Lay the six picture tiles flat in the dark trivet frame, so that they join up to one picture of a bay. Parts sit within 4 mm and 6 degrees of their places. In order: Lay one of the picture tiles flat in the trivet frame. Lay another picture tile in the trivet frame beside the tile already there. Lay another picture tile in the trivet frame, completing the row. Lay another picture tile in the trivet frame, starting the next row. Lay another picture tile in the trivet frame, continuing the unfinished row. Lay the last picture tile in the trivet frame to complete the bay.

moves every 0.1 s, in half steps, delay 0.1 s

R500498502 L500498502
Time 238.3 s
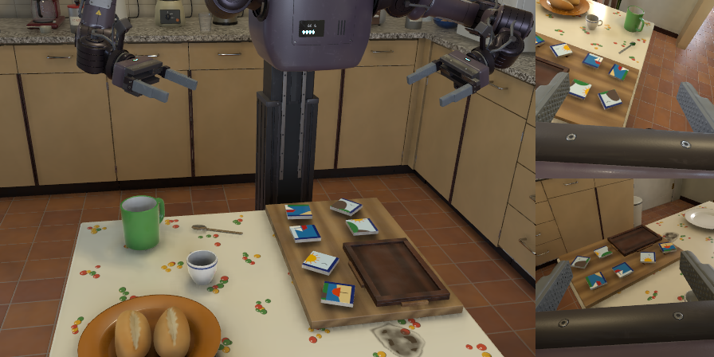C525 R457579525590525464464495407110e415496588 L588583549413537468460485590110e653557649

B500501497
B500502488
B499504475
L500500504 B499507463
B499509453
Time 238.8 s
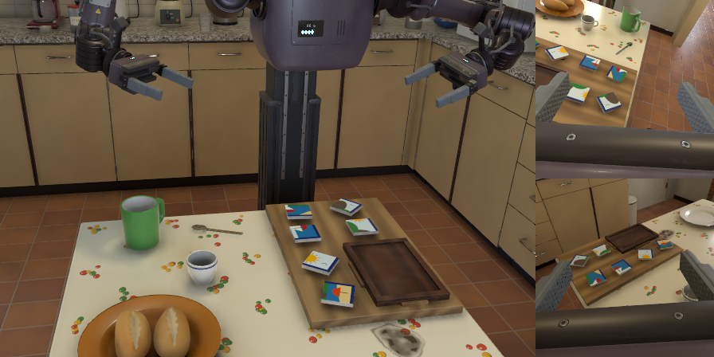C525 R453579529588525460459496409110e414496593 L585583546411537473465485592110e655557645

B499511444
B499512436
B499513431
B499514428
B498514425
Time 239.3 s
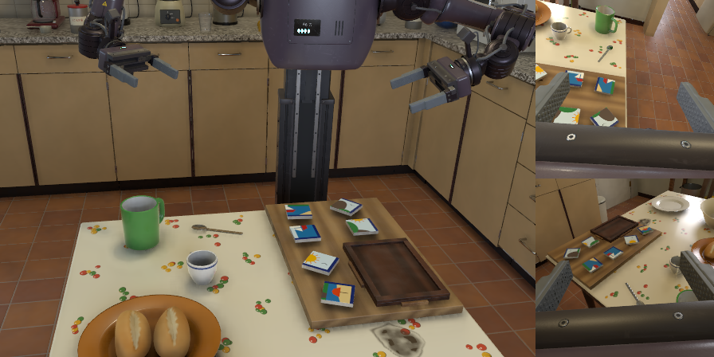C525 R439579551576525440439495421110e416496620 L570583536407537494488485598110e661557617

B498514425
B499514428
B499513433
B499511439
B499510446
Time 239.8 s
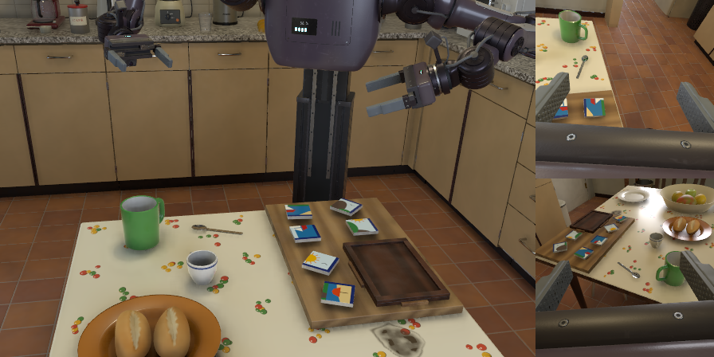C525 R429579580556525421420495441110e426496653 L552583530409537520515485598110e661557582

B499508456
B499506467
B500504478
B500502490
hold
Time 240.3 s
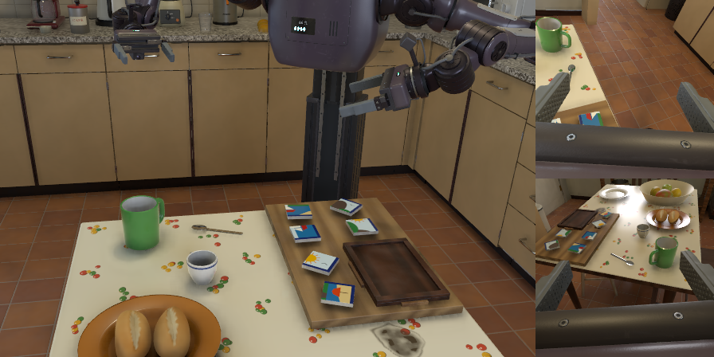C525 R427579595545525414412495452110e435496670 L542583528413537532528485595110e656557563

R501500502
hold
hold
hold
L494500492500500500460
L486500483500500500460
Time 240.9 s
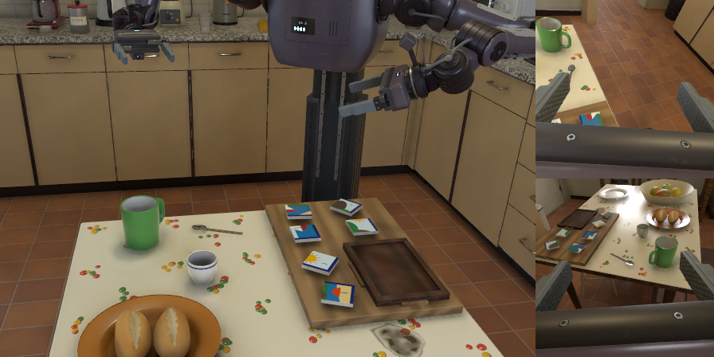C525 R427579595545525414412495452110e435496670 L542583528413537532528485595110e656557563

L483498480502500499460
L486500478500498497500e494454471
L489502475499496498500e489506478
L485502476500498497469e479546478
L480502480e473550471
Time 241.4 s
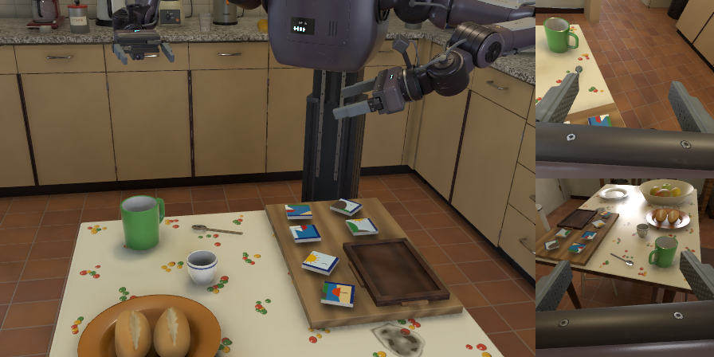C525 R427580595545525414412496452110e435496670 L537583522413538531527484595084e655549555

L482500479500500497500e473540471
L483502477500498497500e472538474
L482502479500498497500
L476504468502496493500
L455510441502494487500
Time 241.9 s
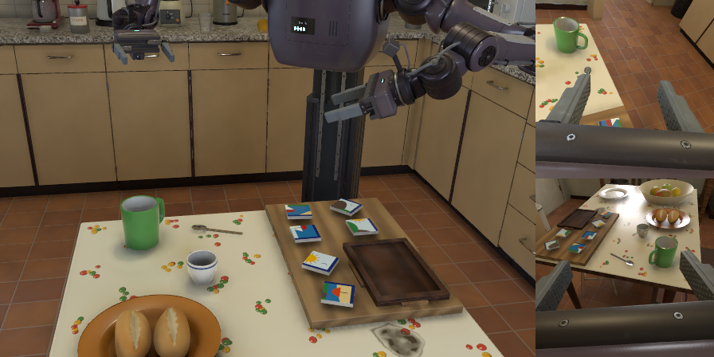C525 R427579595545525414412495452110e435496670 L532584515414540531526482595068e647560548

L437520420504490481500
L432532413506486474500
L441548424507478465500e416490435
L460570447510466453500e437482454
L489586478509456445500e464482473
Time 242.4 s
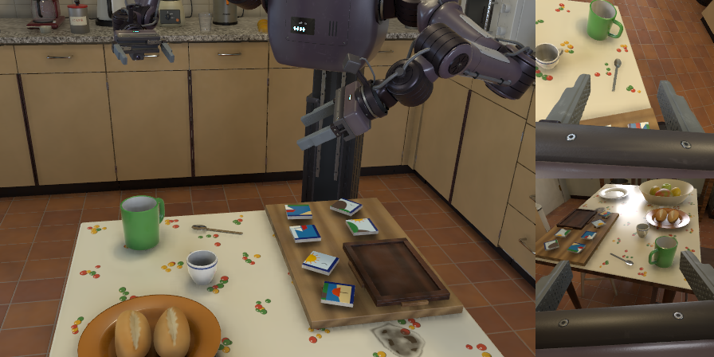C525 R427580594545525415412496452110e435496670 L516592495421557524510473596068e624566529

L524588522504454449500e503490497
L548584554502456456500e529502515
L561576569500460463500
L563566575498464470500
L562562576496468474500
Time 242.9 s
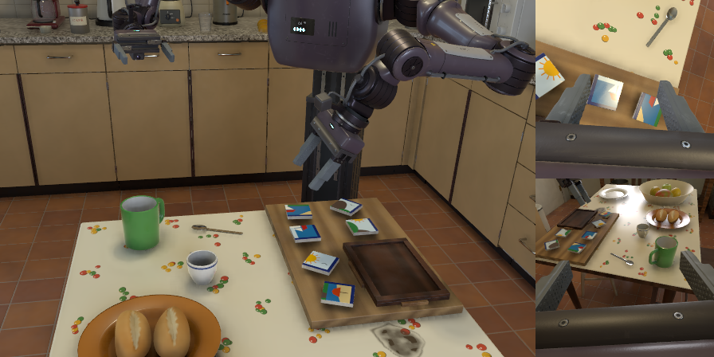C525 R427579595545525414412495452110e436496670 L522616502449586501459475588068e625564529

L562560576496468477500
L565558576495468478500
L565554576494470481500
L559550570493472482500
L552544561493476485500
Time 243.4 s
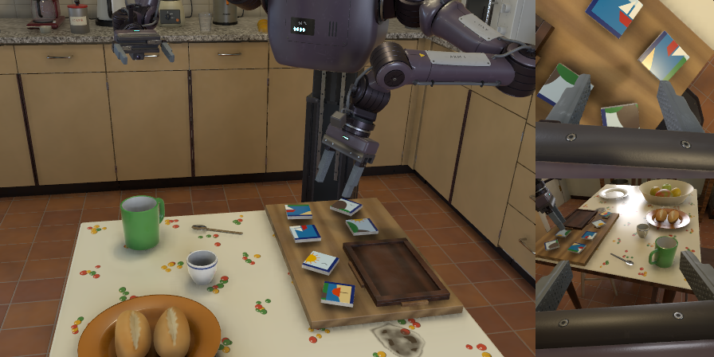C525 R427579595545525414412495452110e436496670 L539632523471594484430490571068e633567535

L539534546494482490500
L526522528496488493500e500506500
L513510512e496496495
hold
hold
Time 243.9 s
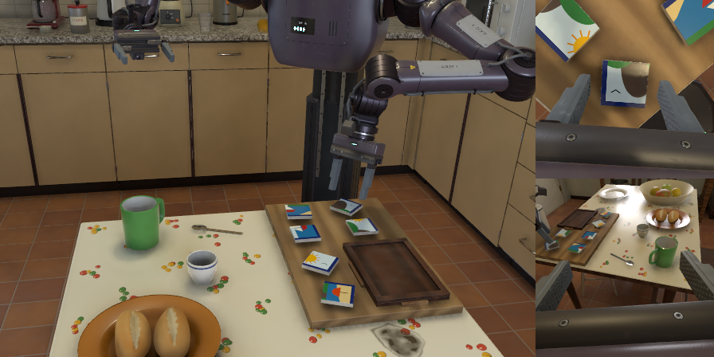C525 R427579595545525414412496452110e435496670 L548640534482596476420500560068e633569537

hold
hold
hold
L504498502
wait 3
L501518502
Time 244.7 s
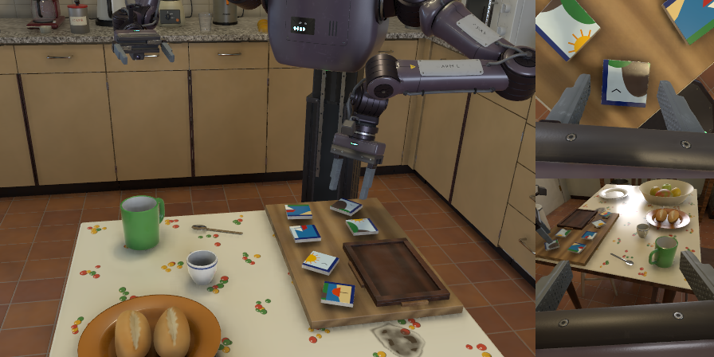C525 R427579595545525414412496452110e435496670 L548640534483596477420500560068e633569537

L500532500
L500530500
L501524502
L501516502
L503508500500498500482
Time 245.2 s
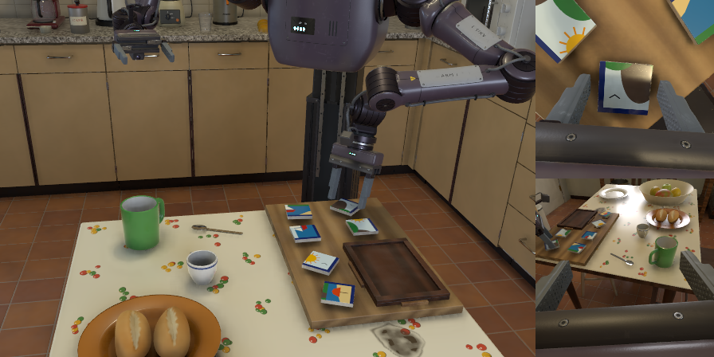C525 R427579595545525414412495452110e435496670 L548647534483596477420500560068e634571539

hold
L501500502
hold
hold
hold
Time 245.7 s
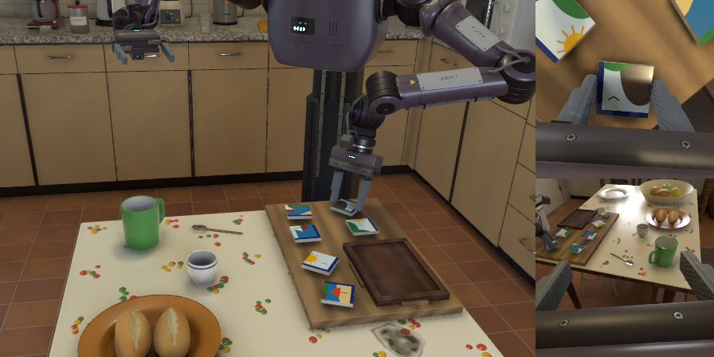C525 R427579595545525414412495452110e435496670 L548648534483596477420500559055e634571539

L503498500
L501488502
L502478499498498501500
L504474486498484501500
L506476474500466500500e474496475
L508482459501446502500e458482460
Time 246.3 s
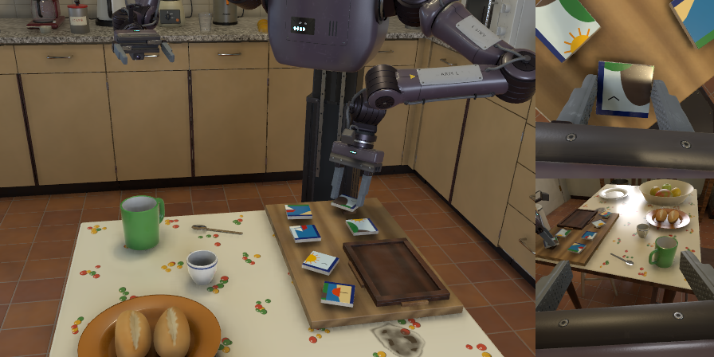C525 R427579595545525414412495452110e435496670 L548644532484595475417500555055e633570538

L510488450500432500500e446468446
L512492446502426499500e438450440
L512494446502422499500e438434440
L514494446500420500500e437430451
L514496446499420498500e441440461
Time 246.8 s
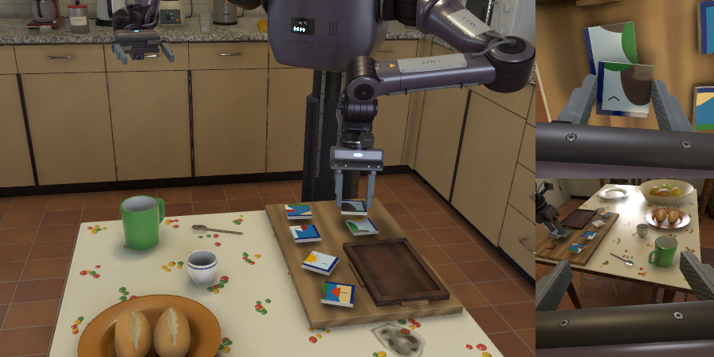C525 R427580595545525414412496452110e436496670 L550641519501596471400500495055e619559524

L513498444500418500500e447450471
L512498446500418500500e449454477
L510498447500418500500e449448480
L510498450498420501500e449452486
L509500448498420501500e447454487
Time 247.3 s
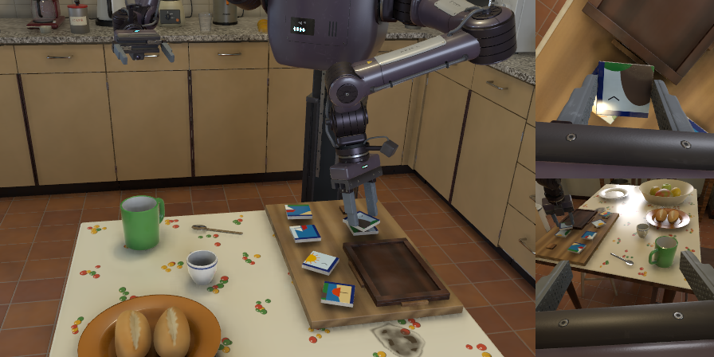C525 R427580595545525414412496452110e436496670 L553641503522596481433501426055e604544516

Re497500497 L510502450500420500500e444458492
L508504451500424500500e446468496
L505506456498430501500e459494498
L506510466498446501500
L506514479500462500500
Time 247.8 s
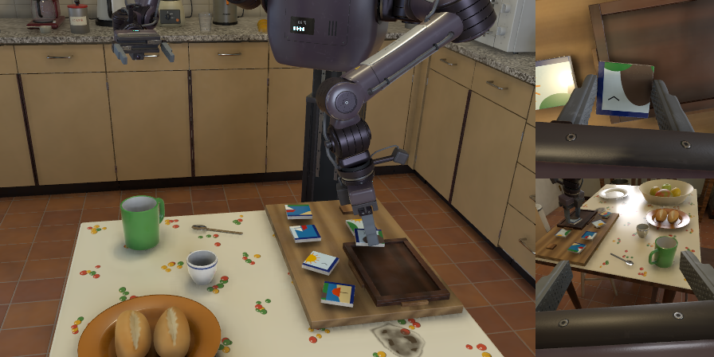C525 R427580595545525414412496452110e435495670 L555642489529596500501500400055e591535514

L504510489500480500500
hold
hold
hold
hold
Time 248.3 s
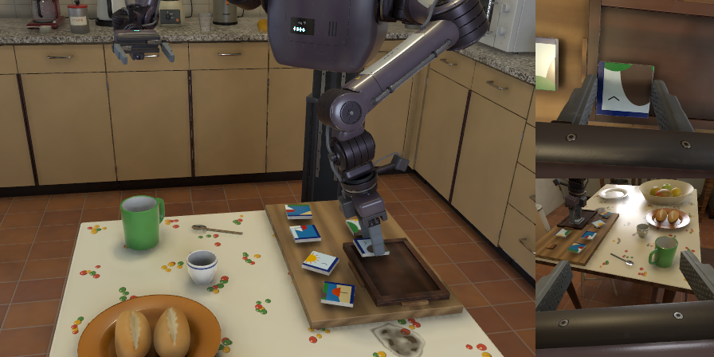C525 R427579595545525414412495452110e436495670 L555644486529596506519500402055e589539514

L503510500
L501520502
L498514504
L495504504
hold
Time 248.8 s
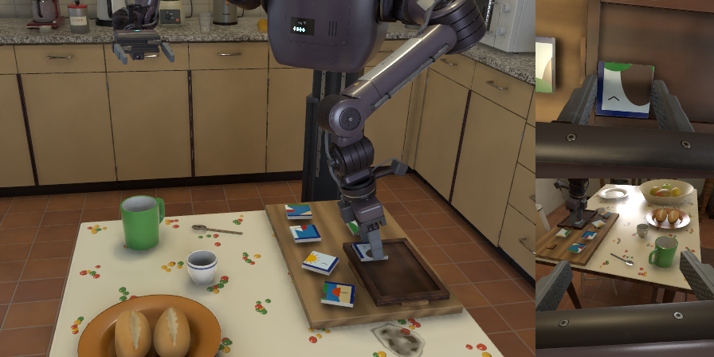C525 R427579595545525414412496452110e436496670 L555647486529596506519500402055e588540514

L501500502500500500510
L501500502500500500509
hold
hold
hold
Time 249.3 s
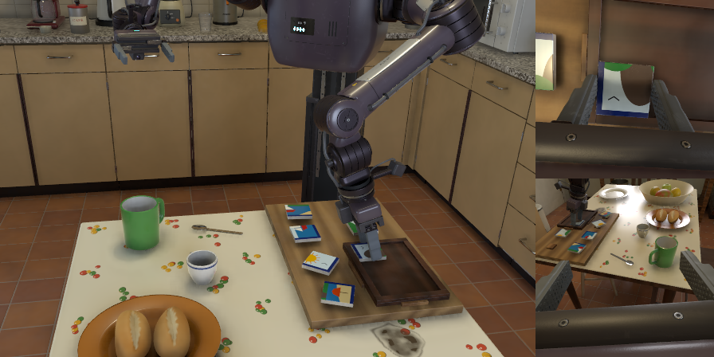C525 R427579595545525414412495452110e436495670 L554648486529596506519500402055e587541514

hold
L504496502
L504488502
L503478503498500501504
L501468517498500507500
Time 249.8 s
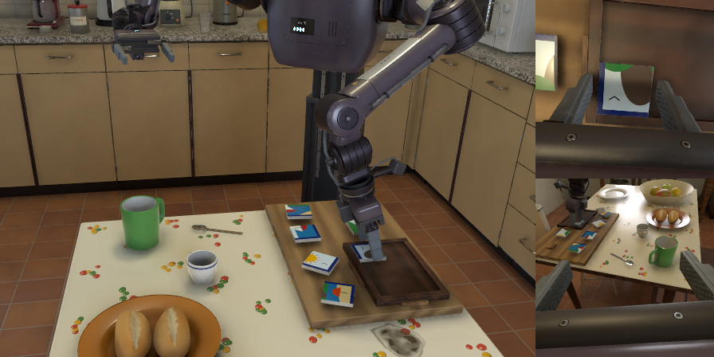C525 R427579595545525414412496452110e436495670 L555647486529596506519500402064e588540514

L501464536498500513500
L504472557497500518500
L501484572497500524500
L501496578496500527500
L501504575495500525500e573500522
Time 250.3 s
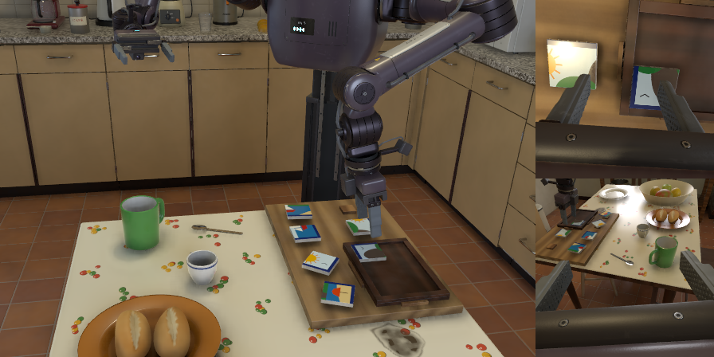C525 R427579595545525414412495452110e436496670 L554639498516599502518500402068e605536516

L501510560497500518500e548504517
L500510540500500513500
L500506521501500507500
hold
L503500500
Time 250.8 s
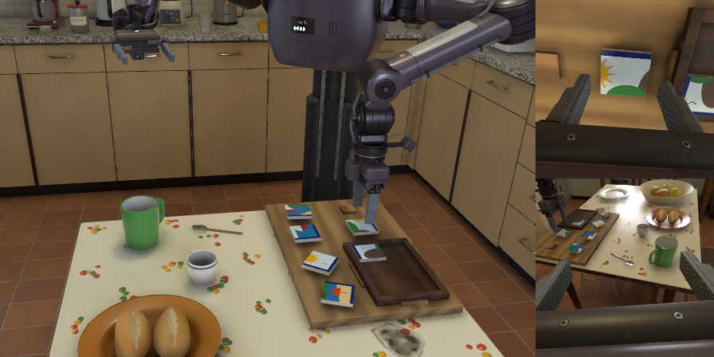C525 R427580595545525414412496452110e435496670 L554641512500600500518500402068e618537520

hold
L503502500
L503516500
L503530500
L503530500
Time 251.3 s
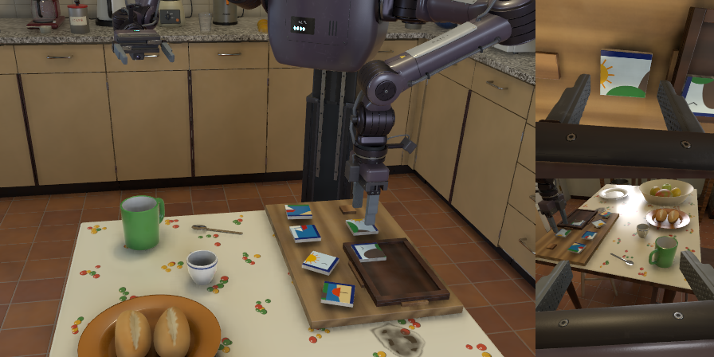C525 R427579595545525414412495452110e435495670 L554643512500600500519500402068e618538520

L501522502
L501514502
L503508500498500501482
hold
L503500503500500500500
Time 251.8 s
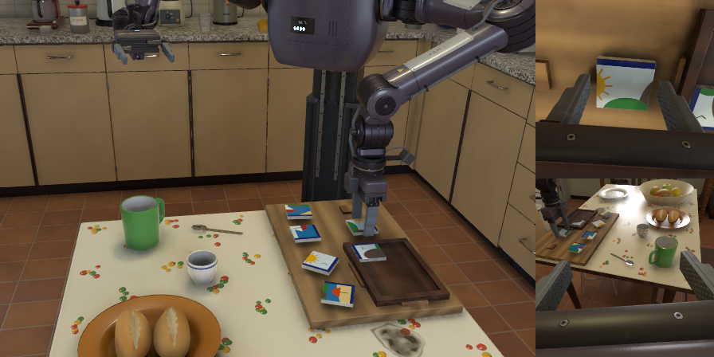C525 R427579595545525414412496452110e435495670 L554649512500600500519500402068e617540520

hold
hold
hold
L501498502
L501488502
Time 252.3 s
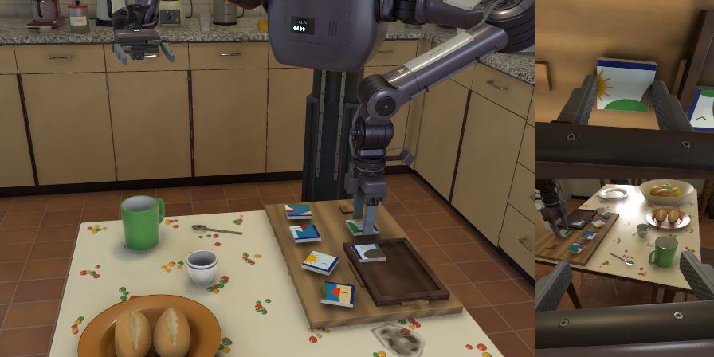C525 R427579595545525414412495452110e435495670 L554649512500600500519500402055e617541520

L502478499500502500500
L504476492500518500500
L503478485500536500500
L503482476500556500500e489478496
L503488469500570500500
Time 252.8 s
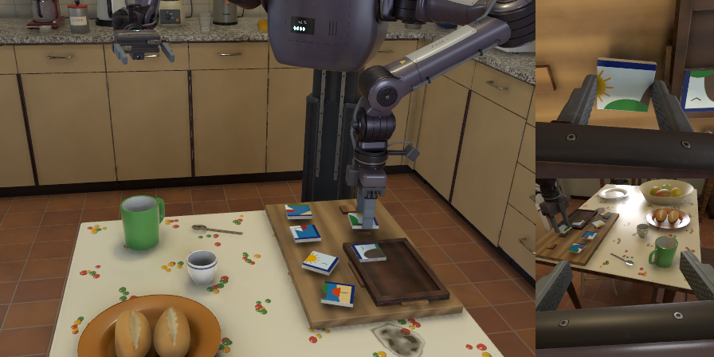C525 R427579595545525414412495452110e435495670 L554644509500600500499500400055e618538520

L503492466500578500500
L504494465500582500500
L506494464498584501500e493500498
L504494465498584501500
L506498466500584500500
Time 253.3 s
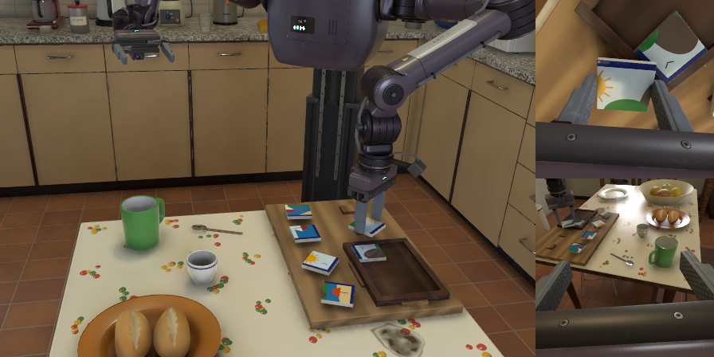C525 R427579595545525414412496452110e435495670 L555642499500600500429500429055e615534519

L504498465500584500500
L503498463498584501500
L504498465498584501500e483500496
L504498465500584500500e489506496
L506500464500584500500e485506494
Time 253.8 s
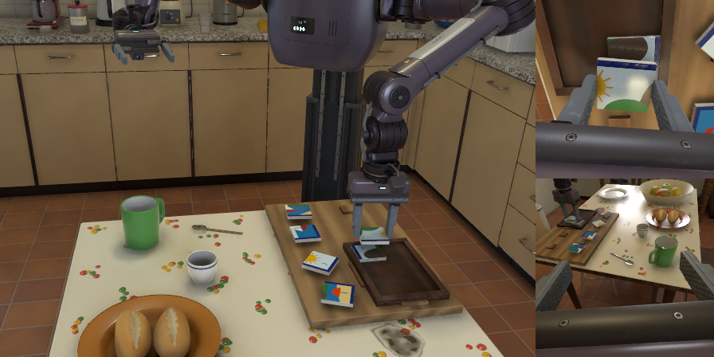C525 R427580595545525414412496452110e435495670 L555642489500600500400500502055e612532518

L506500464500584500500e482498494
L504502465498586501500e479506494
Re501502502 L503502466498586501500e482508494
L503502463498584501500e482508494
L504504468500578500500e482512494
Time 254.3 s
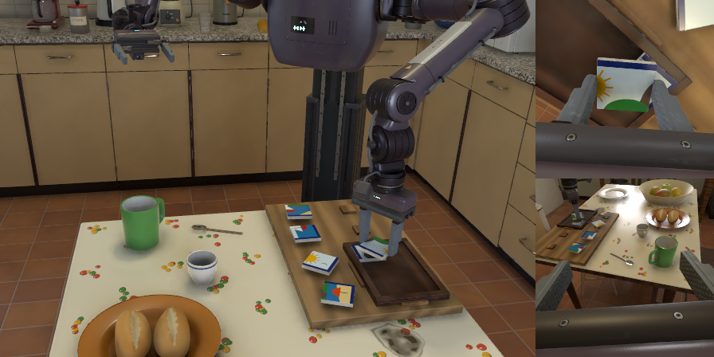C525 R427580595545525414412496452110e435495670 L556643479500600500433500575055e608533517

L504506471500572500500e482514494
L505510478499556498500e481514496
L503510485498538501500
L502508493498520501500
hold
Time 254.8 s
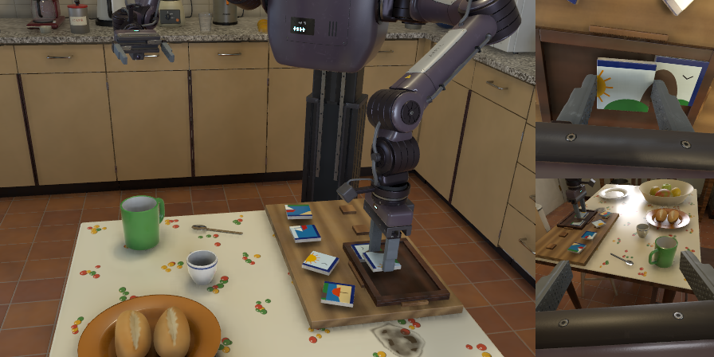C525 R427579595545525414412495452110e436496670 L556645472500600500480500598055e604536516

hold
L501508502500500500500
L500516500
L497512503
L495504504
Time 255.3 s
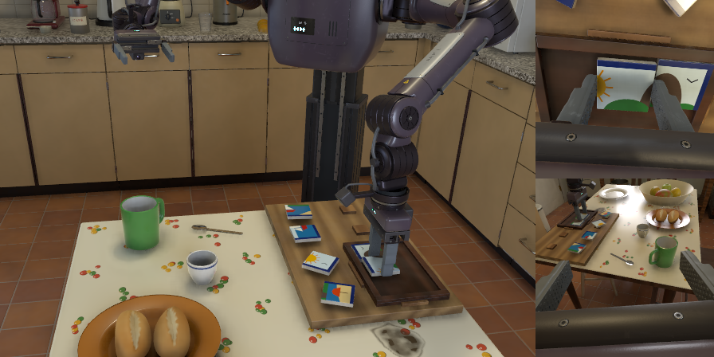C525 R427579595545525414412495452110e436496670 L556647472500600500481500598055e603537515

L498500504500502500500
L500500503500502500510
L501498502500500500509
hold
hold
hold
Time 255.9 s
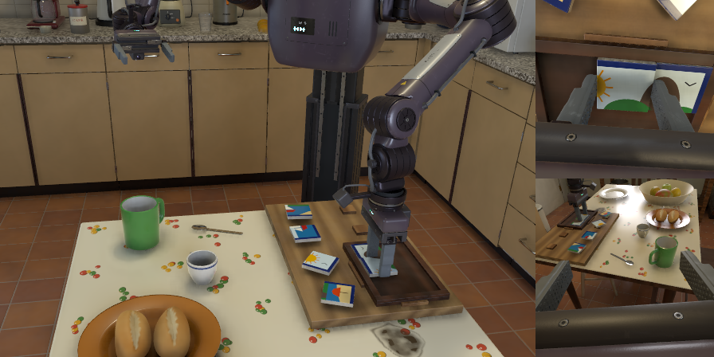C525 R427579595545525414412495452110e436496670 L555648472500600500482500598055e602538515

hold
hold
L503490500
L501478502500498500504
L487466503495486504500
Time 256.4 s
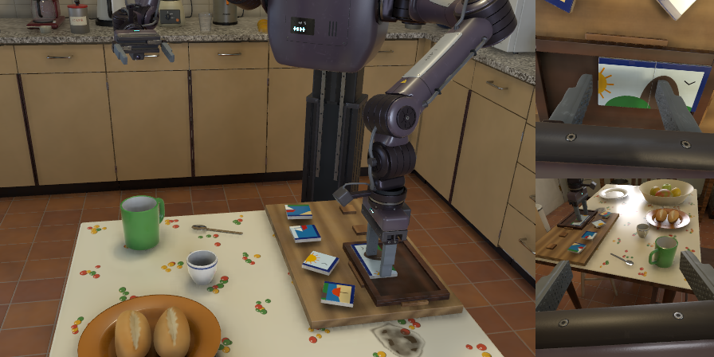C525 R427579595545525414412496452110e436496670 L555646472500600500482500598064e602537515

L473460505490472506500
L457468505486458512500
L444482505484446516500
L439492505481440518500
L436496505481438521500
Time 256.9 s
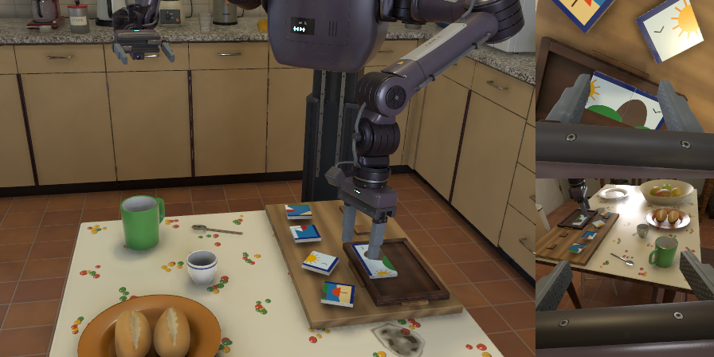C525 R427579595545525414412495452110e436496670 L544639473493599487447508584068e606536516

L439500505484440524500
L446502504487446524500
L459506504490460522500
L471508503493474516500
L487506503496486508500
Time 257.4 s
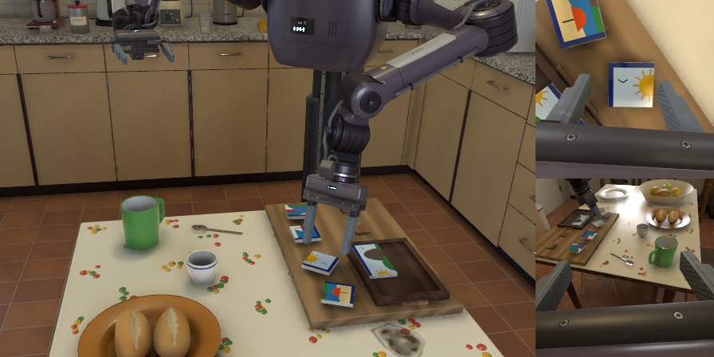C525 R427580595545525414412496452110e436496670 L529640474484593468413501549068e605542516

hold
hold
hold
L503514500
L503530500
L503532503
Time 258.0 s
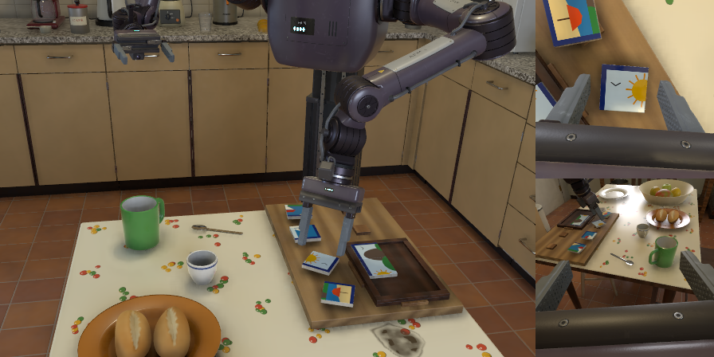C525 R427579595545525414412495452110e436496670 L528642474483593467411500545068e604544516

L501522502e487504498
L503514500e490500498
L501506502500500500482
L503504503
hold
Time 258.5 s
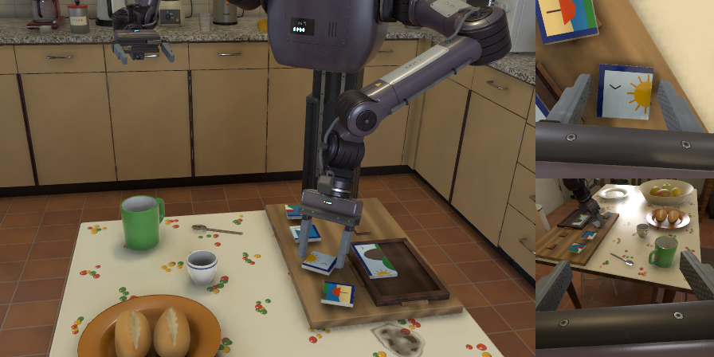C525 R427579595545525414412496452110e436496670 L528648474483593467411500546068e602546516

hold
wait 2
L503498500
hold
L503496500
L503488500
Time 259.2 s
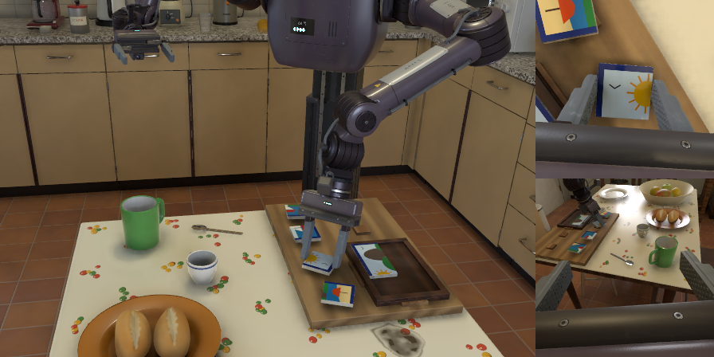C525 R427579595545525414412496452110e436496670 L528648474483593467411500546055e602546516

L506478500498502501500
L521472490498516501500
L540470476500536500500
L567478464499558498500
L585486455497574500500
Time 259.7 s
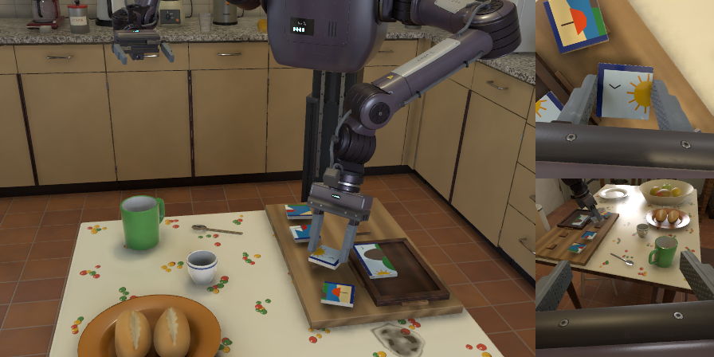C525 R427580595545525414412496452110e436496670 L532643471479593469418501557055e609543517

L594498450497580500500
L591506452496578498500
L570512465496562498500
L544516478497540497500
L521510490499520498500
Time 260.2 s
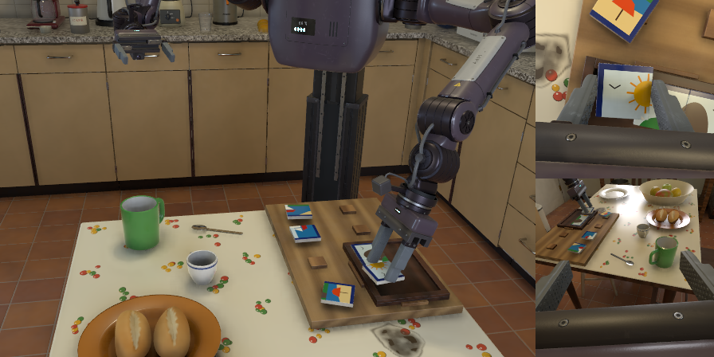C525 R427579595545525414412495452110e436496670 L555643459464592487473503596055e619539521

L507502499
L503498503
hold
hold
hold
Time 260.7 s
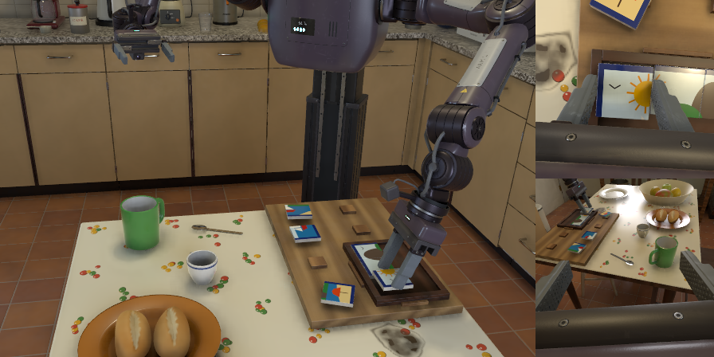C525 R427579595545525414412495452110e436496670 L558644457464593489482504598055e618540520

hold
L500500503
hold
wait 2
L501506502
L501514502500502500500
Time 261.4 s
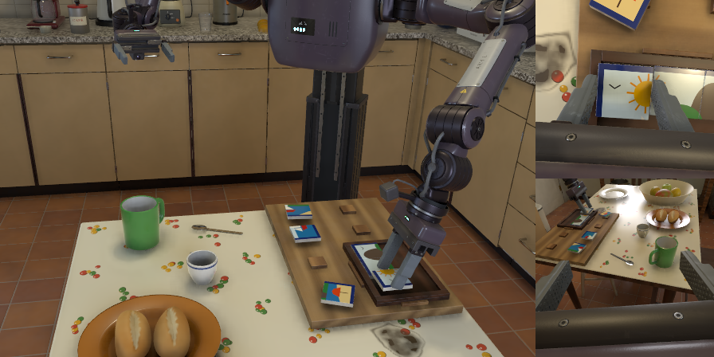C525 R427579595545525414412495452110e436496670 L557644458464593489481504598055e618540520

L498510504
L495502504
L495500504504500502500
L500500503508500501510
L501500502506500500509
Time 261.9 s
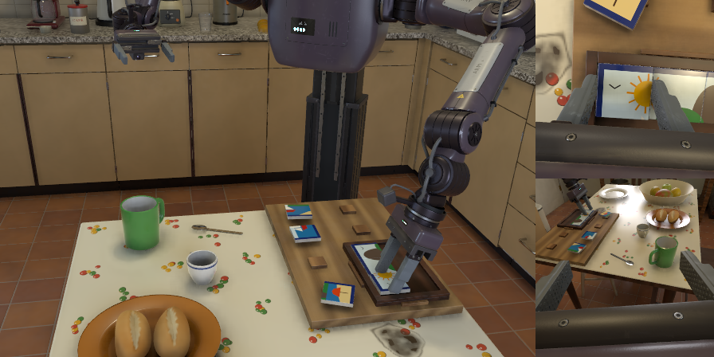C525 R427579595545525414412495452110e436496670 L557647458464593491482503598055e616541520

hold
hold
hold
L501498502
L501496502
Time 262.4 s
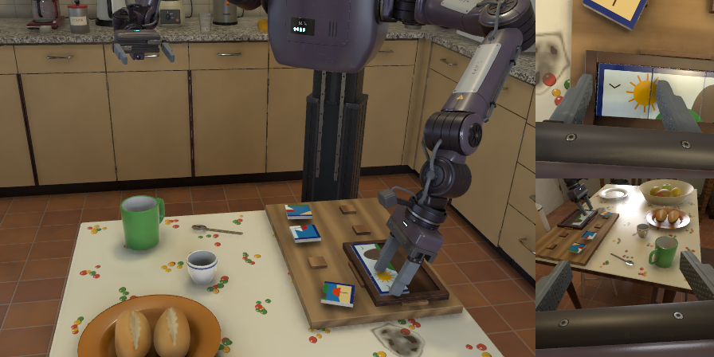C525 R427579595545525414412495452110e436496670 L556647458463593493482500598064e615542519

L501488502
L500478500500496500504
L489468496502482499500
L478464492503464495500
L464474488504446492500
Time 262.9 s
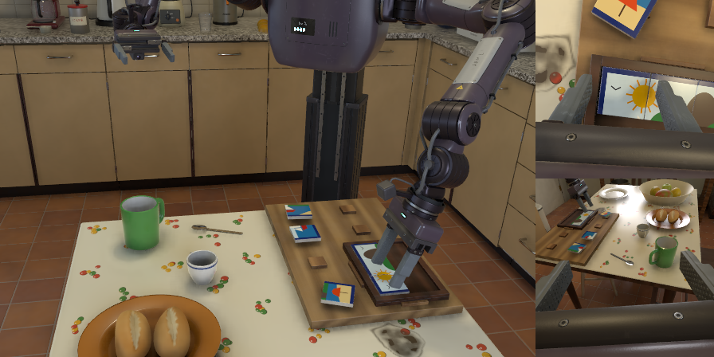C525 R427579595545525414412495452110e436496670 L555642457465593491472499596068e616540519

L455484483502430493500
L448492481499420496500
L448498481496418498500
L449500483494422502500
L455502483491428505500
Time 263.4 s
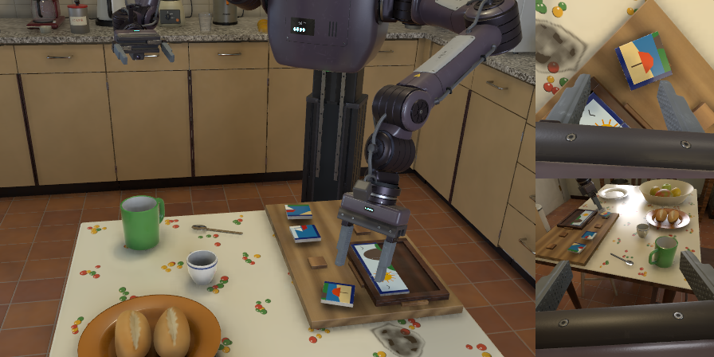C525 R427579595545525414412496452110e436496670 L541639452483594472417501556068e607542516

L466506487491444505500
L478508492494462505500
L490504498495480504500
L500500500498494501500
hold
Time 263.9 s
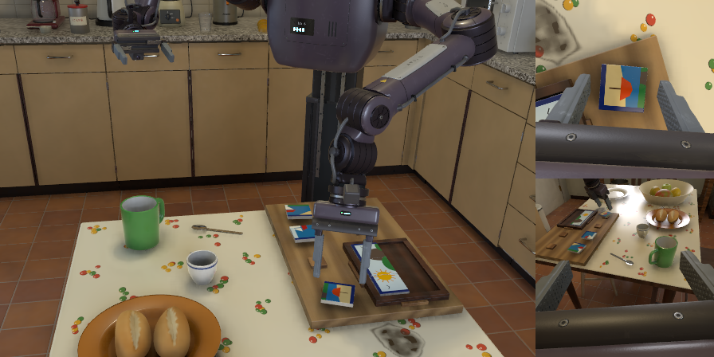C525 R427580595545525414412496452110e436496670 L534640450492592462402500520068e596546515

hold
L501516502
L503532500
L503532500
L503522500
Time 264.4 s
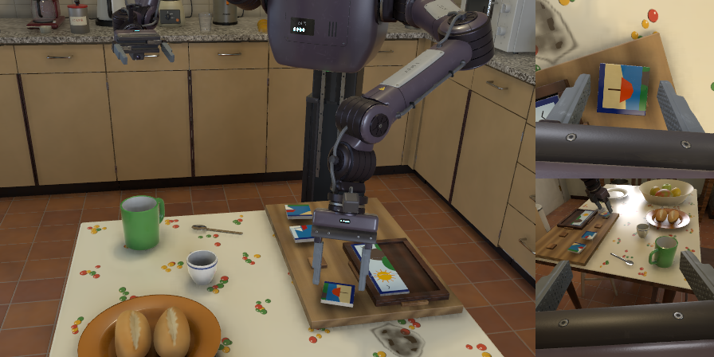C525 R427580595545525414412496452110e436496670 L534645449492592462402500520068e595548515

L504514502
L501506502500500500482
L501502502
hold
hold
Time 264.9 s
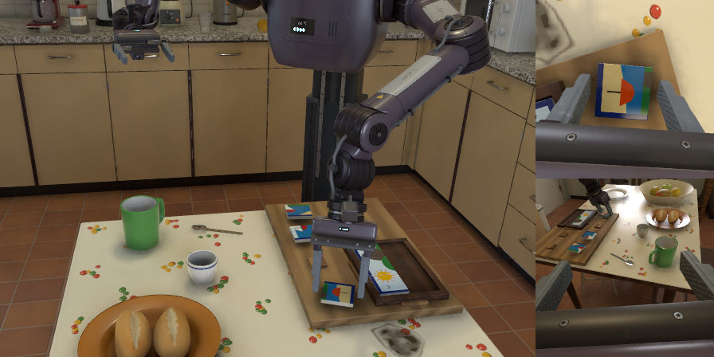C525 R427579595545525414412495452110e436496670 L534648449492592462402500520068e594550515

hold
hold
L501496502
L501488502
L505478503
L517472517500496500500e517478499
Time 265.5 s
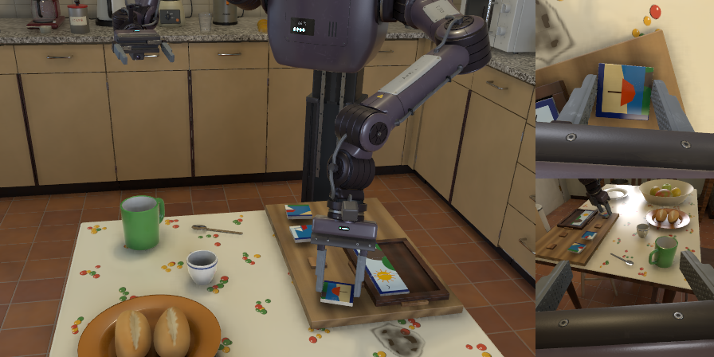C525 R427579595545525414412496452110e436496670 L534647449492592462402500520055e594550515

L531470531500490500500
L547478549499486498500
L559486560500482497500
L564492566502480499500
L567498569502480499500
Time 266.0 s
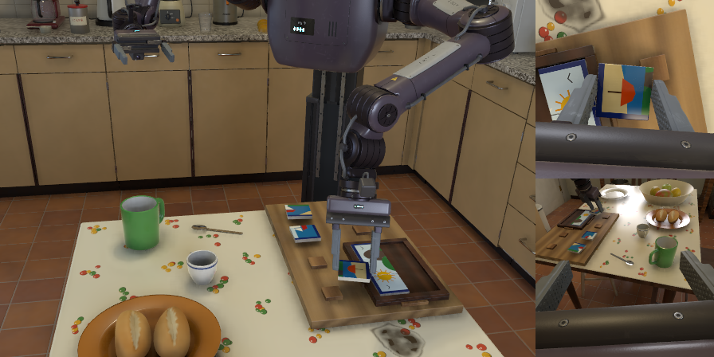C525 R427579595545525414412495452110e436496670 L543641460497592461400501510055e606545517

L568502574500478497500
L566502572500478497500
L562504568500480497500
L559508560500482497500e533498517
L546514548500486497500
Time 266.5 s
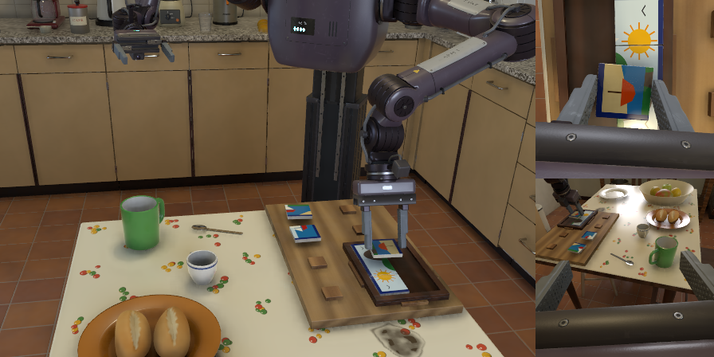C525 R427579595545525414412495452110e436496670 L561641479507592461401503490055e622545522

L530516532502490499500
L517512517
hold
hold
L501498502
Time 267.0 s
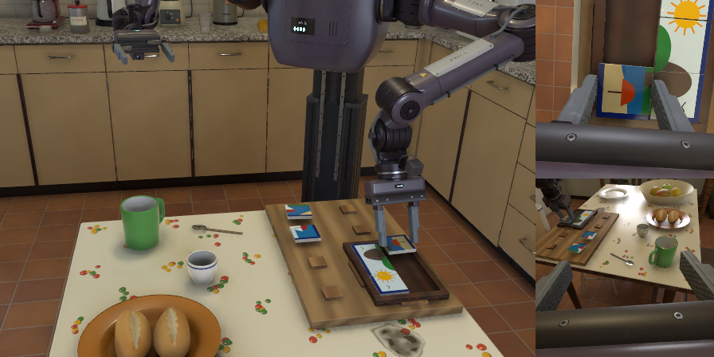C525 R427579595545525414412496452110e436496670 L568644486511592463402504482055e626546524

L501500502
L501508502
L501514502
L500510503
L497502505498500501500
L497500505498500504500
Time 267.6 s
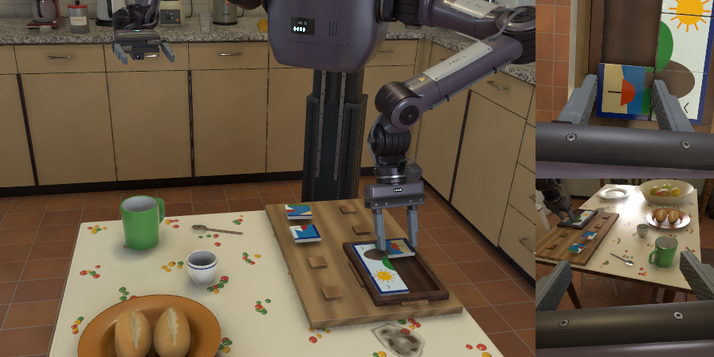C525 R427579595545525414412496452110e436496670 L568647487511592463402504482055e625547524

L500502503498500507510
L501500502498500507509
hold
hold
hold
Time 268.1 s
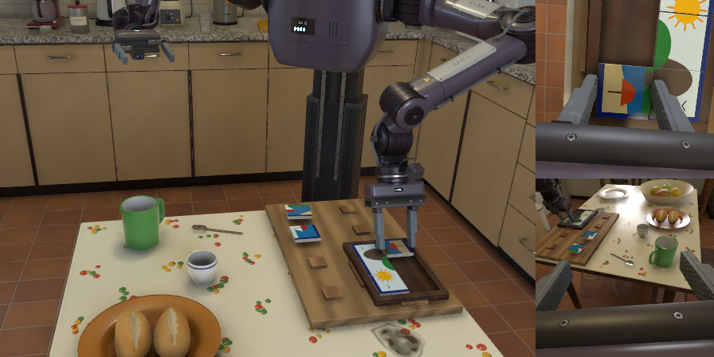C525 R427579595545525414412495452110e436496670 L567647487507592461402500482060e628547526

hold
hold
L503490500
L500478503502502499504
L484468516506516498500
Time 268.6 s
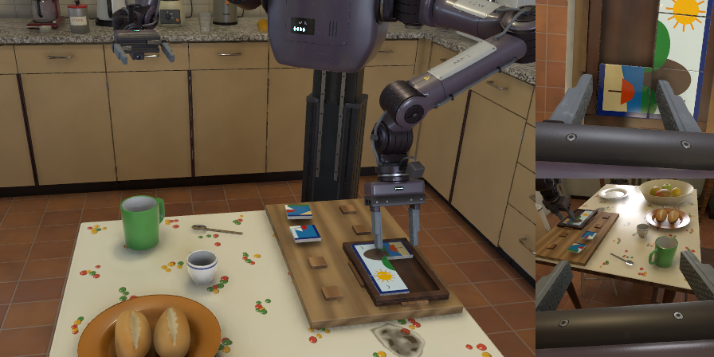C525 R427579595545525414412495452110e436496670 L567645487507592461402500482064e628546526

L468466530510532497500
L451474544512548495500
L436484554513562494500
L428494561513570494500e470490481
L425496563513574497500
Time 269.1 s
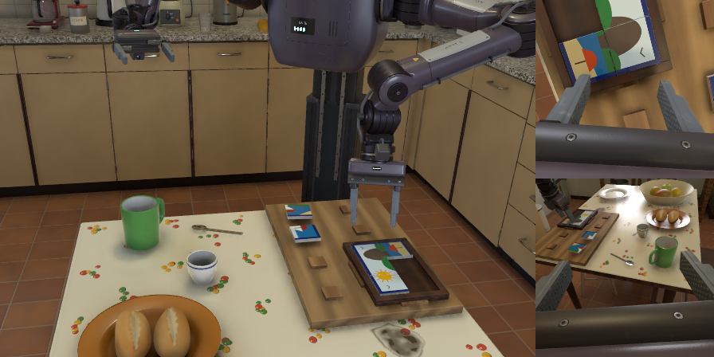C525 R427579595545525414412495452110e436496670 L554639498497595470403505525068e626544524

L424498565510576499500
L426500565507576502500
L425500566505576506500
L426500565502574509500e466500487
L431502561499570508500
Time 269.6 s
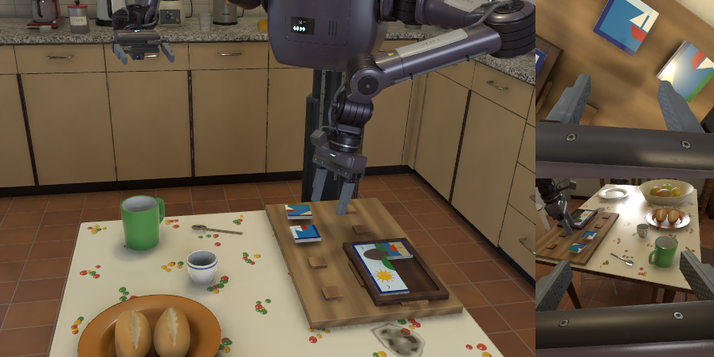C525 R427580595545525414412496452110e435496670 L533639516479597486445500584068e617543520

L437502553498564510500
L452506543498550510500
L469508529498534507500
L486504514498518504500
L498500504
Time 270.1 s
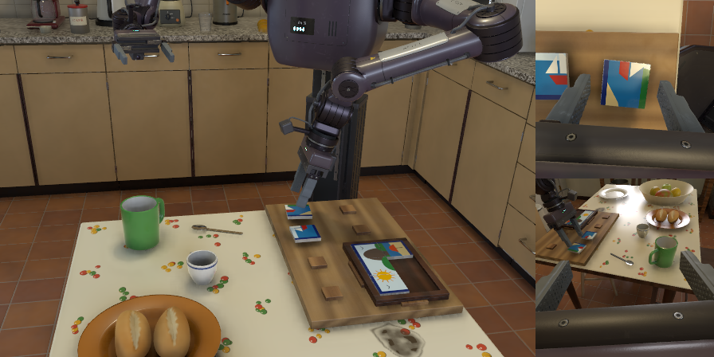C525 R427579595545525414412495452110e436496670 L519640527469595497490500600068e608545517

L501500502
hold
L503502500
L503516500
L501530502
L503530503
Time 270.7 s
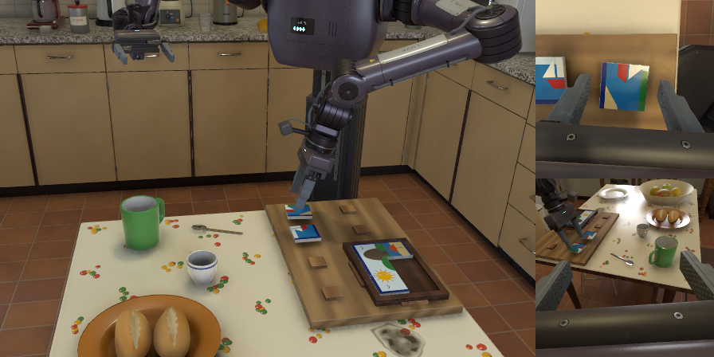C525 R427579595545525414412496452110e436496670 L518642527468595497491500600068e608546517

L503522500
L503514500
L501508502500500500482
hold
hold
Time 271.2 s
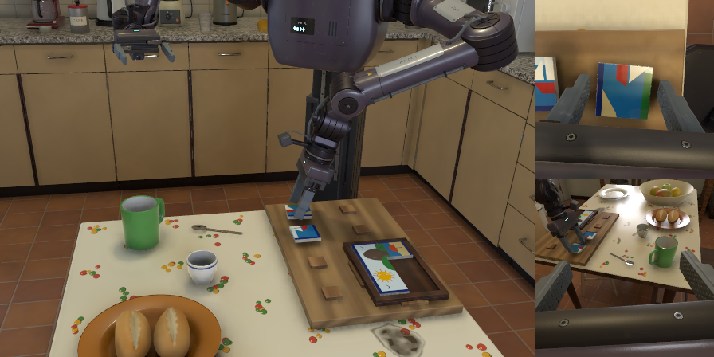C525 R427579595545525414412496452110e436496670 L518648528468595497491500600068e607549517

L503498500
hold
hold
hold
L503488500
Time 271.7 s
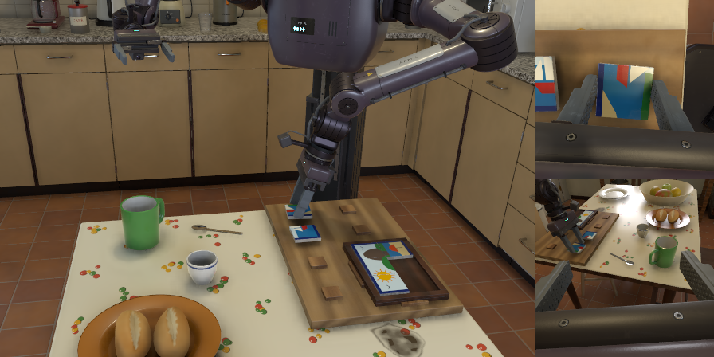C525 R427579595545525414412496452110e436496670 L518648528469595497491500600055e607549517

L506478498500498500500
L519472482500484500500
L537472463500468500500
L556480442500450500500e544486515
L569488426500436500500e551486517
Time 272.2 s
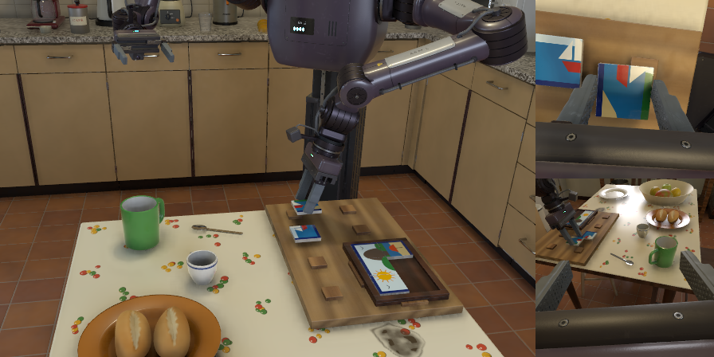C525 R427580595545525414412496452110e436496670 L524642521470595492473500596055e612546518

L578492419500430497500
L582496415500426497500
L584498413497424497500
L584498413497424497500
L585500415497424497500
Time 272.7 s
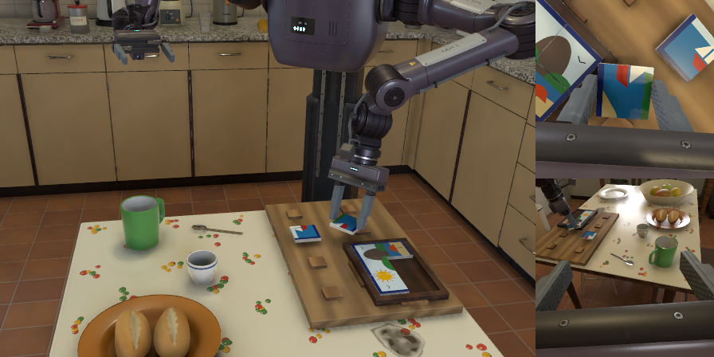C525 R427579595545525414412496452110e435496670 L546641498484595474417501556055e624544524

L585502418497426497500e506496500
L580504422497430497500e495500497
L572506431497436497500e489502493
L557512449499450498500
L538516465499466498500
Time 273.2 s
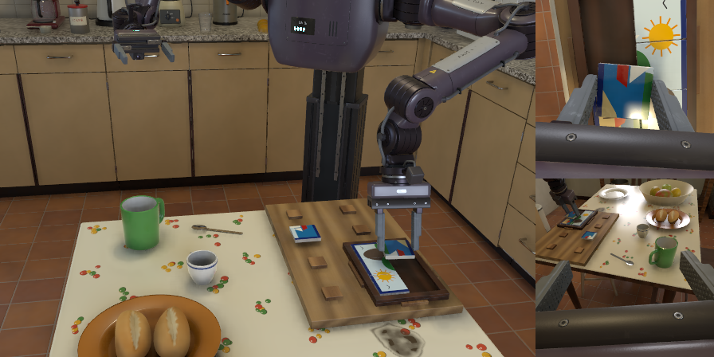C525 R427579595545525414412495452110e436496670 L567643476506595469400504493055e626545524

L520510483499482498500
hold
hold
hold
L500506500
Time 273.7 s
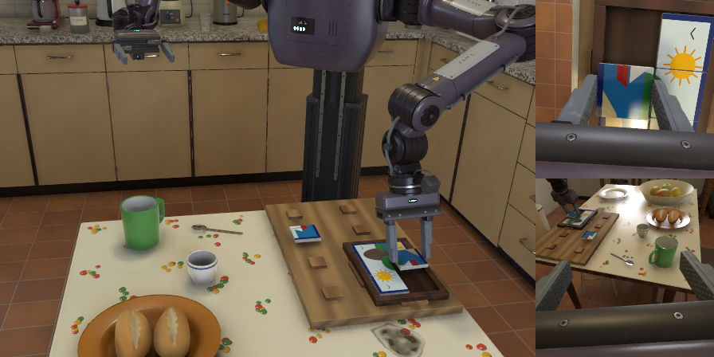C525 R427579595545525414412495452110e435496670 L571645473510595470402505482055e624546523

L500514500
L497512503
L495504504498500501500
L498500504498500507500
L500500503499500508510
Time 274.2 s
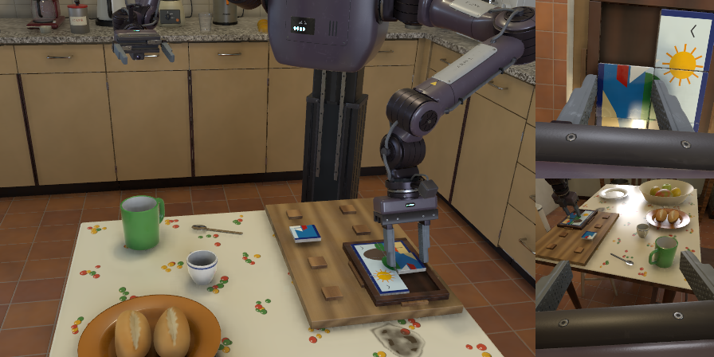C525 R427579595545525414412496452110e435496670 L570647473509595469402504482055e623547523

L501500502500500506509
hold
hold
L501496502
L501488502
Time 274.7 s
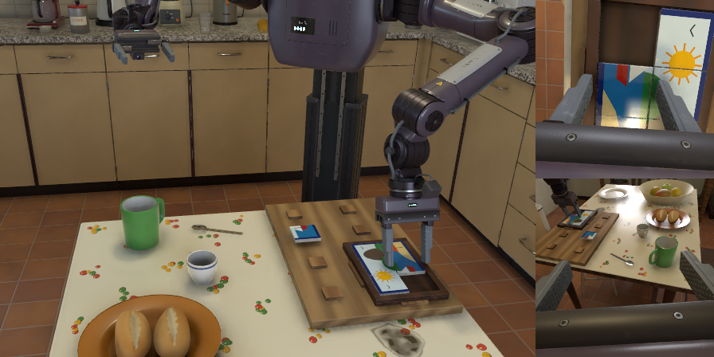C525 R427579595545525414412495452110e435496670 L570647473506595469402500482064e625547524

L498478504500500500504
L482468513
L463464524
L440472538498500501500
L424484546497500500500
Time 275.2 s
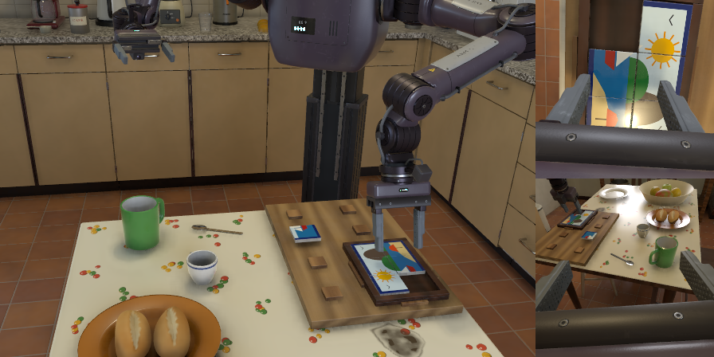C525 R427579595545525414412495452110e435496670 L564640477506595469402500482068e624545524

L416492553e430502470
L413496555
L412498556
L412500556498500501500e404492479
L418502551e396468483
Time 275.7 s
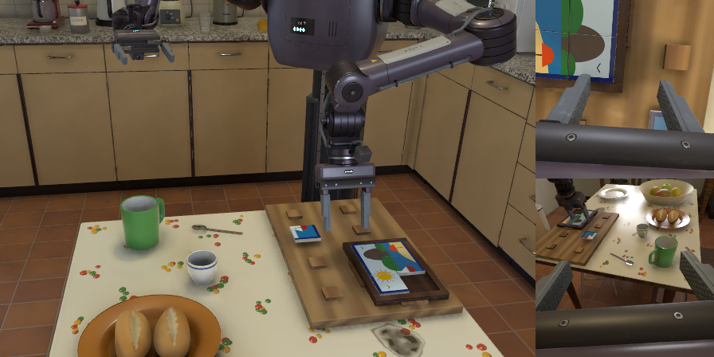C525 R427579595545525414412495452110e436496670 L539639492506594468402500482068e606547517

L427504546499498498500e397466487
L444508537e418482496
L461508525
L482506513
hold
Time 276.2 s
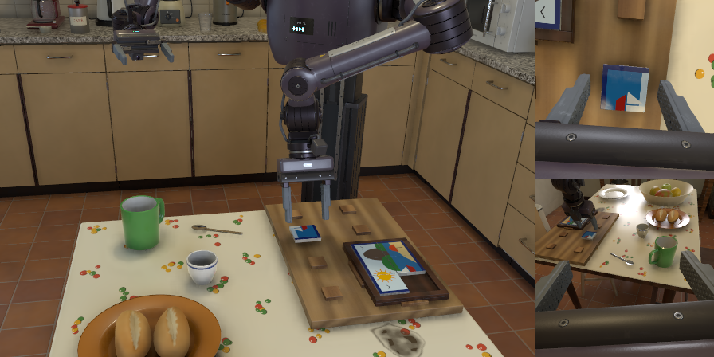C525 R427580595545525414412496452110e436495670 L522640502507594467402501481068e583541514

hold
hold
L501498502
L501498502498500501500
L503508500
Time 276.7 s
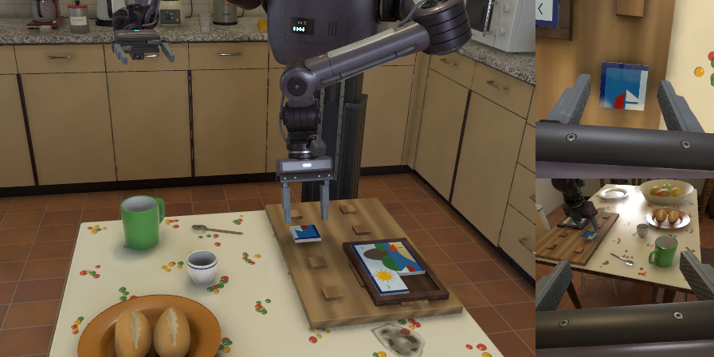C525 R427580595545525414412496452110e436495670 L523641502507594467402500481068e582541514

L504524499
L503530500500502500500
L501526502
L501518502
L504512502
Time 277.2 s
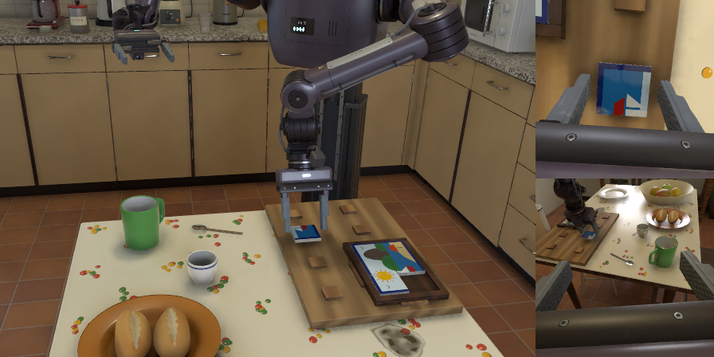C525 R427579595545525414412496452110e436495670 L523647502506594466402500482068e582545515

L503506500500500500482
L503500500
hold
L501498502
hold
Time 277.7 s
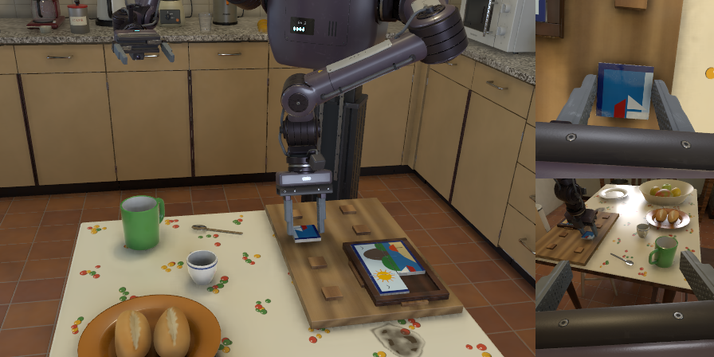C525 R427579595545525414412496452110e436495670 L523648502507594466402500482055e581546515

hold
L503492500
L503482500
L512476492
L527472480
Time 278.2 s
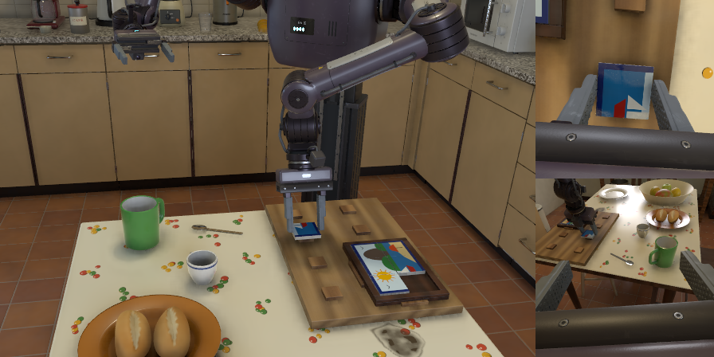C525 R427579595545525414412496452110e436495670 L523646501506594466402500482055e582545515

L546476464
L562482450499500498500
L576490441e561480501
Re497502500 L579494436499500498500
L581496434497500497500
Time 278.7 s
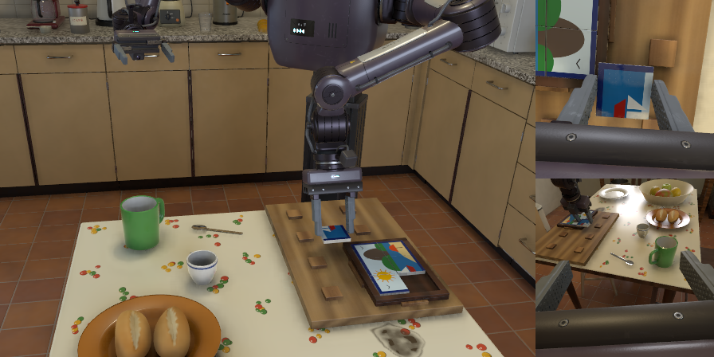C525 R427580595545525414412495452110e436496670 L538641488507594466402501482055e595540514

L579496433
L582502436497500497500
L582498433
L582502436
L573504441499500498500
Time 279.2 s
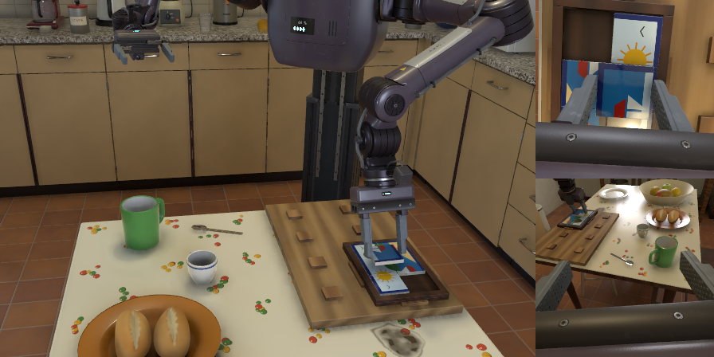C525 R427580595545525414412496452110e435496670 L560641469510593464402503482055e611537518

L561508451
L546514464497500500500
L529514478
L512506492499500498500
hold
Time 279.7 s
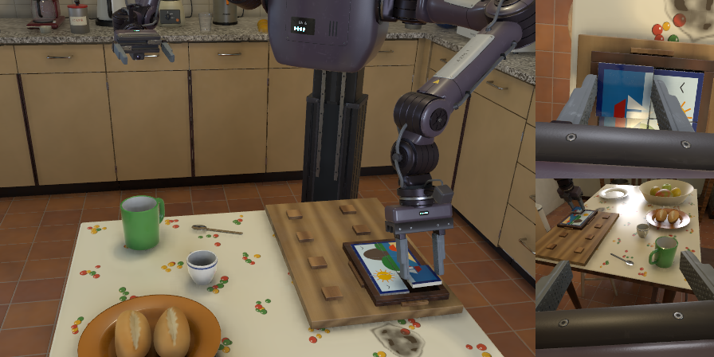C525 R427579595545525414412495452110e435496670 L573644459510592463402504482055e618539520

hold
hold
hold
L501506502
L500512500
L498508501500502500500
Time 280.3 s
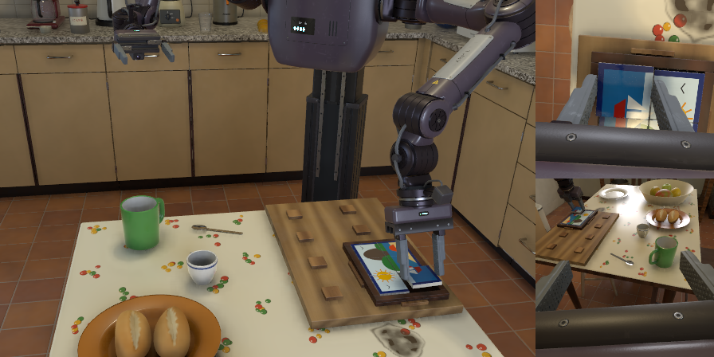C525 R427579595545525414412495452110e435496670 L573645459511592463402504482055e617539520

L497502505
L500502506502500506500
L500504503506500510510
L501502502505500509509
hold
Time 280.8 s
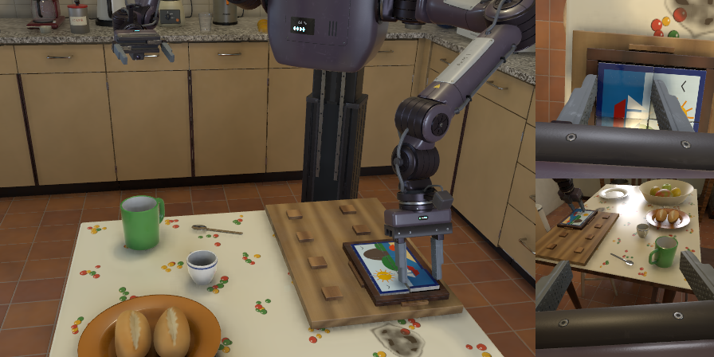C525 R427579595545525414412495452110e435496670 L572647459507593465402501483055e618540520

hold
hold
hold
L503498500
L503490500
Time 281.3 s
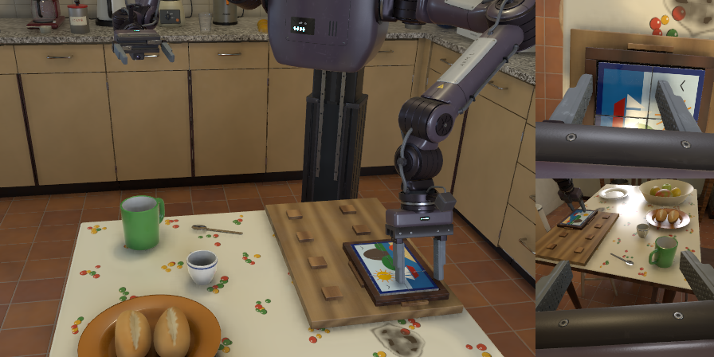C525 R427579595545525414412495452110e435496670 L572647459506594466402500483064e619540520

L501476502500500500504
L501460502
L502448506500500500540
L504426526502500506540e534466518
L505408546505502512528
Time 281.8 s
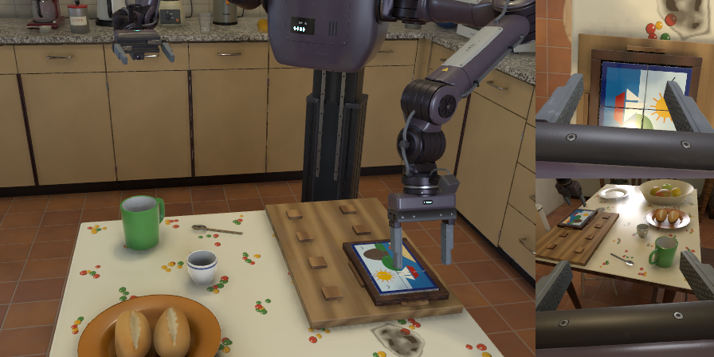C525 R427580595545525414412496452110e435496670 L572637460505594466402499483089e621537522

L506408553505502512500
L506422547505502512500
L503454529
hold
hold
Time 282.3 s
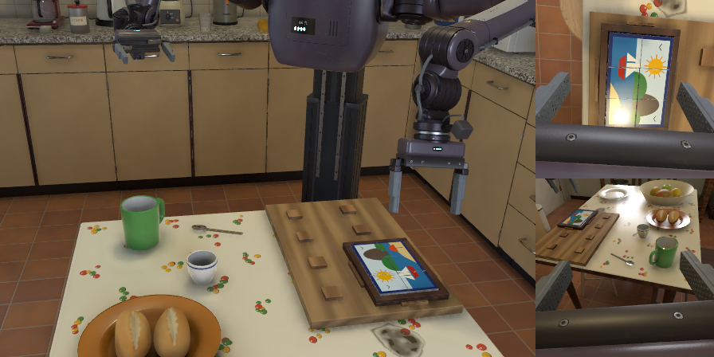C525 R427579595545525414412495452110e435496670 L573618471496595469402491484110e635530531

hold
hold
hold
hold
hold
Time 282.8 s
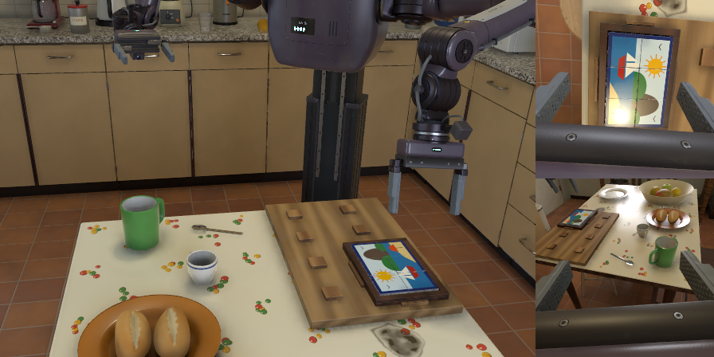C525 R427579595545525414412495452110e435496670 L573618471496595469402491484110e635530531

hold
hold
L501498502
hold
hold
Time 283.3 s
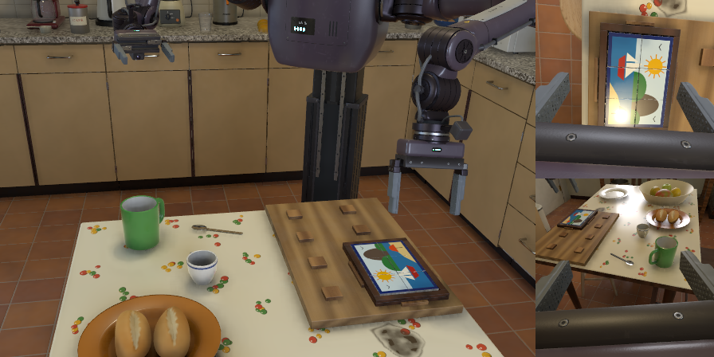C525 R427579595545525414412495452110e435496670 L573618471496595469402491484110e635530531

hold
hold
hold
hold
hold
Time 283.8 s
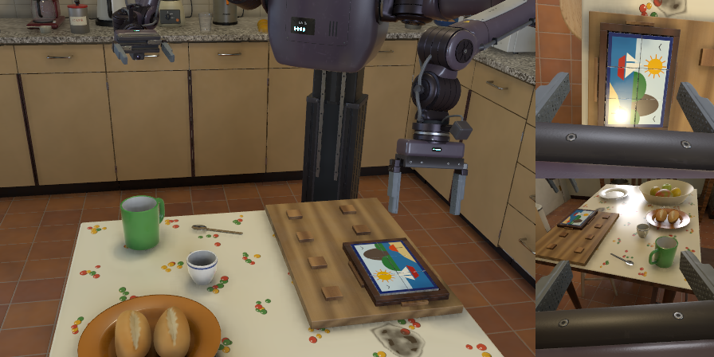C525 R427579595545525414412495452110e435496670 L573618471496595469402491484110e635530531

done
